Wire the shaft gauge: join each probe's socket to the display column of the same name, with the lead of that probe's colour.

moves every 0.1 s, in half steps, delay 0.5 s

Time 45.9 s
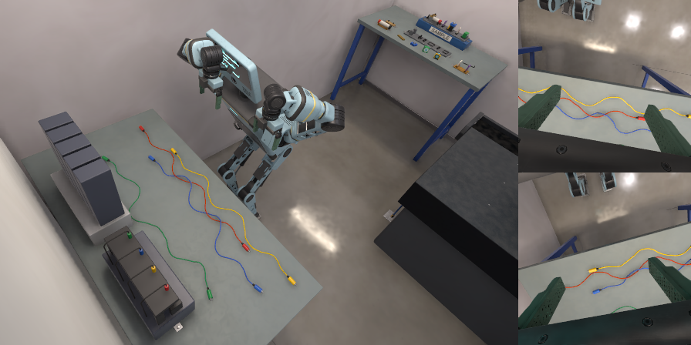C550 R479729529501600499564499423110e449711591 L540729479500600500564500423110e607706498

hold
B501501500
B504505498
B508511497
B512517495
B516521494
B520525493
B522529492
B524532491
B526533490
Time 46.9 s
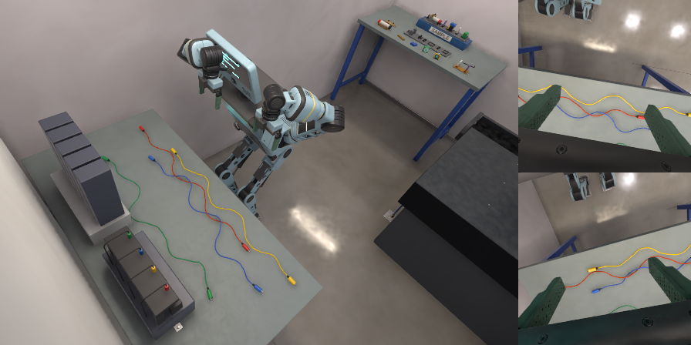C550 R479729526501600499564499423110e450711586 L539729476500600500564500423110e607706493

B527535489
B528536489
B527535490
B526534490
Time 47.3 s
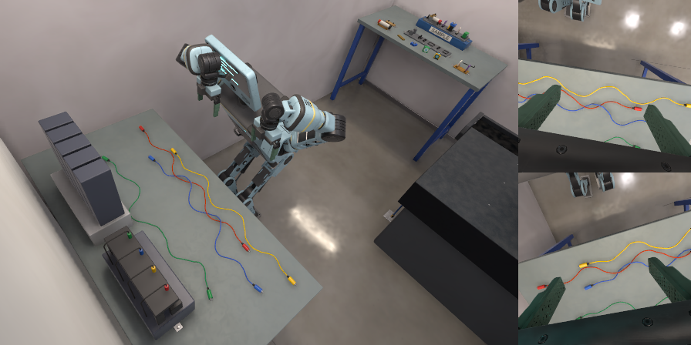C550 R478729513501600499562499421110e450711573 L537729461500600500562500421110e605706476

B525532491
B523530491
B520527492
B517523493
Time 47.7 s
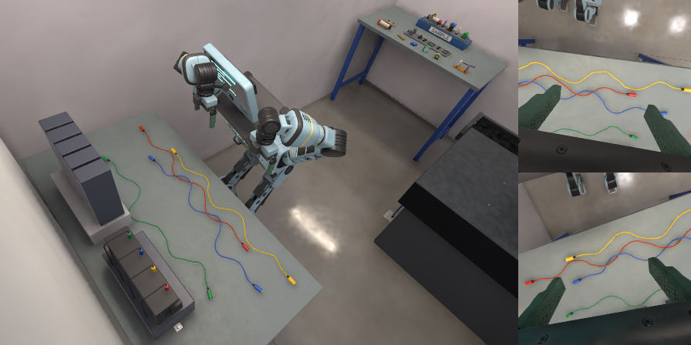C550 R476729495500600499559499419110e450711557 L533729441500600500559500419110e602706454

B514518495
B510513496
B506508498
hold
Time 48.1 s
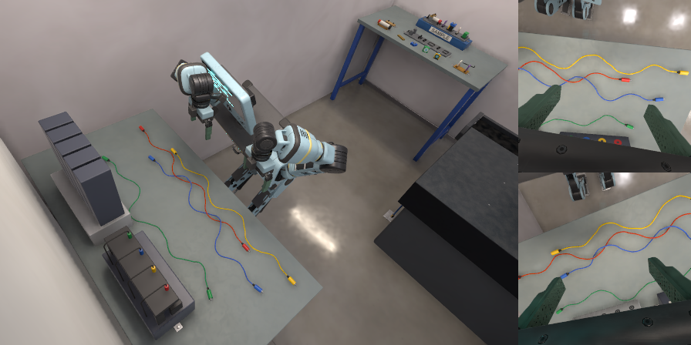C550 R474729479500600499557499418110e450711542 L530729424500600500557500418110e599706436

hold
hold
hold
hold
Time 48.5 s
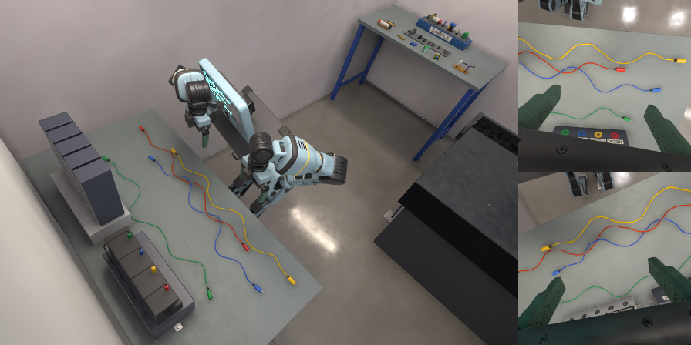C550 R472729471500600500556499417110e450711536 L528729415500600500556500417110e597706427

hold
hold
R497502502500500500460 L499502498500498500460
R478512506499506503460 L493514488498492501460e498508485
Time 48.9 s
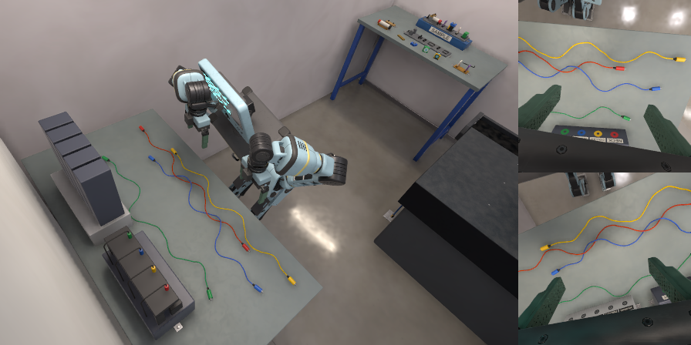C550 R473729472500600499556499417110e450711536 L528729415500600500556500417110e597706427

R456526508500512504460 L485528474496486500460e495516473
R431540513500518507460 L476540460492476502460e493512476
R414552519501524509460 L470550450490470503460
R408554522499526510467 L471554447490468503473
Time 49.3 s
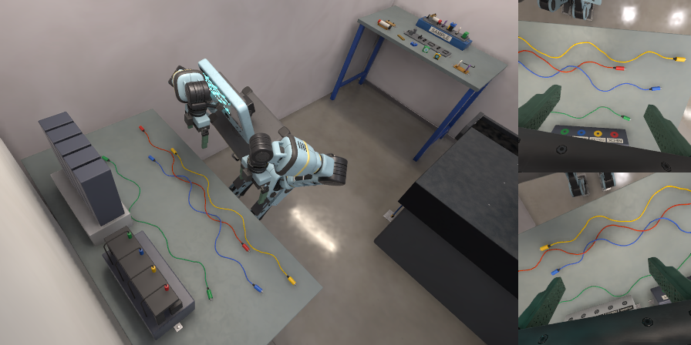C550 R472729471500600499556499417110e450711536 L528729415500600500556500417110e597706427

R408554522499524510500 L473556446490468503500e487510478
R410554521499524510500 L473556446490468503500e484516470
R410554521499526510500 L471556447490468503500e480512475
R410554521501526509500 L471556447490468503500e478508478
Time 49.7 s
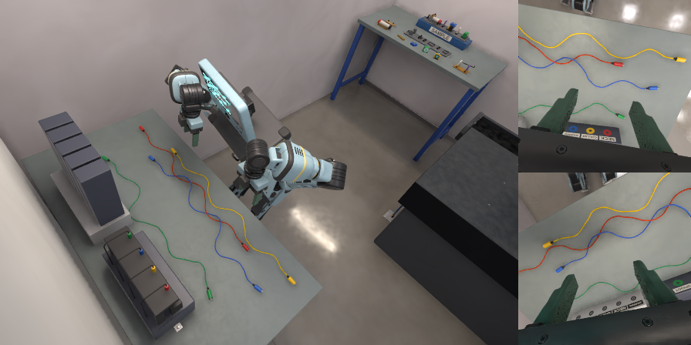C550 R461736474496600499546501411060e441714542 L524736408499600496567498426054e596708422

R408554522501524509500 L472556449489468504500e478514471
R408556522499524510500 L474556448489468504500e475514470
R410556521499526510500 L474556445490468503500e471516471
R412556520499526510500 L474556448490466503500e468520470
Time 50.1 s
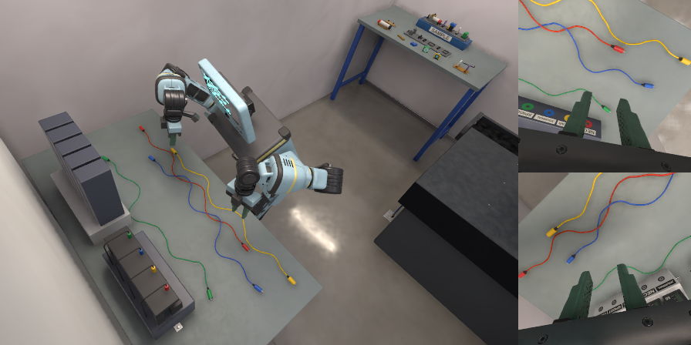C550 R441748478489599500528504404034e432720551 L518748397499599489583494445034e592710417

R410554521499524510500 L474556448490466503500
R410554521499524510500 L475556447490468503500
R410556521499526510500e484524512 L476556449489468504500e462512479
R413558522500526512500 L476558449489468504500e462522471
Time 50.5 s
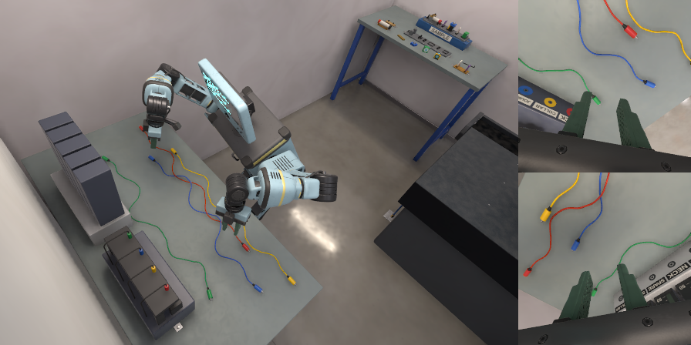C550 R421760483482598503509505401034e426727557 L512761385501598481594493467034e586713411

R413558522500524512500 L476558449490468503500e459522473
R413560522499524510500 L476558449490468503500e458528472
R415560521499524510500 L478558451489468502500e457528474
R422556521499524510500 L482558455490470503500
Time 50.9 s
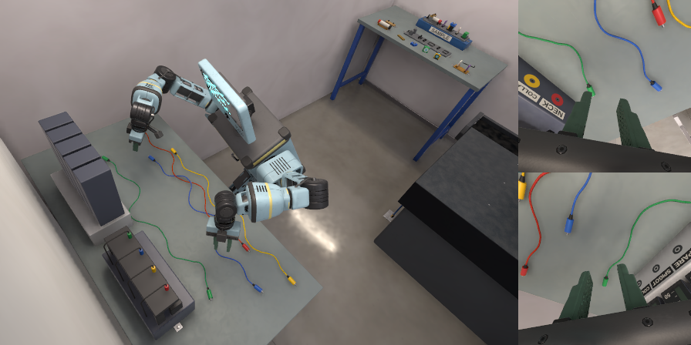C550 R401773488476597507490504401034e421733560 L506773373504597475600494492034e578716406

R430552519501522509500 L485552460490474503500e464524482
R446546516500516507500 L492542467492478502500e476530479
R466536509499512505500 L497532479495484503500e486524485
R482520506 L501518490498492501500
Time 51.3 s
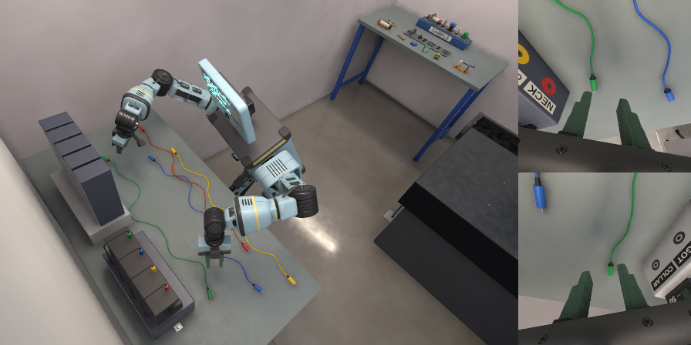C550 R381786493470595512470503405034e418740561 L501786362509595469598496518034e568722400

L501504497
hold
hold
R493514500 L501516495
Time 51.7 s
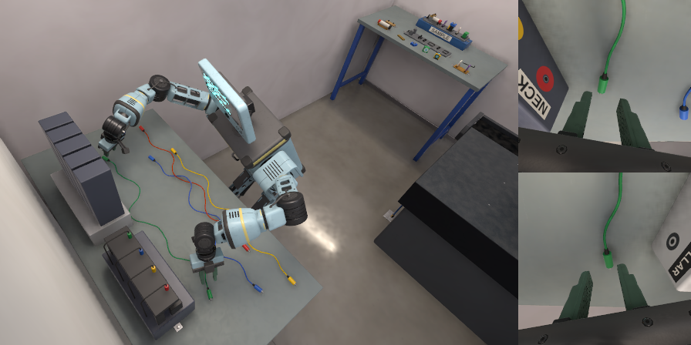C550 R367797497467593516457500410034e416746559 L498797354514593466593499536034e562727396

R485530502 L506532490
R481538504 L506540487
R482536506500502500500 L506536487498502501500
R485534506 L506534487
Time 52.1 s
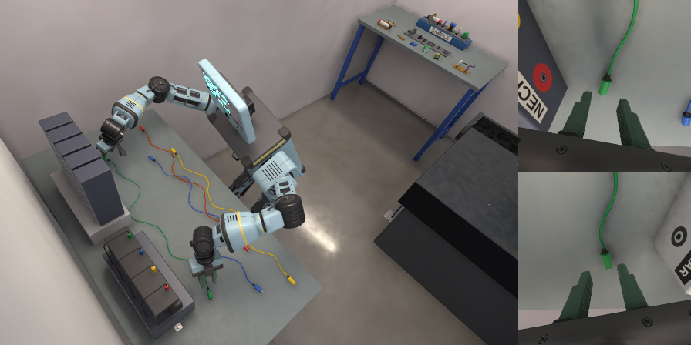C550 R366798497467593517455500411034e416746559 L498798353514593466592500538034e562728396

R490532506 L504532488
R491526505 L503526489
R493518504 L502518492
R495510503
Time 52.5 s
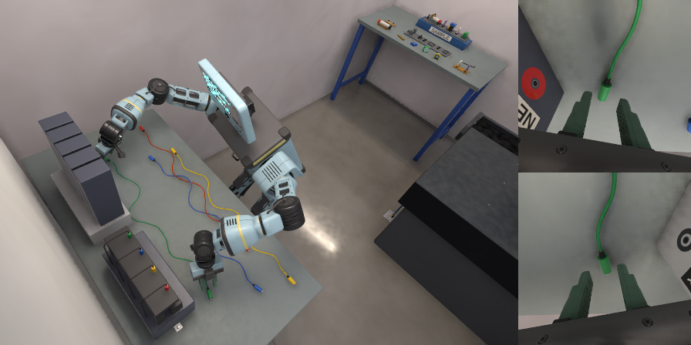C550 R363805498467593517455500411034e415750558 L499805351514593465593500538034e561731394

hold
R500500500 L501500502
R502500499500500500466 L500500500500500500466
L500500500
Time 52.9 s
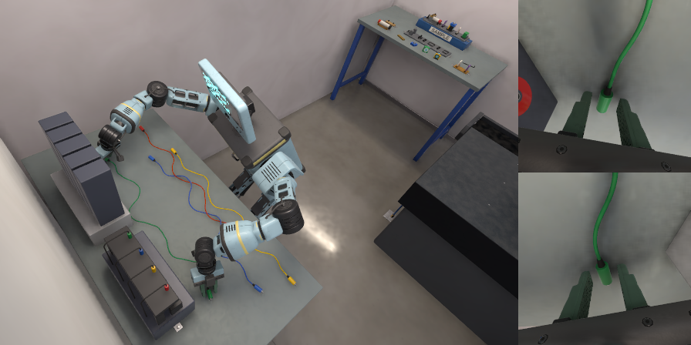C550 R361811499467593517455500411034e414753558 L500811349514593465593500537034e561733393

hold
hold
hold
hold
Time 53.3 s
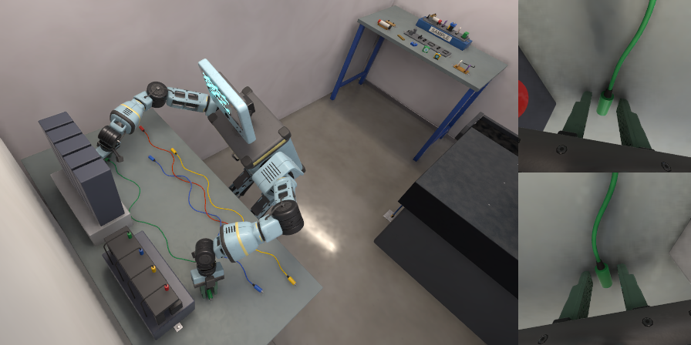C550 R360812499467593517455500411034e414753558 L501812349514593465593501537034e561733393

R500488500500492500500 L496484505500508500500
R502476496500482500500 L490466511500518500500
R508464493500474500500 L479454527500528500500
R514460489500468500500 L466454544500534500500
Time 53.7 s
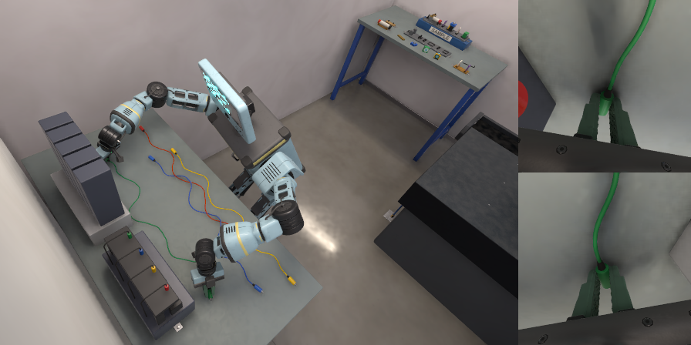C550 R361812499467593517454500411014e414753558 L501812349514593465593501537014e561733393

R522460482500464500500 L456460554500534500500
R527468479500464500500 L453470558502534499500
R530472475500464500500 L451480559502536499500
R534478471500464500500 L448484561500536500500
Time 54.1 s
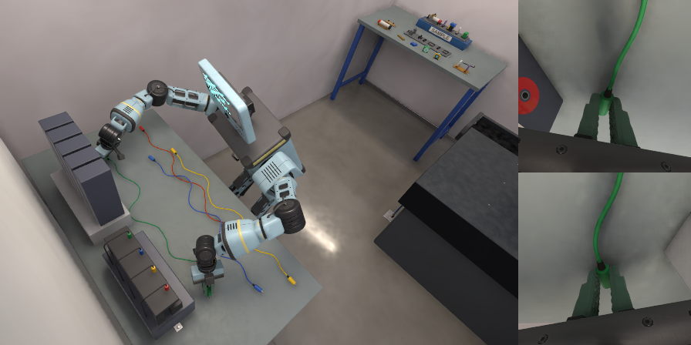C550 R361807498465593513465500406014e414751561 L498806351509593463597501525014e563731394

R535482470500464500500e503486505 L448488561500534500500e482498501
R535486470499464498500e504488502 L445490561500536500500e483510494
R536492467499464498500 L446496558500536500500e479510496
R537498464500464500500 L445498561500536500500e475512496
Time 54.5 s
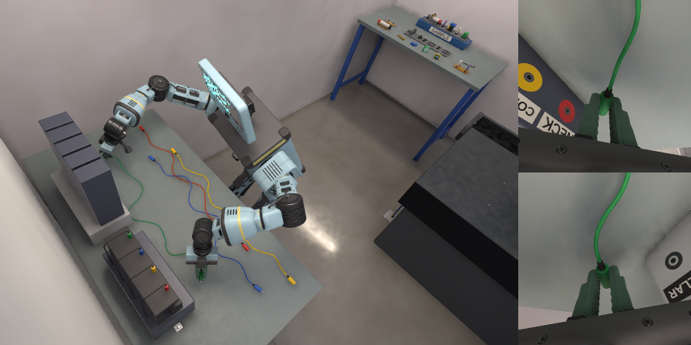C550 R367800494462593503492500400014e415748565 L488799364499593463600500499014e562726397

R534500463500464500500 L443498560500536500500e471516494
R532504460500464500500 L443504557500534500500e465520493
R527510459500466500500 L441508554500534500500e461524493
R521516457499466498500 L439512550500536500500e459528494
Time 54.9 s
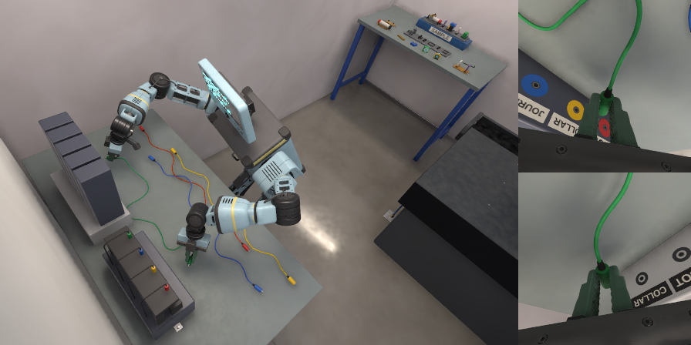C550 R375797487464593492520500402014e415746566 L476797377490593464596500472014e557727397

R511522461499466498500 L438518541501534502500e457530495
R500522465500470500500 L441520530501530502500e460524499
R494520474500476500500 L454522513500524500500e468518501
R494514482500482500500 L468520501500518500500e478516499
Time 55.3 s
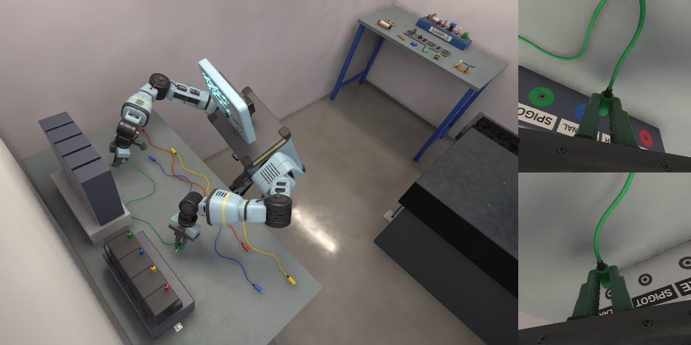C550 R382797478466593483545500411014e415746563 L464797390481593468585499447014e549731396

R495508491500490500500 L485512495
hold
hold
hold
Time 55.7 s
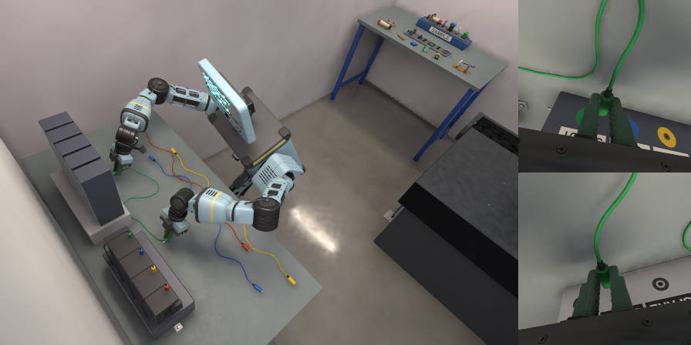C550 R383802471472593476564500424014e415750559 L451802397474593473571500429014e540736395

R488500491 L491500493498502501500
R477500481498500501500 L483500487498504501500e491516496
R478500478 L481502483e491522493
R481500483 L484502484e491518496
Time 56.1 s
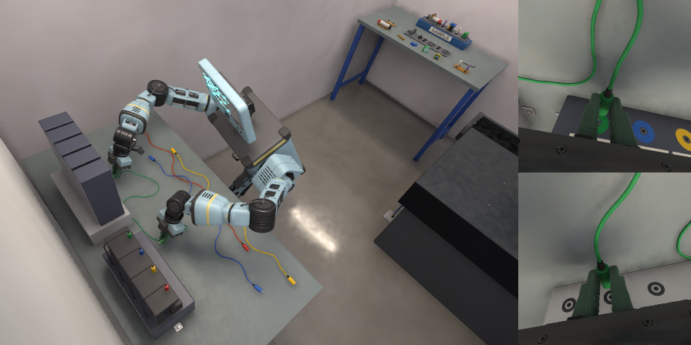C550 R382803469473593475568500427014e414751559 L449803396473593474568500427014e539737395

R486498488 L486498488499500503500e492512498
R487500489 L487500489
R486498488499500503500 L486498488
R484498484498500504500 L484500484498500501500
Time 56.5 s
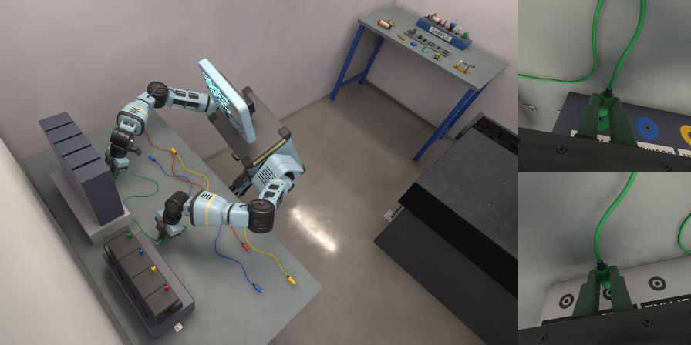C550 R378803466473593474568500427014e415752555 L447803394472592474567500426014e537740394

R485500486 L485498486
hold
L487500489496500505500
hold
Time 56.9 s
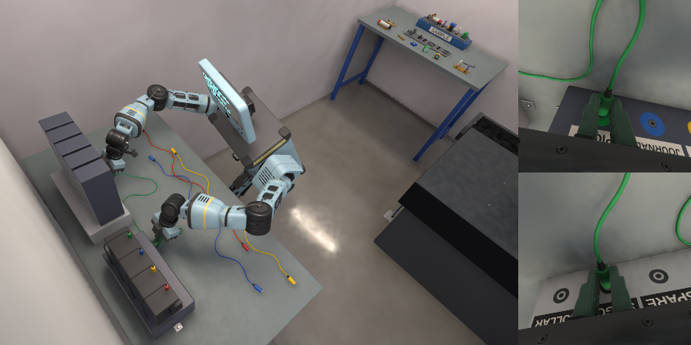C550 R376803464473593475568500427014e416753551 L444803392472592474567500426014e535742394

hold
hold
R488498488 L486498488
R485498486496500505500 L482498485497500507500
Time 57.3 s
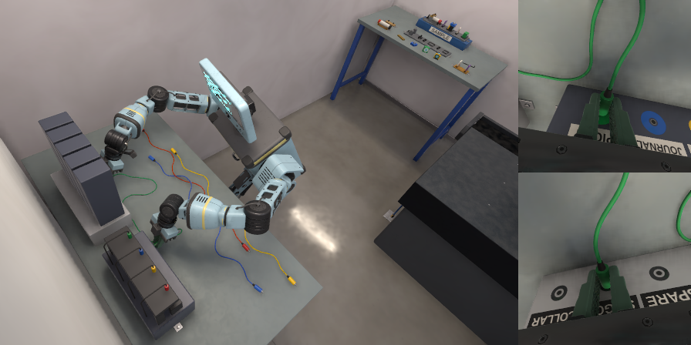C550 R375803463472593475568500427014e416753550 L444803391472593474567499426014e535742395

R484498484
L483498487
hold
hold
R494500494497500502500 L492500495499502503500
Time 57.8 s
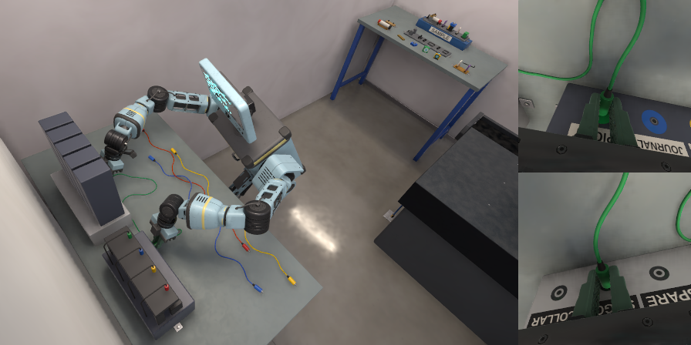C550 R375803463473593475568500427014e416753549 L443803391472592474567499426014e534742395

R500500500498500501500 L501500502
R501500502 L502500503498500501500
R501500502 L501500502500500500500
hold
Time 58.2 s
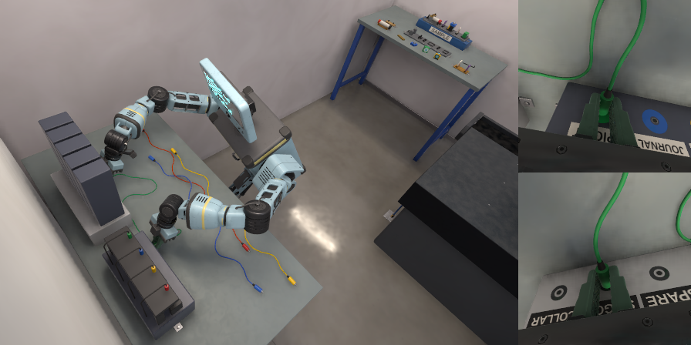C550 R375803463472593475568501427014e416753549 L443803391472592474567500426014e534742395

L501500502
hold
hold
R501500502500500500520 L501500502500500500520
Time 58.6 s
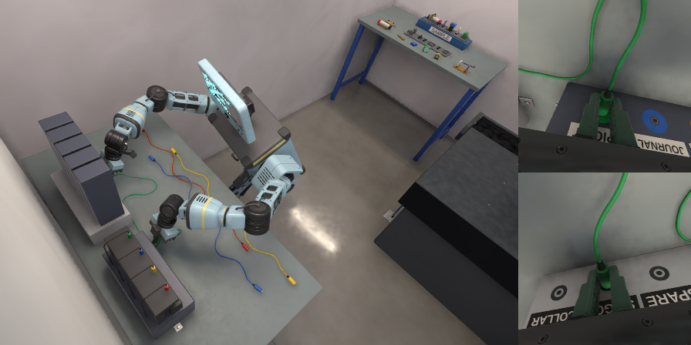C550 R375803463472592474568500427014e415753551 L443803391471592474567500426014e535741395

hold
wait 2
L500500500
hold
hold
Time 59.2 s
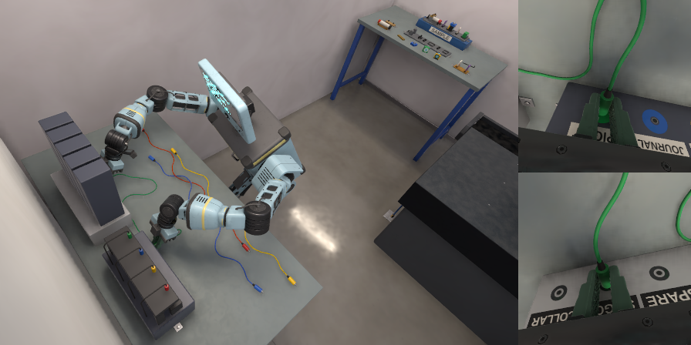C550 R375803464472592474568500427029e415753551 L443803391471592474567500426028e535741395

R507484503 L506484506
R512468509500502500500 L515468510502498499500
R518466519500514500500 L537462511500484500500
R524472525500524500500 L559466509500468500500e537478496
R526480529502528499500 L570472500500462500500
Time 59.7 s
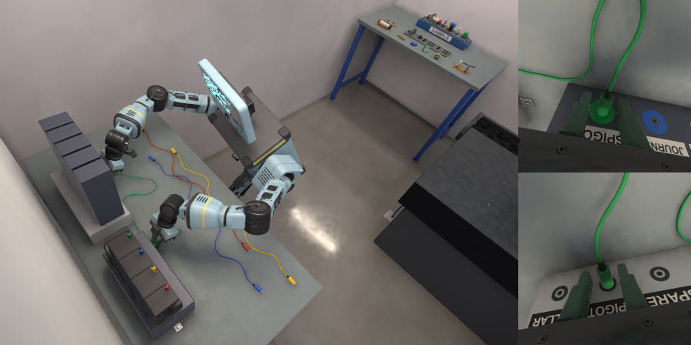C550 R375803464472592474568500427034e415753551 L443803391471592474567500426034e535741395

R528482528502530499500 L574480488500462500500
R529486529500530500500 L578488482502462499500
R529488529500530500500 L578492479502462499500
R532492530500530500500 L577496477500462500500
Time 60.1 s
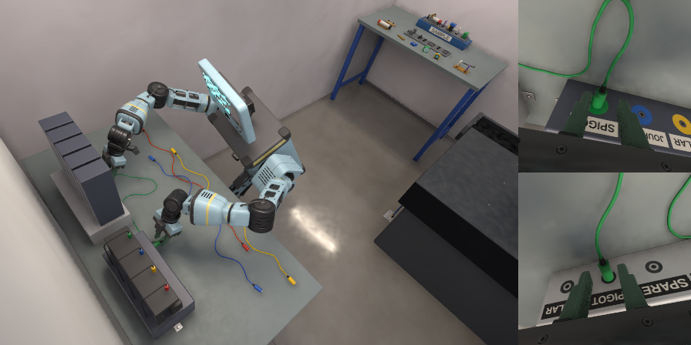C550 R379797467469592477561500420034e416748555 L451796393474592471575500434034e541737395

R534494529500530500500 L575498474500462500500e552508490
R532494530500530500500e507478512 L576498471502462499500
R532496530502528499500 L576498471502462499500
R533496532502528499500 L574500472500462500500
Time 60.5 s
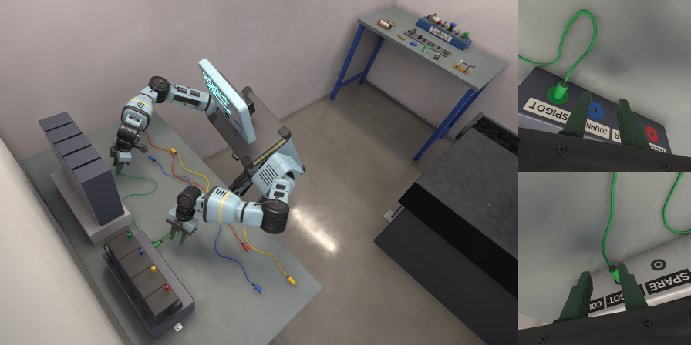C550 R385793474465592484541500409034e417744559 L468793390484592465591500459034e552734393

R533502532499530498500 L574504472500462500500
R532502530500530500500 L573504470500462500500
R535502531502530499500 L575504469502462499500
R535502531500530500500 L574506468502462499500e548528495
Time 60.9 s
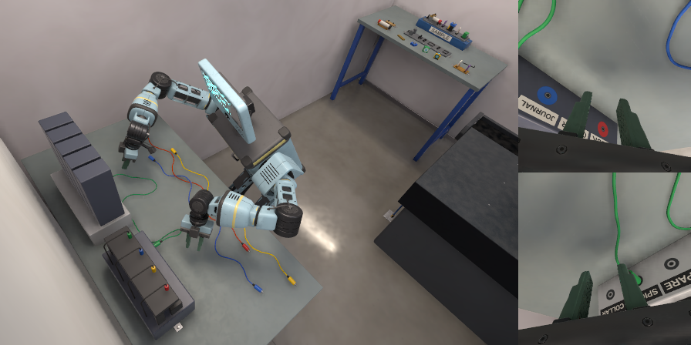C550 R392792480462592492520500402034e418740562 L485792384494592462599501486034e564736391

R532504530500530500500 L572506469500462500500e546532496
R532508530502530499500 L573506470499462498500e546530498
R533508532502528499500 L573508470501462497500
R533508532500528500500 L572510469502462499500
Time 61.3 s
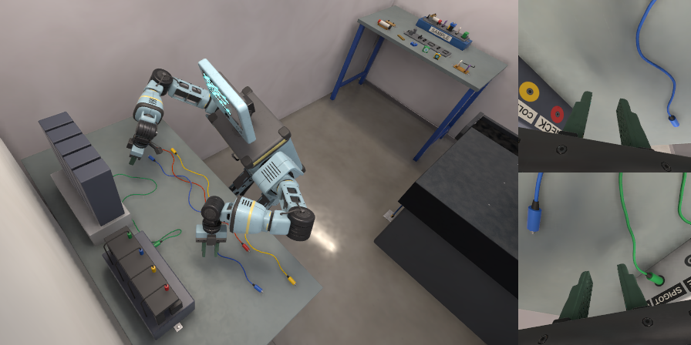C550 R400792487462593501497500400034e418738564 L501793377505593462599501516034e575739390

R532510530500530500500e504490507 L571510467500462500500
R532514530500530500500 L571512467500462500500
R529518529500530500500 L569516468500462500500
R525520527499528498500 L564518471499464498500
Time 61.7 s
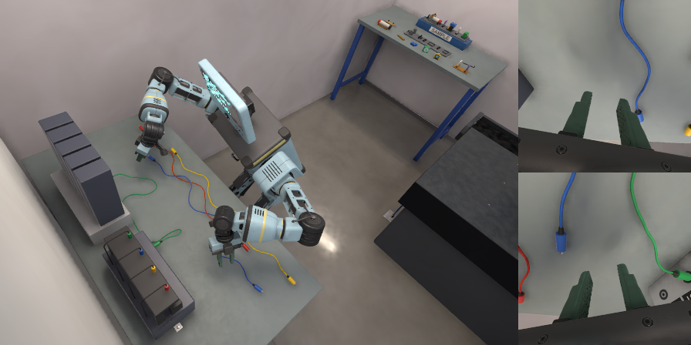C550 R407794494463593510475500403034e419737565 L517794371516593466590500543034e586746390

R520522525500524500500 L556518473499468498500
R511520519502520499500 L543518479500474500500
R504518511502514499500 L530518487500482500500
R500510504500508500500 L515512494500490500500
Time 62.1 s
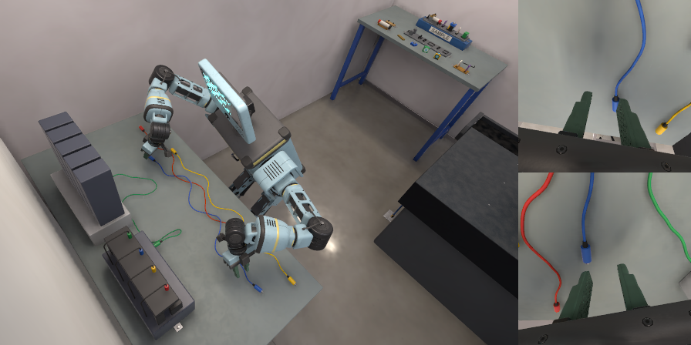C550 R414797501466593517454500411034e420735567 L533797363524593472574501567034e595755390

hold
hold
hold
R492518502 L505516497
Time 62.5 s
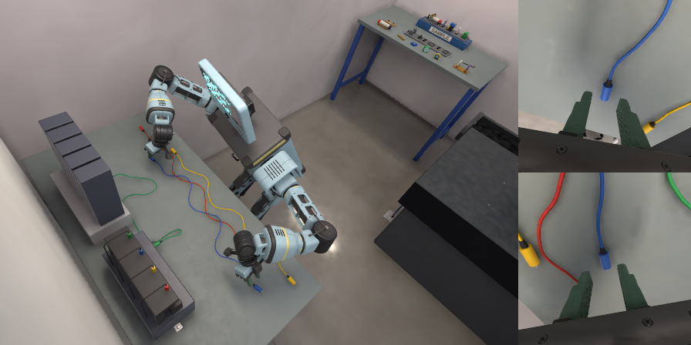C550 R417801505470593523441500420034e419737567 L543801359530593478559501581034e600762391

R484536505 L512534493501502497500
R485540506 L514540492
R488536507 L514534492
R490528506e496508505 L510526494
R493520504 L507520496
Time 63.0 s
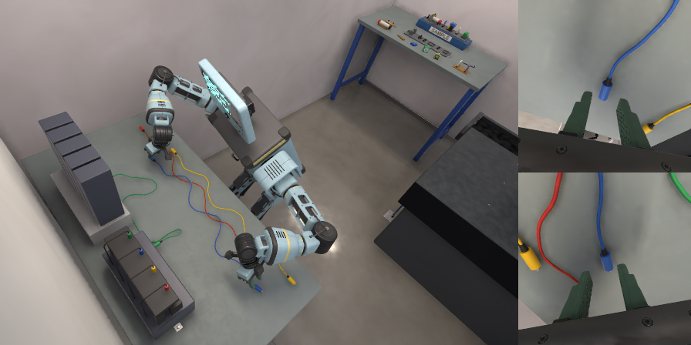C550 R417801505470593523440500420034e418738567 L543802359530593478558501582034e601763392

R497510502 L503512498
L502504499500502500500
hold
R500500500499500498466 L500500500500500500466
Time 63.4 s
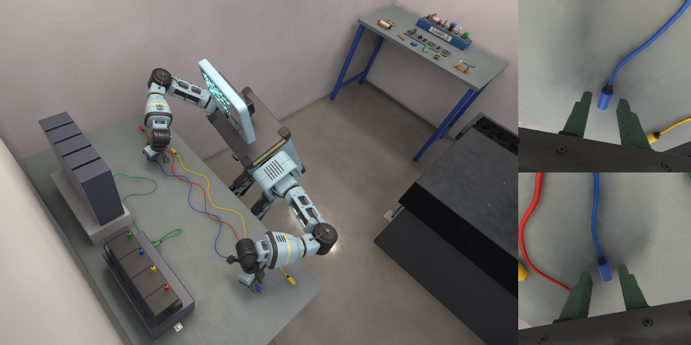C550 R414810506470593523440500420034e417742568 L546810357531593478558500581034e603767392

hold
R500500500
hold
hold
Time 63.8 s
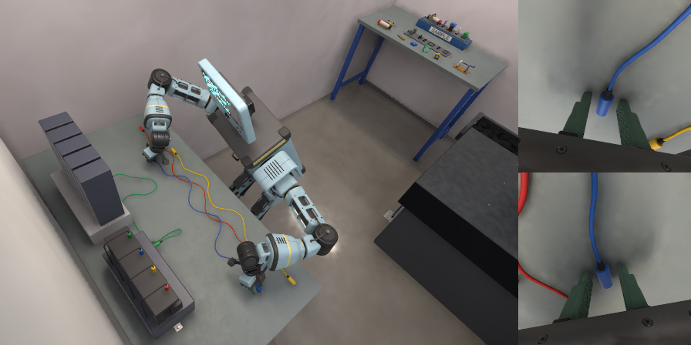C550 R413812507470593523440500420034e417742568 L547812356531593478559500581034e603768392

hold
hold
hold
R496488493500494500500 L491486496500508500500
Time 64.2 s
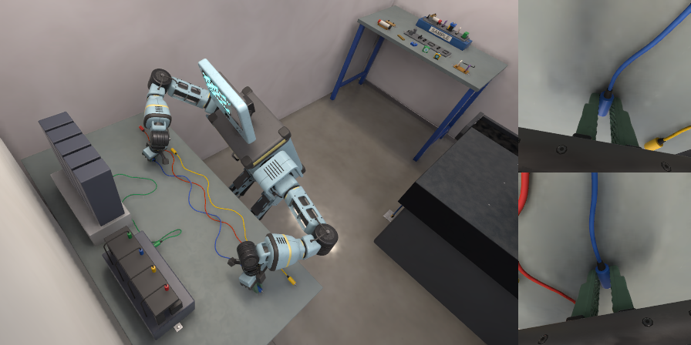C550 R413812507471593522440500420015e416742569 L547812356531593478559500581015e603768392

R492476486500486500500 L481472495500518500500
R491468473500480500500 L467464499500526500500
R494466462500474500500 L455464506500534500500
R497468453500472500500 L446466511500536500500
R500472449500472500500 L442472516501536502500e475470494
R503476447500472500500 L441478521501536502500
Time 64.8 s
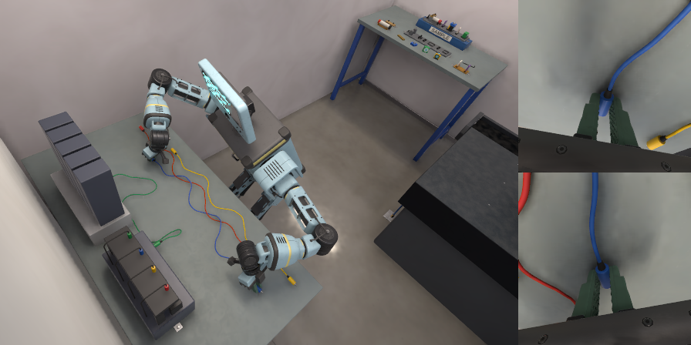C550 R412809505469593521444500417015e417741568 L545809356529593476564500577015e602766392

R505480446500472500500 L440484524500536500500
R507484445498470501500e510490466 L440484524500536500500
R507486445498470501500 L438488525501536502500
R508488444500472500500 L438490525501536502500
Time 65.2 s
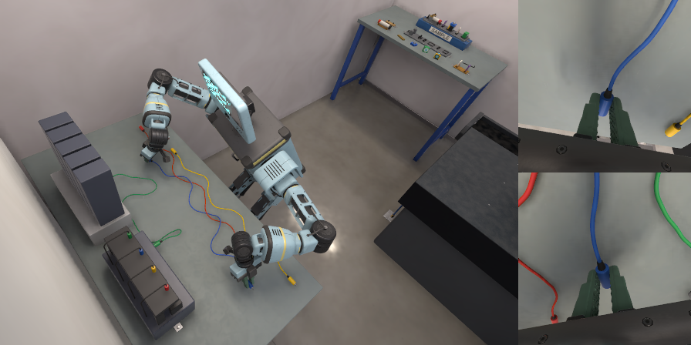C550 R411802496466593514462500408015e418739563 L534802358522593469582500558015e597758391

R510490443500472500500 L439492527500536500500
R510494443500472500500 L439494527500536500500
R510496443500472500500 L439494527500536500500
R509496441500472500500 L439496527500536500500e466484497
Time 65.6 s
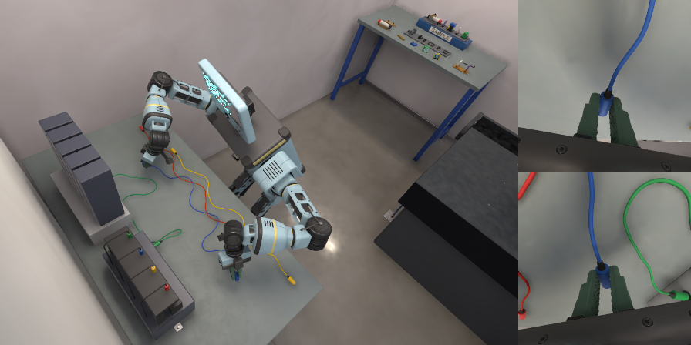C550 R413798483463593506483500401015e420737556 L520798363513593465594500533015e590751390

R510496443500472500500 L439498527500536500500
R510498443497472499500 L438500525501536502500
R509500441497472499500 L436498526501536502500
R509502441500472500500 L437500528500536500500
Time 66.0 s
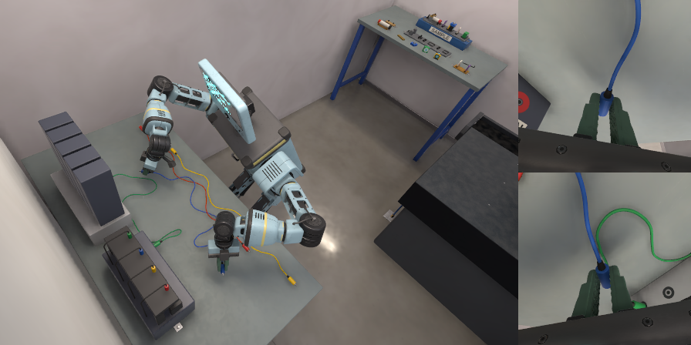C550 R415797471463593499504501400015e422738547 L507797370503593463600499506015e583745390

R510504443500472500500 L436504526500536500500
R507504442500472500500 L437506523500536500500
R506506443498472501500 L437506523501536502500
R504512444498472501500 L437510523501536502500e460504499
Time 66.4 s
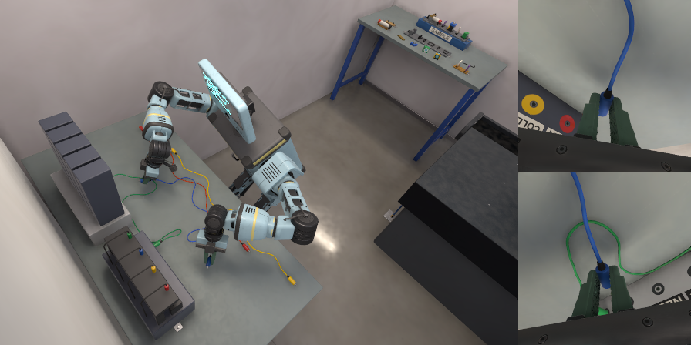C550 R417796458464593490526500403015e424740539 L493797375492593464598500478015e574741389

R501514443500472500500 L439512518500536500500
R497516448500474500500 L442516511500534500500
R494516455499476498500 L448518506500530500500
R489516467499480498500 L461518500500524500500
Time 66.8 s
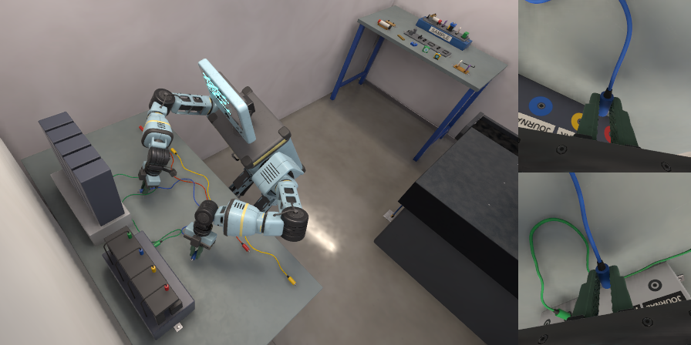C550 R419798445467593483546500411015e427743531 L479798381483593467588500453015e565738390

R489514478498486501500 L475514496500518500500
R494508490 L488508496499510503500
R499502498500498500500
L500500500500500500500
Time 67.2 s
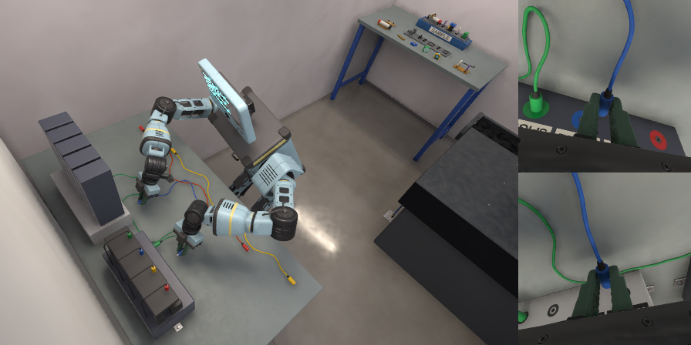C550 R418801434471593477562500422015e429748524 L466801384475593473573500432015e556740390

hold
R500500500
R499500498 L499500498
R491500489498500501500 L489500490
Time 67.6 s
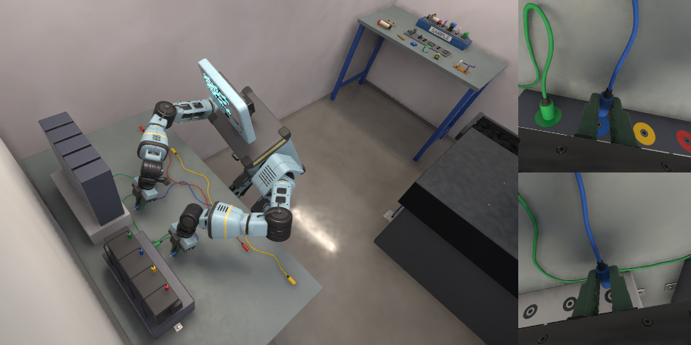C550 R417803431473593475568500426015e430751522 L463803383472593475567500426015e554741390

R481502479497498502500 L479502480498502501500
R478502478 L478502478
R481500483 L482500481
R486498488 L485498486
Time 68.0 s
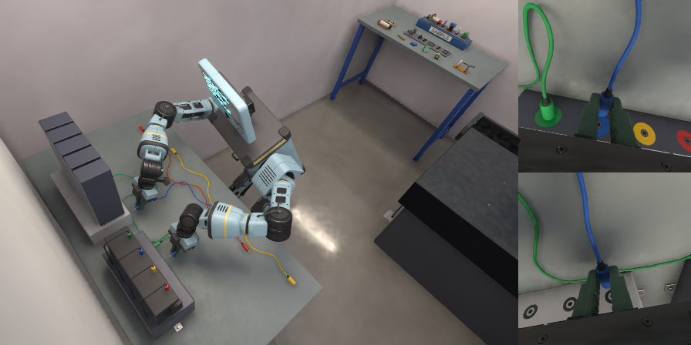C550 R417803431473593475568500426015e430751522 L463803383473593475567500426015e554741390

R488498488 L487498489
R486500488 L487500489499500503500
R481500483498500504500 L482500485
R480500482496500505500 L478500483498500504500e490510499
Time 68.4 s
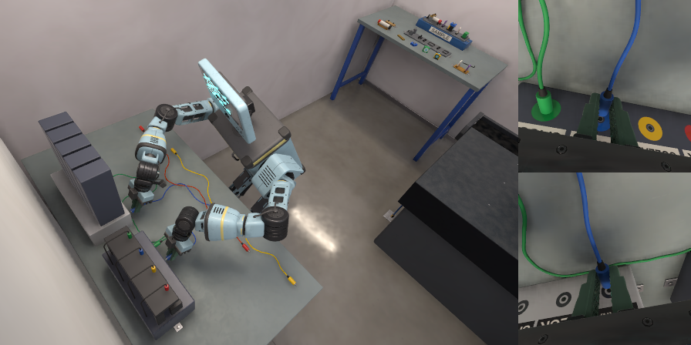C550 R413803427472592474568499427015e432753519 L458804379472593475566500425015e550741390

R478498478 L476500479496500505500
R480498482496500505500 L477500481
hold
hold
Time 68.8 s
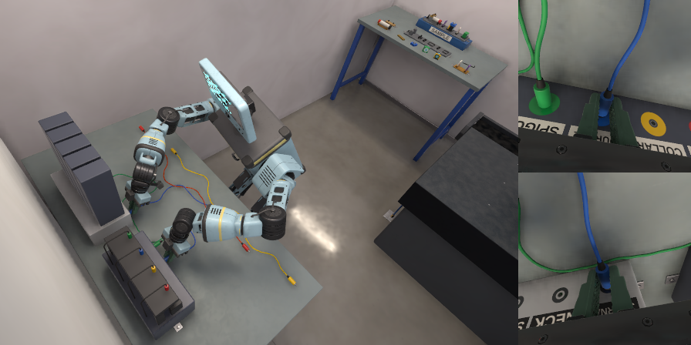C550 R411803425472593475568500427015e434754516 L457803378472593475567500425015e548741391

R492500491495500503500 L491500493
R500500500496500500500 L501502502499500503500
R503500501 L502500503
R501500502498500501500
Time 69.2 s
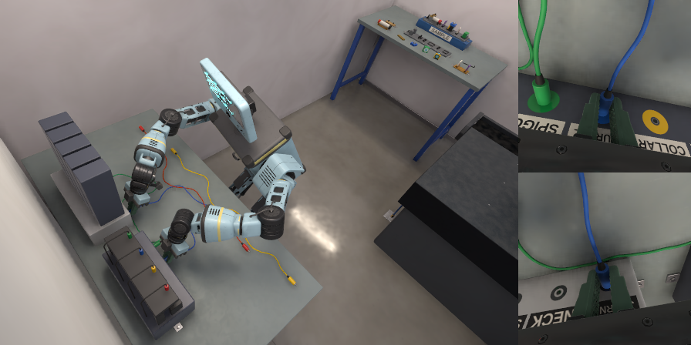C550 R410803425472593475568501427015e436755514 L456803377473593475567499426015e547743391

hold
hold
R500500500500500500519 L501500502500502500519
hold
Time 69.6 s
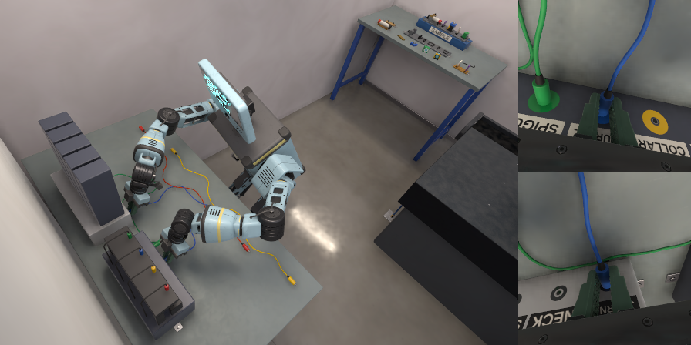C550 R410803425472592474568500427015e433754516 L456803377472593474567499426015e548742390

L501500502
hold
R500500500
hold
hold
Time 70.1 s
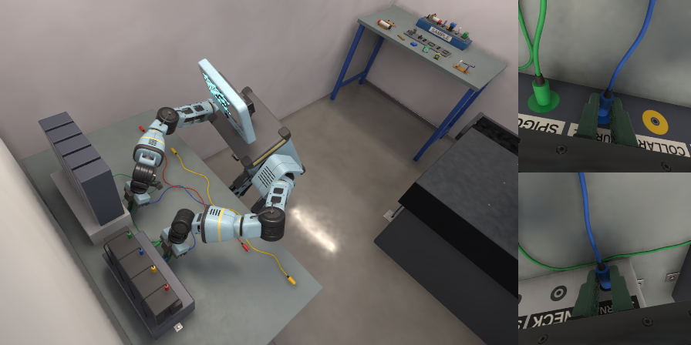C550 R410803425472592474568500427029e434754516 L456803377472593475566500425029e548742390

R505484504 L505484504
R511468514500502500500 L512468509500496500500
R517460548500516500500e481458539 L527464519500484500500
R518462580500530500500e472444563 L540468525500470500500
R508470600500536500500e467452573 L549474527500464500500
R500482605502536499500e467466578 L553480527500464500500
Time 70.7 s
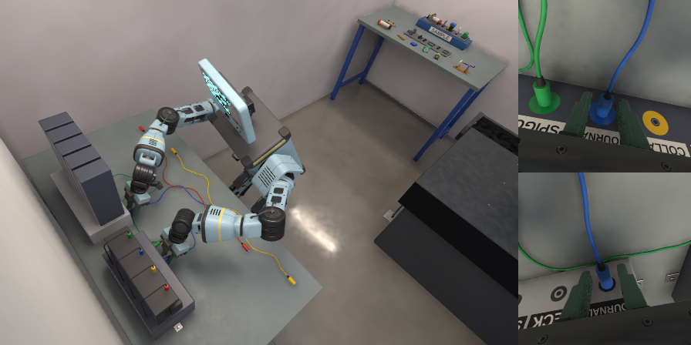C550 R411803425472592474568500427034e434753517 L456803377472593475566500425034e549742390

R491490606502536499500e470474578 L557486525500464500500
R489492607502538499500e474478578 L557490522502462499500
R487494608502538499500e479480578 L559492521502462499500
R485498607502538499500e482484578 L560494522500464500500
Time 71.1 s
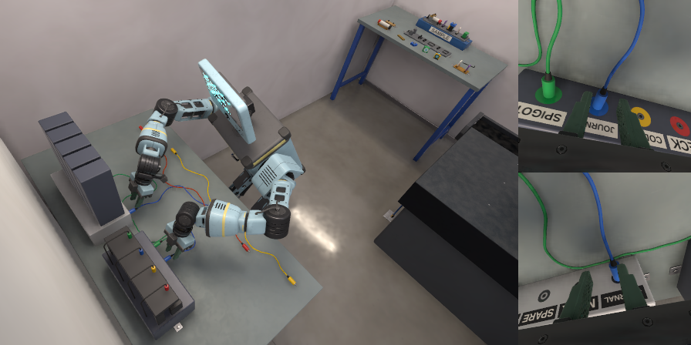C550 R414795437468592478556500417034e428743529 L463796381476592470577500436034e554737392

R482500606500538500500e484490579 L562498521500464500500
R482502606500538500500e487494580 L561500520500464500500
R482504606502538499500e491498578 L561500520502464499500
R481502605502536499500e493500579 L561500520502464499500
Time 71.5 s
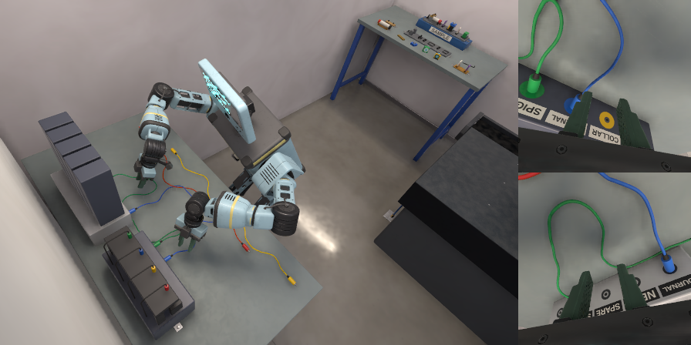C550 R412792460464592487532500405034e422738546 L476793387485593465592500460034e561734392

R481504605502536499500e496504579 L562504519500462500500
R478504604502538499500e499506577 L561504520500462500500
R480508603502538499500e502510578 L562506519502464499500
R480508603500536500500e506514580 L561508517502464499500
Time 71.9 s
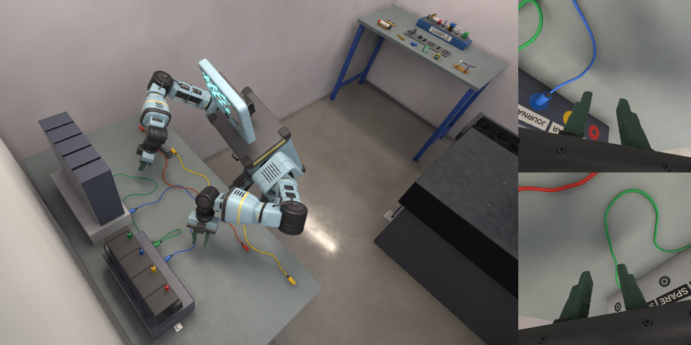C550 R408792484462592498504499400034e419736564 L489792391495592462599500487034e567733393

R480508603500536500500e508520579 L561510517500464500500
R477510602502536499500e510524575 L561510517500464500500
R476512600502536499500e515524575 L561512517502464499500
R478514599500536500500 L560516515502464499500
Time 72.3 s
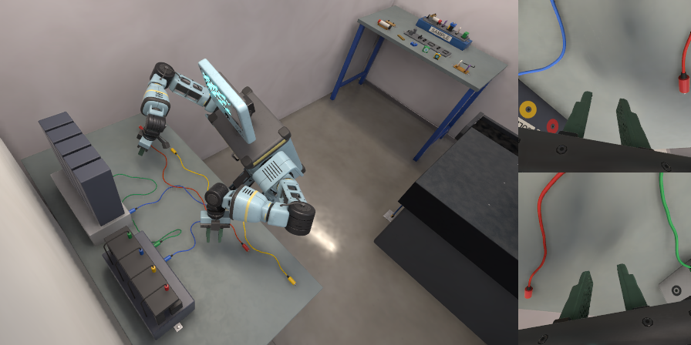C550 R404793507463593509476500403034e419738581 L503793396505593463599500515034e574734393

R479516594500534500500 L556518511499466498500
R480520584502532499500 L547520509499468498500
R482520564502526499500 L535520505500474500500e522514501
R488520542500518500500 L523520500500482500500e515506502
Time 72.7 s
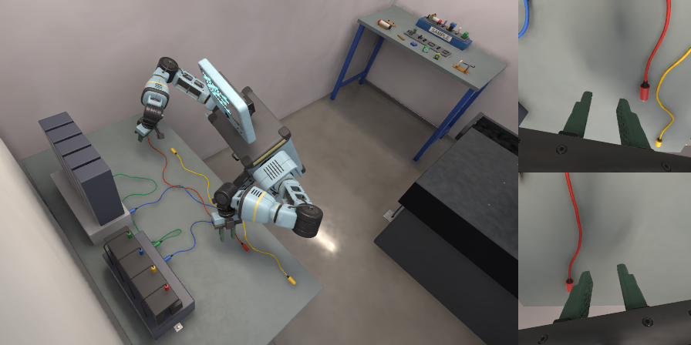C550 R399795530468593518450500413034e421743599 L517795399515593466591500541034e582737392

R493512520501508502500 L512512500
L503504501502498499500
R500500500
L499500498500500500500
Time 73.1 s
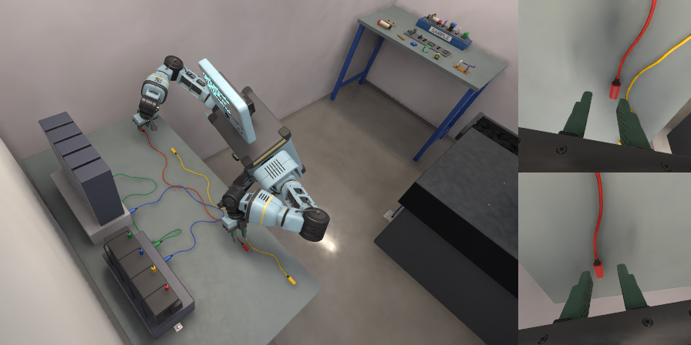C550 R394799549474593526430500428034e425750612 L528799402523593471578500563034e588742392

R498504501 L502502499500500500489
R492518502 L507516496
R487532505500502500500 L511532491
R486538508 L513538490
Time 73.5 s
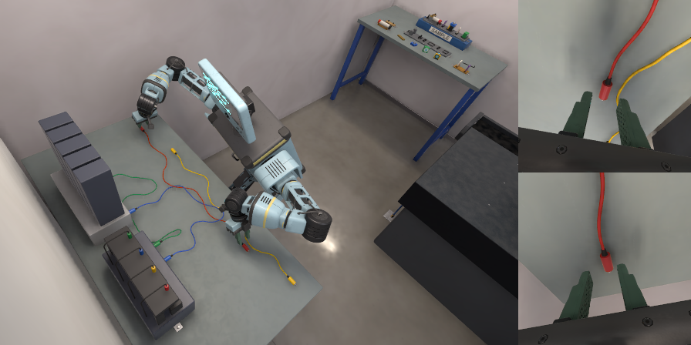C550 R393801553475593528426500432034e425752613 L530801402525593473574500567034e589742392

R490536511 L513536490
R492528510 L509530492498500501500
R494520506 L506520494
R497510502 L502510496
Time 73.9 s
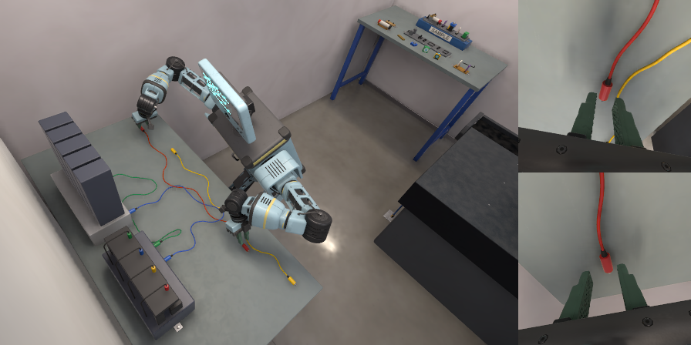C550 R392804554474593528426500432034e425753613 L531804401525593473574500567023e590745392

hold
hold
R500500500499500498466 L500500500500500500477
hold
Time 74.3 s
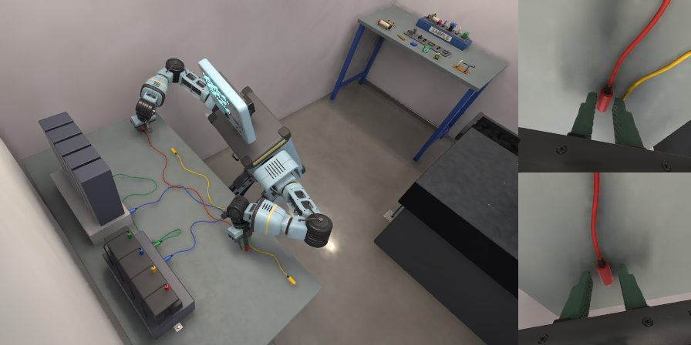C550 R390811556475593528426500433034e425756615 L533811399525593472574500567023e593750391

R500500500500500500500
hold
hold
hold
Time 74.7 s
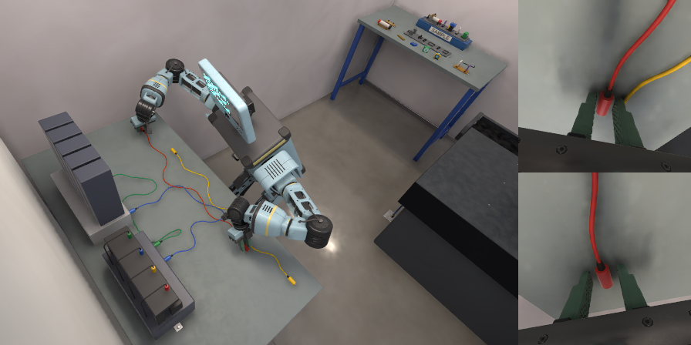C550 R389812556475593528426500433033e425756615 L534812399525593472574500567023e593750391

R494486485500490500500 L493490492500510500500
R487470466500480500500 L485478486500520500500
R489458442500472500500 L477470477500528500500
R495458421500466500500 L471468471500534500500
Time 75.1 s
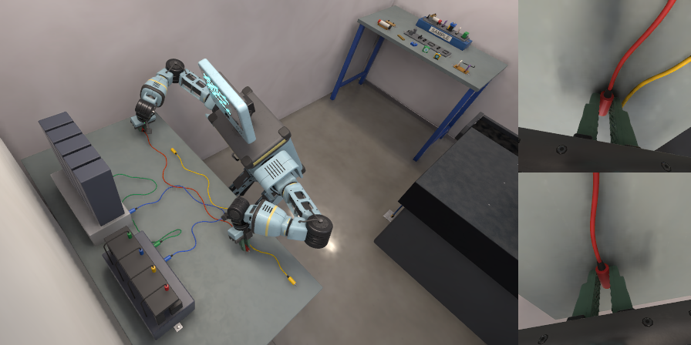C550 R389812556475593528426500433014e425756615 L534812399525593472574500567015e593750391

R504464409500464500500 L466468467500536500500
R509474406500462500500e484464438 L465470465500538500500
R513480404498462501500 L462472464500538500500
R517482404498462501500 L461476463500538500500
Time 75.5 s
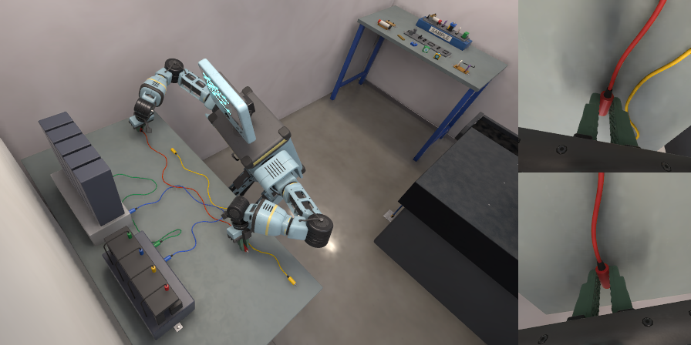C550 R388806549472593524435500424014e423753610 L531808396521593469582500557015e593748391

R520486404500462500500 L460480461498538501500
R522488403500462500500 L462484460498538501500
R523490402500462500500 L462488460500538500500
R523494402499462498500e497484432 L462490460500538500500
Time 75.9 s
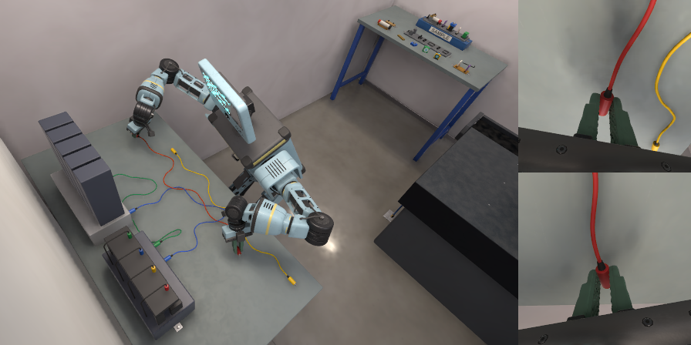C550 R389800528466593515459500409014e419746596 L523801388512593465595500532015e592746392

R522496403497462499500 L459494459500538500500
R523496405498462501500 L459496459500538500500e488502496
R524498404500462500500 L460498461498538501500e487508494
R523500402500462500500 L460502461498538501500
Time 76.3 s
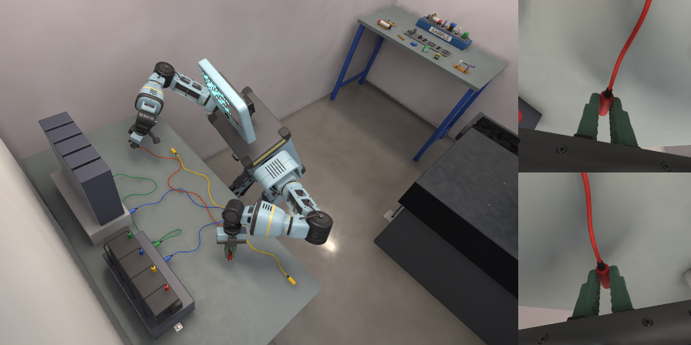C550 R394797507463593505487501401014e417743581 L514797380501593463600500503014e591745392

R523502402500462500500 L459506459500538500500
R523506402500462500500 L460508461500538500500
R522508403498462501500 L460510464498538501500
R518512405497462499500 L462514464498536501500
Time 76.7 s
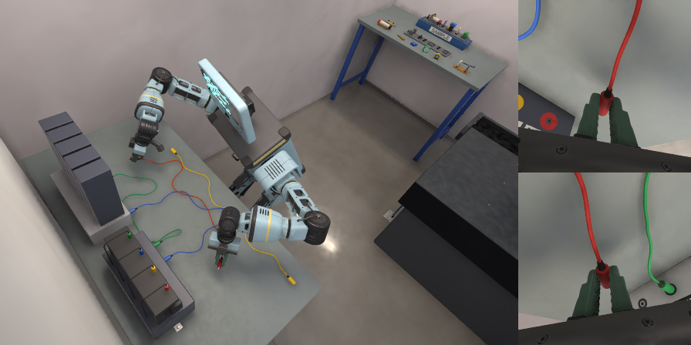C550 R399796485463593494516500401014e417741566 L505796371491593464597500474014e588745391

R511516409497464499500 L464516468500534500500
R506518417498468501500e517518439 L466518471500532500500
R498520438500474500500 L475518478500526500500
R492518458500482500500 L484514484498520501500
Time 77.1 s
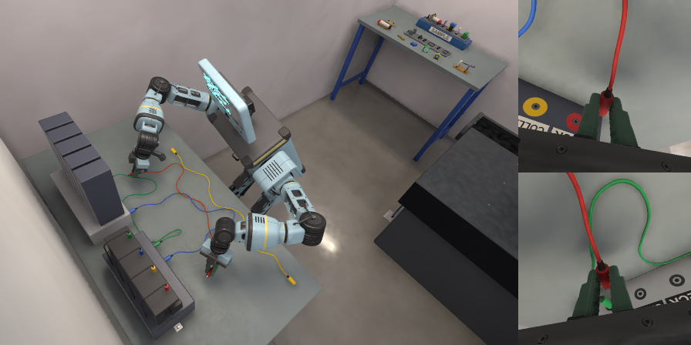C550 R405798464467593484544500410014e419744550 L496798362480593468585500448014e584745390

R493510481498490501500 L490506494
L497502499500504500500
R500500500
R500500500
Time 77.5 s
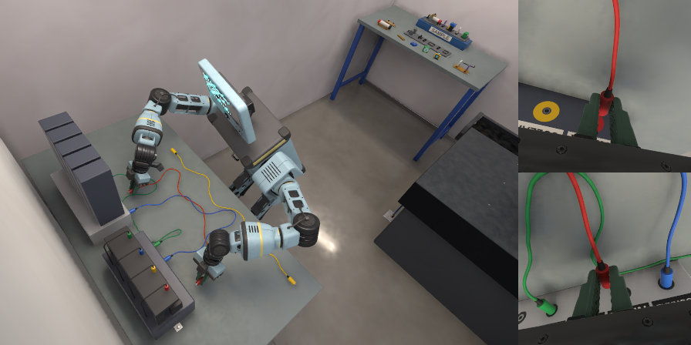C550 R406802446472593476564500423014e422748537 L489802356474593474571500430014e579746388

R499500498 L499500498
R489500490 L489500490
R480502482 L480500482
R477502481 L479500480
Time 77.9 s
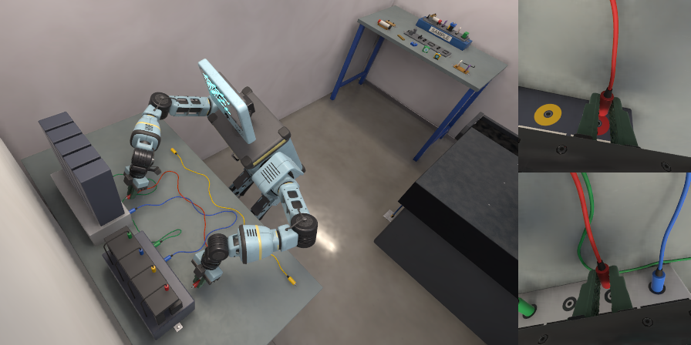C550 R405803444472593474568500426014e422750535 L488803355472593475567500426014e578746388

R481500483 L483498482498500501500
R487498487 L486500488
R488500488 L487500489
R486500488498500501500 L487498489
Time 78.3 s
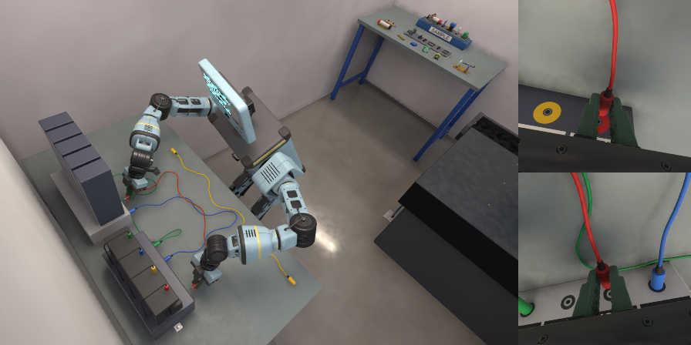C550 R403803442473593475568500426014e423751533 L486803353472593475567500426014e575745388

R481500483497500502500 L484498484
R479500480496500505500 L480500482496502505500
R475500478494500506500 L475500478
R479498480 L479500480494500506500
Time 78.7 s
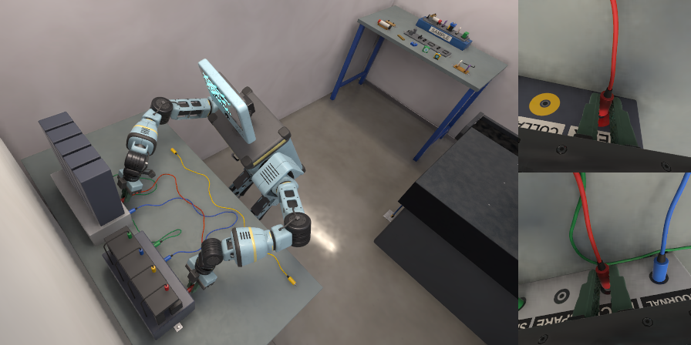C550 R400803439473593475568500426014e425752529 L483803350472593475567500426014e571744388

hold
hold
R490500492495500503500 L493500492499500503500
R500500500497500502500 L501500502501500502500
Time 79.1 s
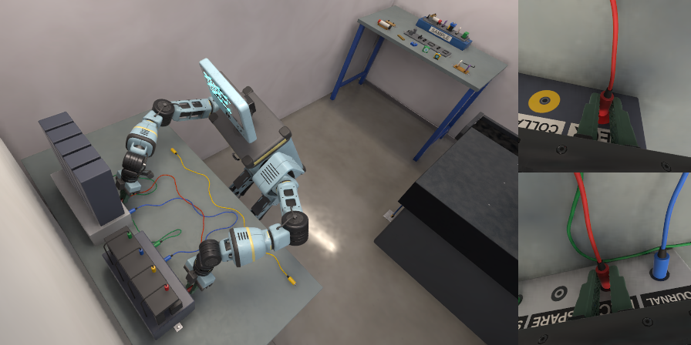C550 R399803438472593475568501426014e426753527 L482803349472593475567500426014e569744388

R501500502 L502500503
hold
R500500500
hold
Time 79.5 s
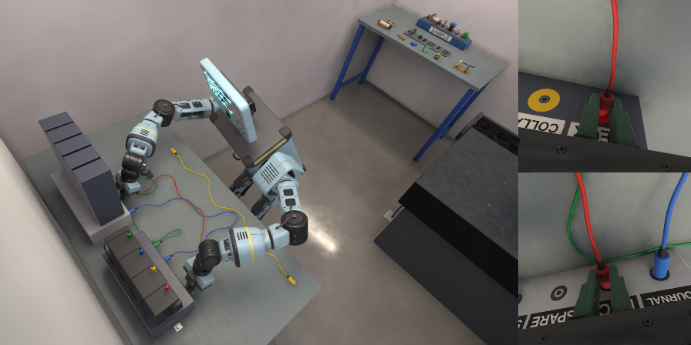C550 R399803438473593475568500426014e426753527 L482803349472592474567500426014e569744388

L501500502
hold
hold
R503500501
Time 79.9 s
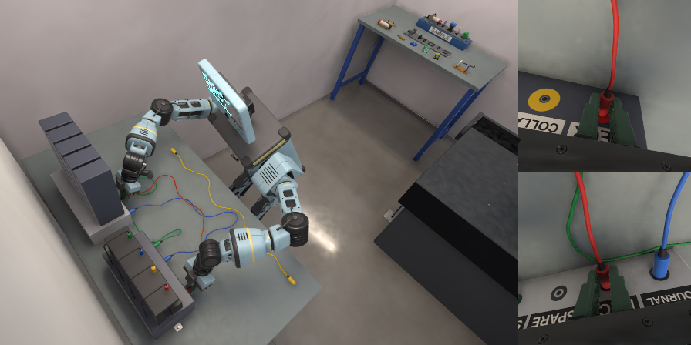C550 R399803438472592474568500426014e425753528 L482803349471592474567500426014e570744388

hold
hold
R504500502502500499520 L502500503501500497520
hold
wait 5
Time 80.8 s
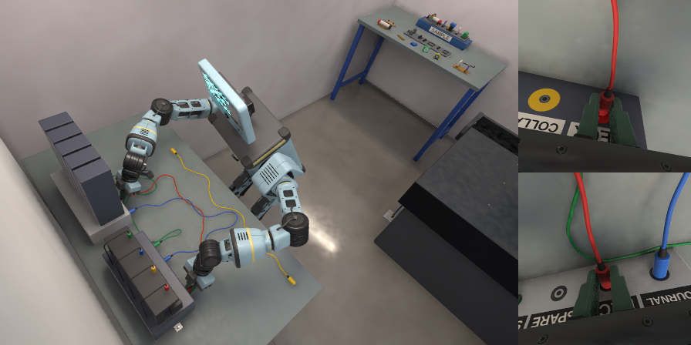C550 R399803438472593475568500426030e425753529 L482803349472593474567500426024e570744388

hold
R497500499
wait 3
R505484504 L505484504
R512468512500502500500 L512468509500498500500e520500502
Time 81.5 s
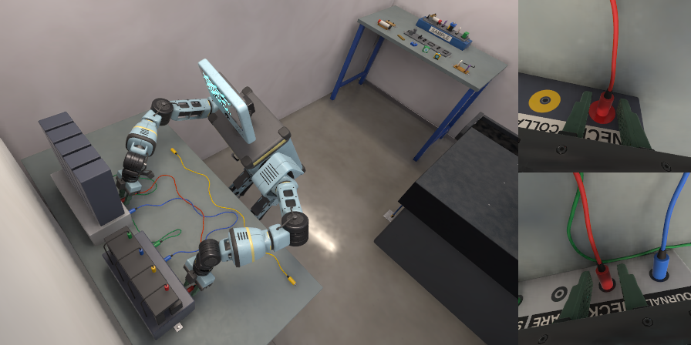C550 R399803438472593475568500426034e425753528 L482803349472593474567500426034e570744388

R525462530498514501500 L535462519501486502500
R535468547500530500500 L556466527500472500500
R538474556500536500500 L567474527500464500500
R537480562500536500500 L573482524500462500500
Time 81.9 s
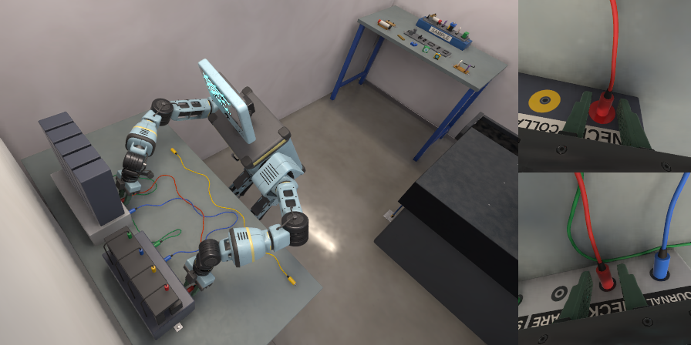C550 R399802438472593475568500426034e425752529 L482802349472593474567499426034e570743388

R535486563502536499500e498464536 L575488520500462500500
R536492565502536499500 L577490519500464500500
R534494566500536500500 L578494518502464499500
R534496568502536499500 L578498518502462499500
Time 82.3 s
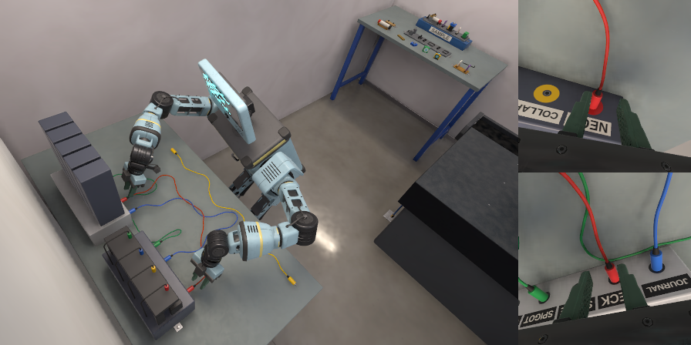C550 R406795447468592479553500415034e424745536 L493794354477592470579500439034e581743390

R534498568502536499500 L579500516502462499500
R534500566500536500500 L581500515502464499500
R534500566500536500500 L581502515501464497500
R534502568502536499500 L581504515499462498500
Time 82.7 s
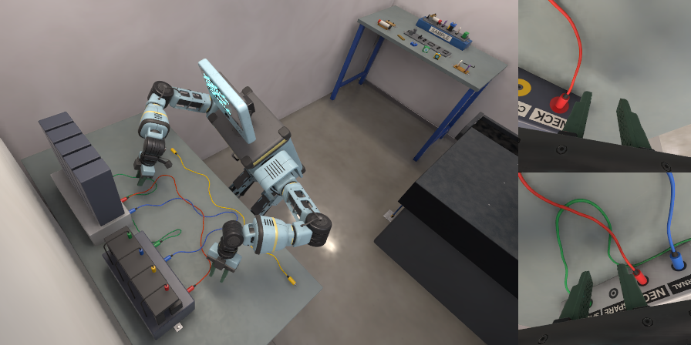C550 R414792461463592489529500404034e423738544 L510792359486592465593500463034e593749391

R532504569502536499500e503482528 L581504515500462500500
R531504563502536499500 L575504513502464499500e522568510
R524502544500526500500 L555506509502474499500e520532509
R513504525500514500500 L533506504501486497500e517504509
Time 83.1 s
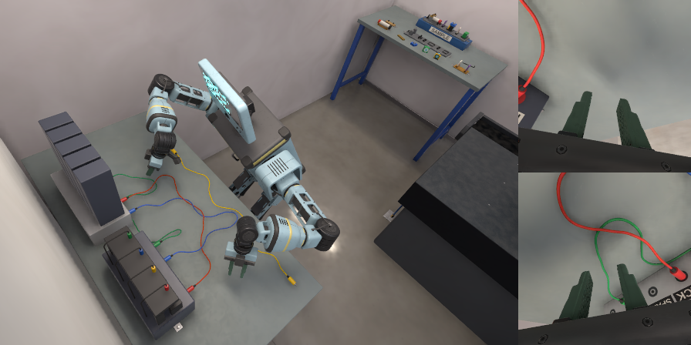C550 R421792476462592499502499400034e422735551 L527792362496593462600500491034e603762393

R506504518502508499500 L524502502501490497500e516494507
R506500515499508498500e500498504 L520500502500490500500e515492510
R507502516499508498500e500502507 L520502502500492500500e515492510
R507502516500508500500 L520502502501492497500e516496507
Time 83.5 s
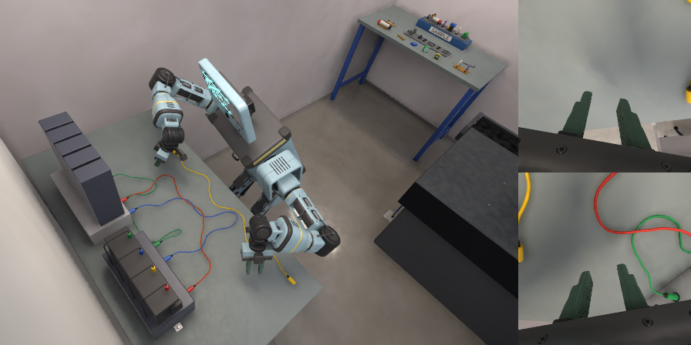C550 R428793489463592508477500403034e423731557 L542793365504593462599501515034e608775395

R507502516500508500500 L518502503502490499500e513496506
R507502516500508500500e501496506 L518500503500490500500e515494510
R515504529502516499500e501500506 L535504505500484500500e526494520
R524508548500526500500e499500522 L559508509500474500500e540496532
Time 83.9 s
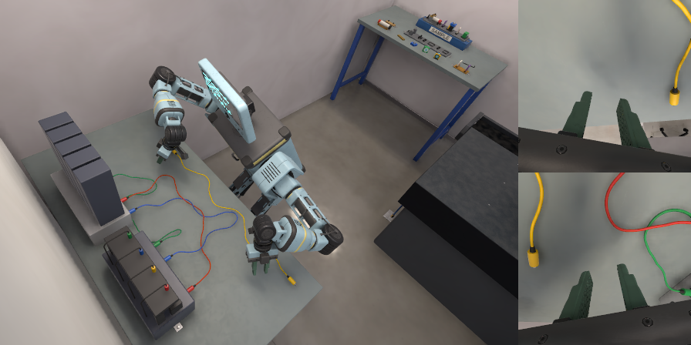C550 R429793493464593510471500404034e423731559 L547793366508593463598501522034e612774397

R530508561500532500500e500494531 L574508512500468500500e548494541
R529512569500536500500e501496532 L580512513500464500500e550494545
R527516565500536500500e499498533 L576516511500464500500e545498545
R524520560500532500500e498502532 L570518507500468500500e538502540
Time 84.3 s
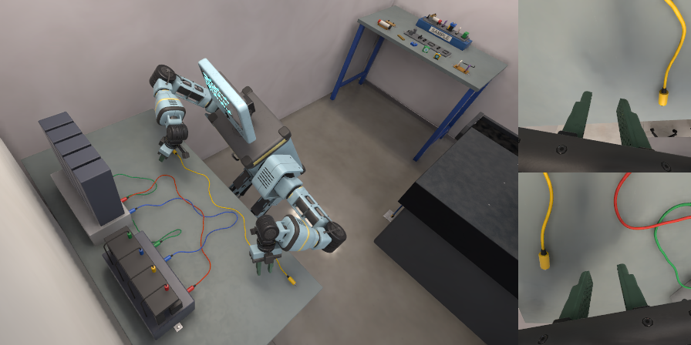C550 R431794497465593514463500407034e423731561 L552794366512593464595500531034e616773400

R518520550502528499500e496504525 L556520504500472500500e528508532
R512522535502522499500 L540522501502478499500
R505518520500514500500 L523518500502486499500
L509508499499494498500
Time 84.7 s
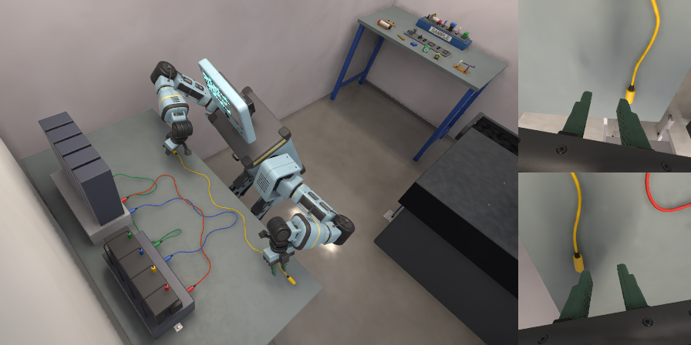C550 R438797511470593522440500420034e422730568 L569797369520593468584500554034e626772410

L502502499
R500500500 L500500500500500500500
hold
R497510502 L502510496
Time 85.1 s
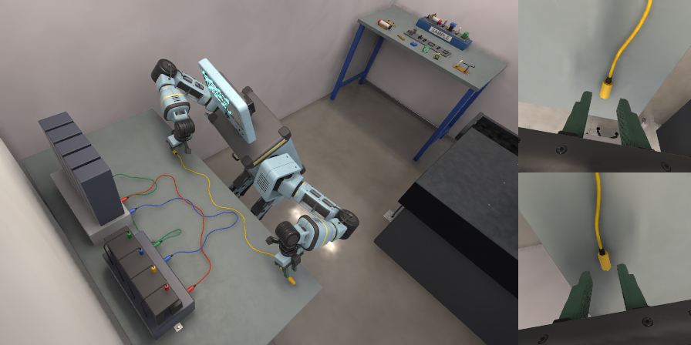C550 R440801520474593527428500431034e422731572 L578801369525593473574500568034e631774415

R490526503 L507526491500502500500
R488538507 L508536490
R489538509 L508538490
R491532508500498500500 L508532490500502500500
R492524507 L508524493
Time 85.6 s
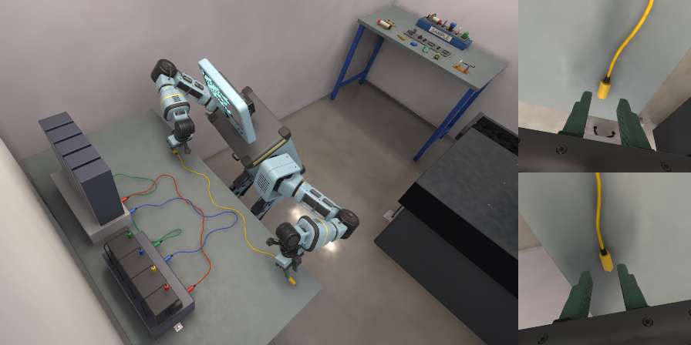C550 R440801520474593527428500431034e421732572 L578801369526593472573500568034e631774416

R496514505 L504516495
R498506501
R500502500
L500500500
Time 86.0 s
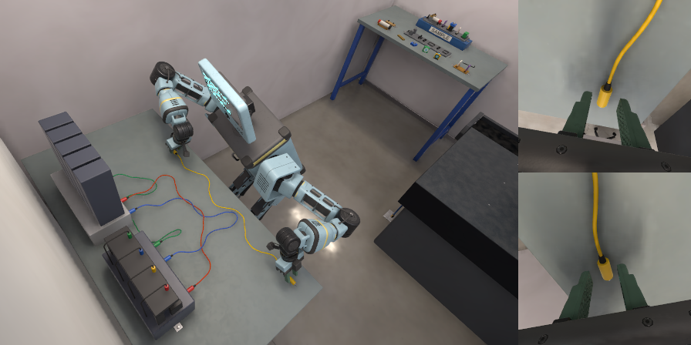C550 R438809521474593527428500431034e419736573 L580809367526593472574500568034e633774418

R500500500500500500466 L500500500500500500466
hold
hold
hold
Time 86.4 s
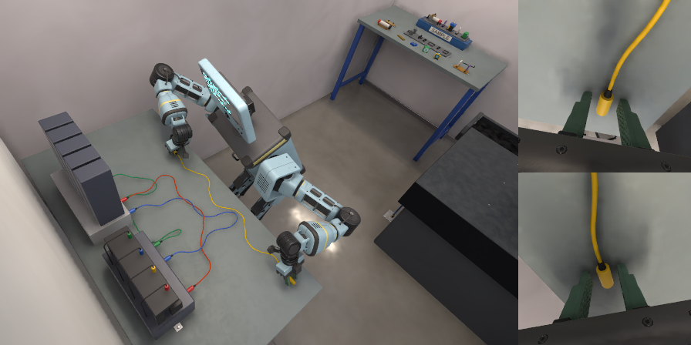C550 R437812522474593527428500430034e418738573 L581812366525593472574500567034e634774419

hold
hold
hold
hold
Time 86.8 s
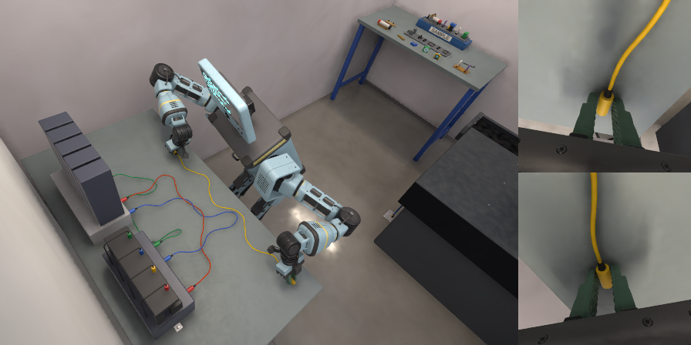C550 R437812522474593527428500430015e418738573 L581812366525593472574500567015e634774419

R490490492500492500500e504492502 L486486492500508500500
R478478483500482500500e506488506 L467472484500518500500
R466470474500472500500e505490509 L445464482500528500500
R456466468500466500500e503494510 L427462483500536500500
R449466465500464500500e502498511 L415464490500538500500
R445470466500462500500e500500512 L412470497500538500500
R443474467500462500500e499504510 L409476500500538500500
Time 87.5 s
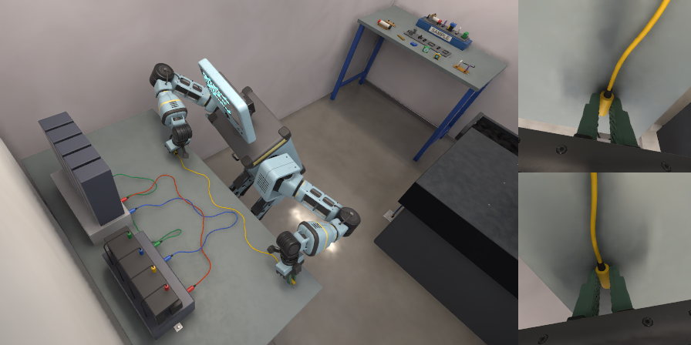C550 R436810521473593526431500427014e419736574 L579810365524593471577500564014e632774416

R443478467500462500500e499504510 L409482503500538500500
R441482468500462500500 L408486506500538500500
R441484468500462500500 L407486509499536503500
R441488468500462500500 L408490510499536503500
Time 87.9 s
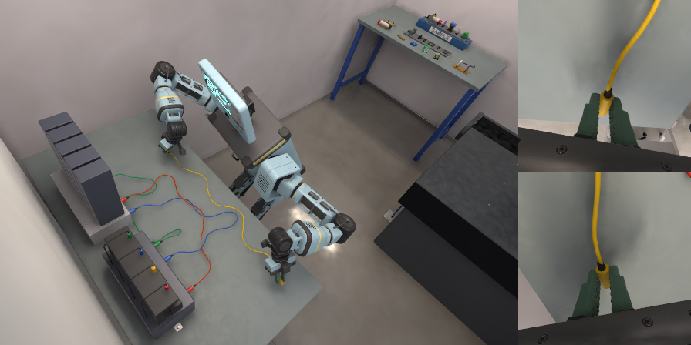C550 R426803514467593518452500412014e419736576 L563802362516593466591500541014e622772406

R439492469498464501500 L408492510500538500500
R438494467498464501500 L408494513500538500500
R438496467500462500500e496510500 L406496514500538500500
R439498469500462500500e496510498 L408498513500538500500e443482475
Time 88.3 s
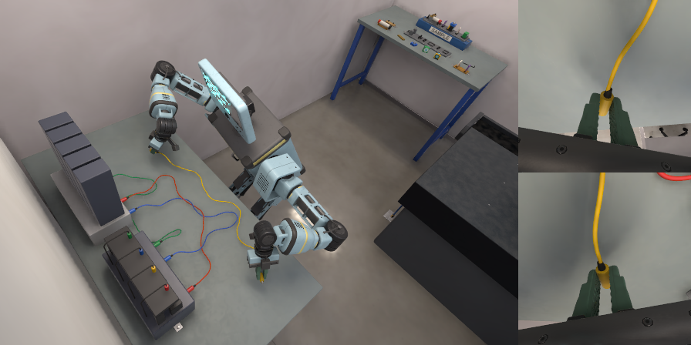C550 R413798507464593508479500402014e419738578 L542798363506593463599499514014e610770396

R441500468500462500500e494514494 L409502512500538500500
R441502468498462501500e492518491 L409502512499538503500
R441504468498462501500e492518486 L408506513501538502500
R441510468500462500500 L408508510500538500500
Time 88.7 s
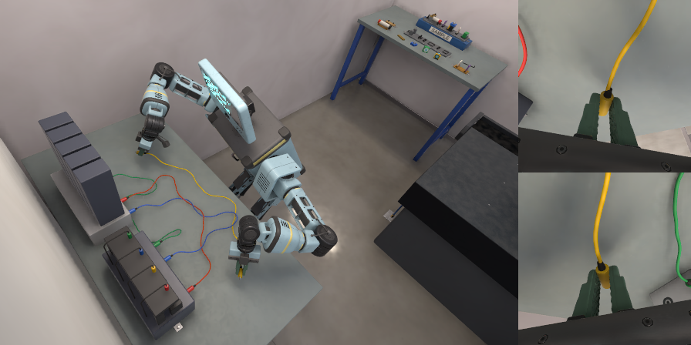C550 R399797500463593498507500400014e417741578 L522796366495593463599500485014e597768389

R443514467500462500500 L410512509500536500500
R450518467498464501500 L415516506500534500500
R457520470498468501500 L426520500498532501500
R467518476500474500500 L444520492498526501500
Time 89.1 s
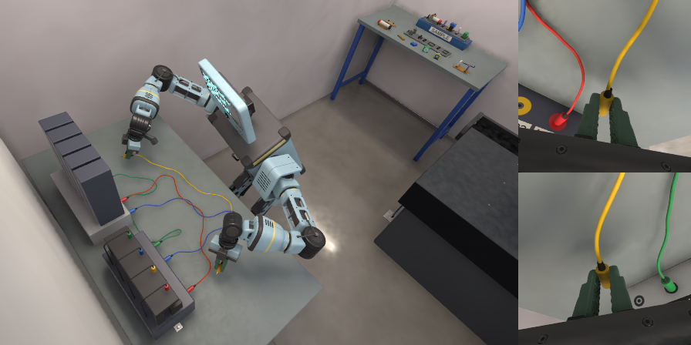C550 R386797493465593487535500406014e416744576 L502797369484593466590500457014e584764385

R479514480500482500500 L462516490501518502500
R489508490498490501500 L483510494501510502500
L496504498
hold
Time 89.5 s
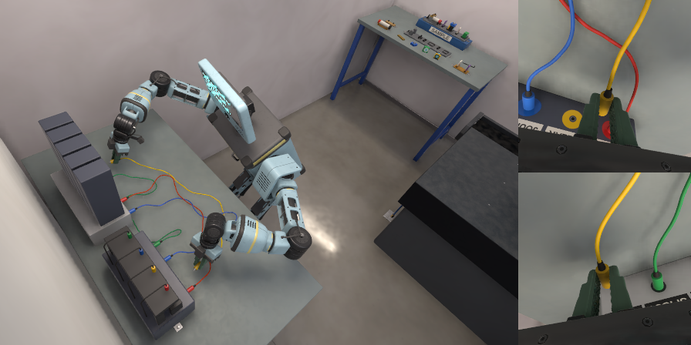C550 R374800486470593478559500419014e414750571 L483800371476593472576500434014e571763384

hold
R489500490501500502500 L489500490
R477500481499500503500 L479500480498502501500
R478502478 L476500479
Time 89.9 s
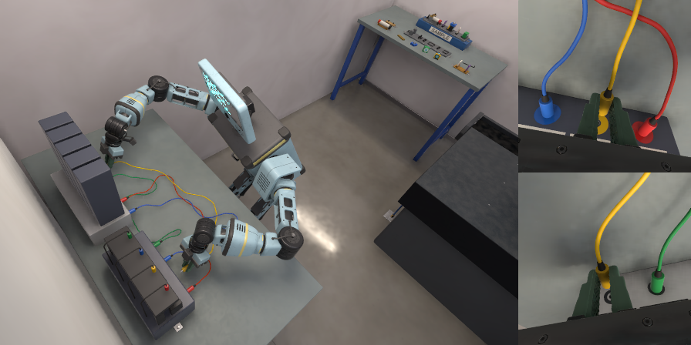C550 R370803482473593474568500427014e413752569 L476803369472593475567500426014e568763383

R481502483 L481500483
R487500487 L486500488
R488498488 L488500488
R487498487498500501500 L488500488
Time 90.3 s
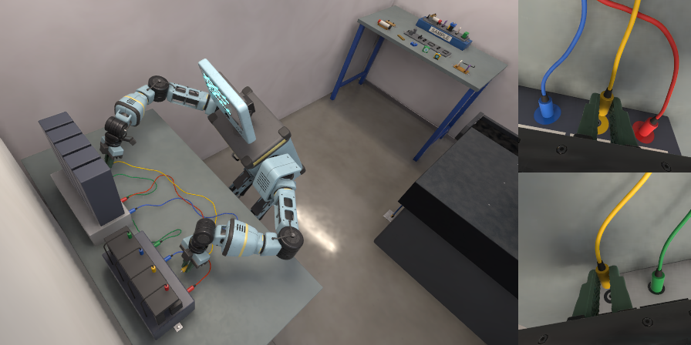C550 R369803481472592474568500427014e413753566 L474803368472593475567500426014e565763383

R484500484498500504500 L484500484497500502500
R480500482496500505500 L480498482
R478500478 L475498478496498505500
R482500481 L476500479495498508500
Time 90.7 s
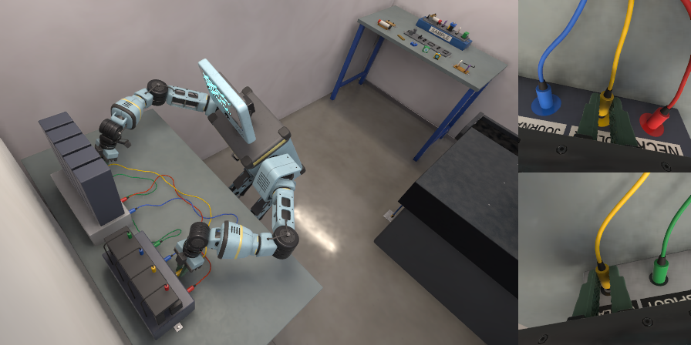C550 R365803478472592474568500427014e414754561 L470803364472593475567500425014e562762383

hold
R481500483494500506500 L481500483
hold
hold
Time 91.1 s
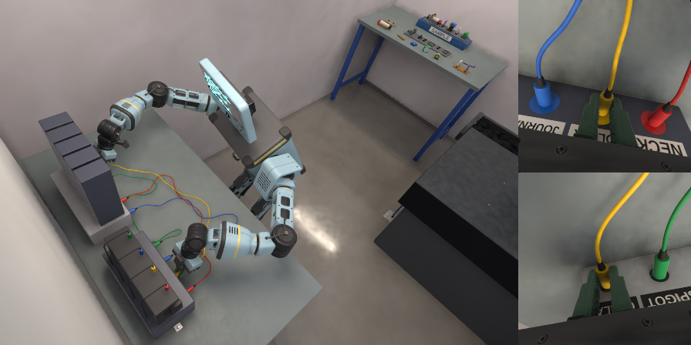C550 R363803476471592474568500427014e414754558 L469803363473593475567500426014e559762384

R490500492498500504500 L490500492498500504500
R500500500498500501500 L500500500499500503500
R501502502 L501500502
L501500502500500500500
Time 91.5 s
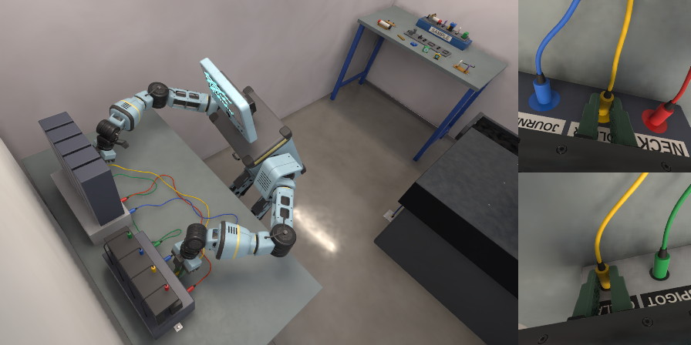C550 R363803476472592474568500427014e414755558 L469803363472593474567500426014e559762384

hold
R500500500
R500500500500500500520 L501500502500500500520
hold
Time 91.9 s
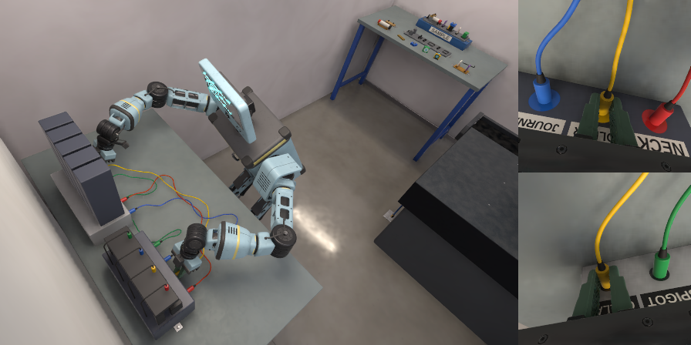C550 R363803476472592474568500427014e413754560 L469803363472592474567500426014e561762383

hold
R501500502
hold
hold
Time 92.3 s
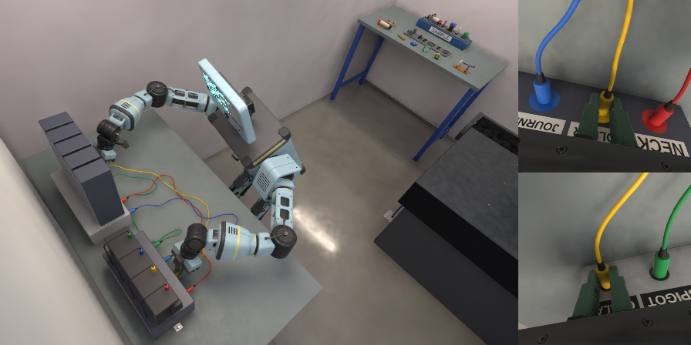C550 R363803476471592473568500427015e413754560 L469803363472592474567500426014e561762384

hold
hold
R500498500 L500496500
R505484504e504484507 L505484504
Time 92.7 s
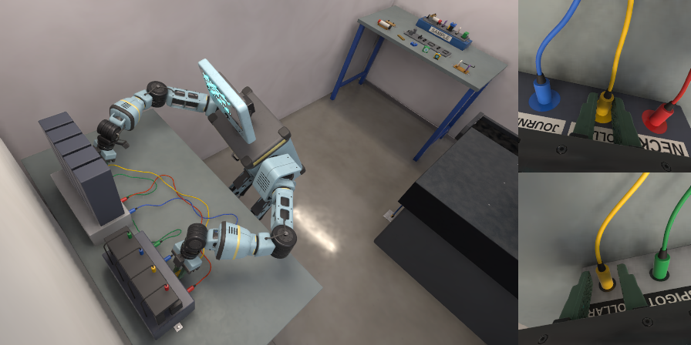C550 R363803476471592473568500427034e414754560 L469803363472592474567500426034e561762384

R513466511 L511466510
R525444522 L524444521
R536430532 L536430532e524484502
R545430541 L543430542
R550436545 L550438545
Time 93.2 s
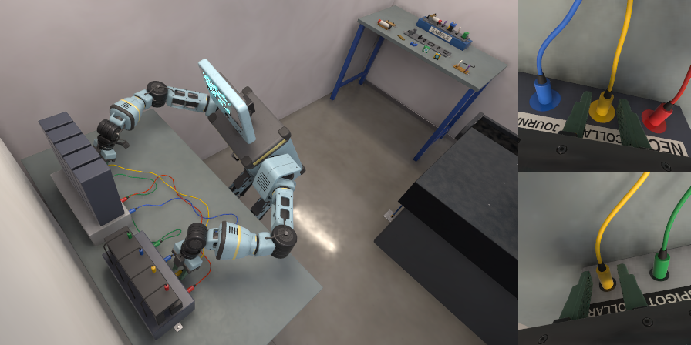C550 R364802477471592474568500427034e414753561 L469802364472592474567500426034e561761384

R551446546 L551446546
R548456546 L550454545
R539468537 L540466536
R529476525 L528478528
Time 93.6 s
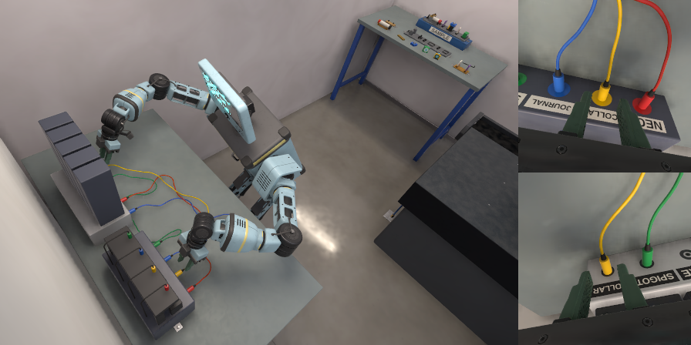C550 R371788483471592473568500427034e415745570 L476788370472592474567500426034e567758384

R514488512 L514490512
R505498504
hold
hold
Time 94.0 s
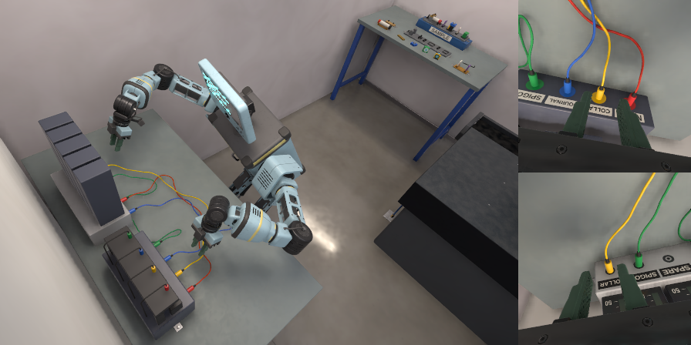C550 R381778493471592473568500427034e417741581 L487777380472592474567500426034e574754385

hold
hold
hold
hold
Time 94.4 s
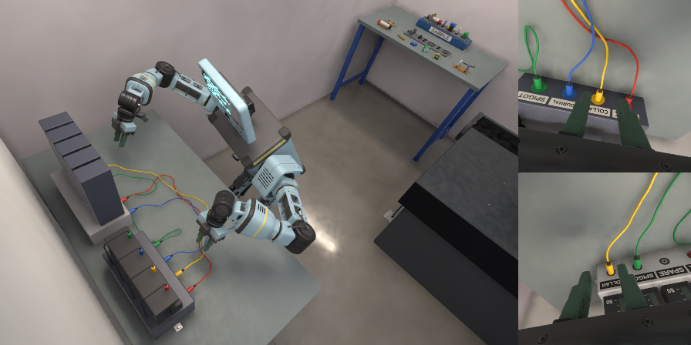C550 R383777494471592473568500426034e418741583 L489776381472592474567500426034e576754386

hold
hold
hold
hold
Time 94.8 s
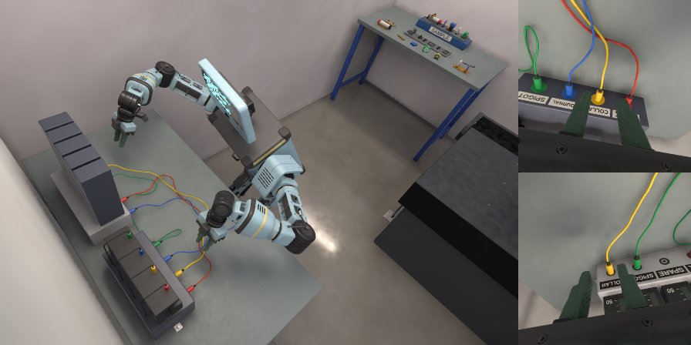C550 R383777494471592473568500427034e418741583 L489776381472592474567500426034e575754386

hold
hold
hold
hold
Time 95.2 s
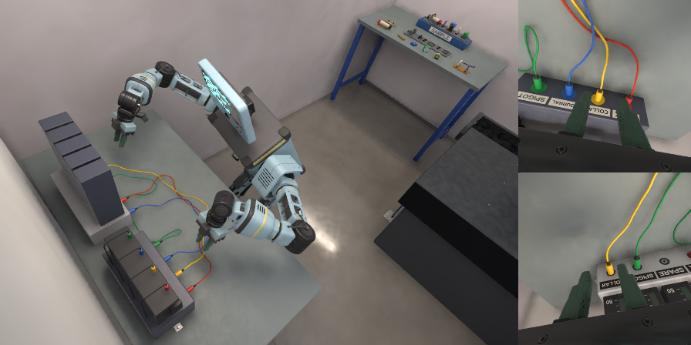C550 R383777494471592473568500427034e418741583 L489776381472592474567500426034e575754386

done
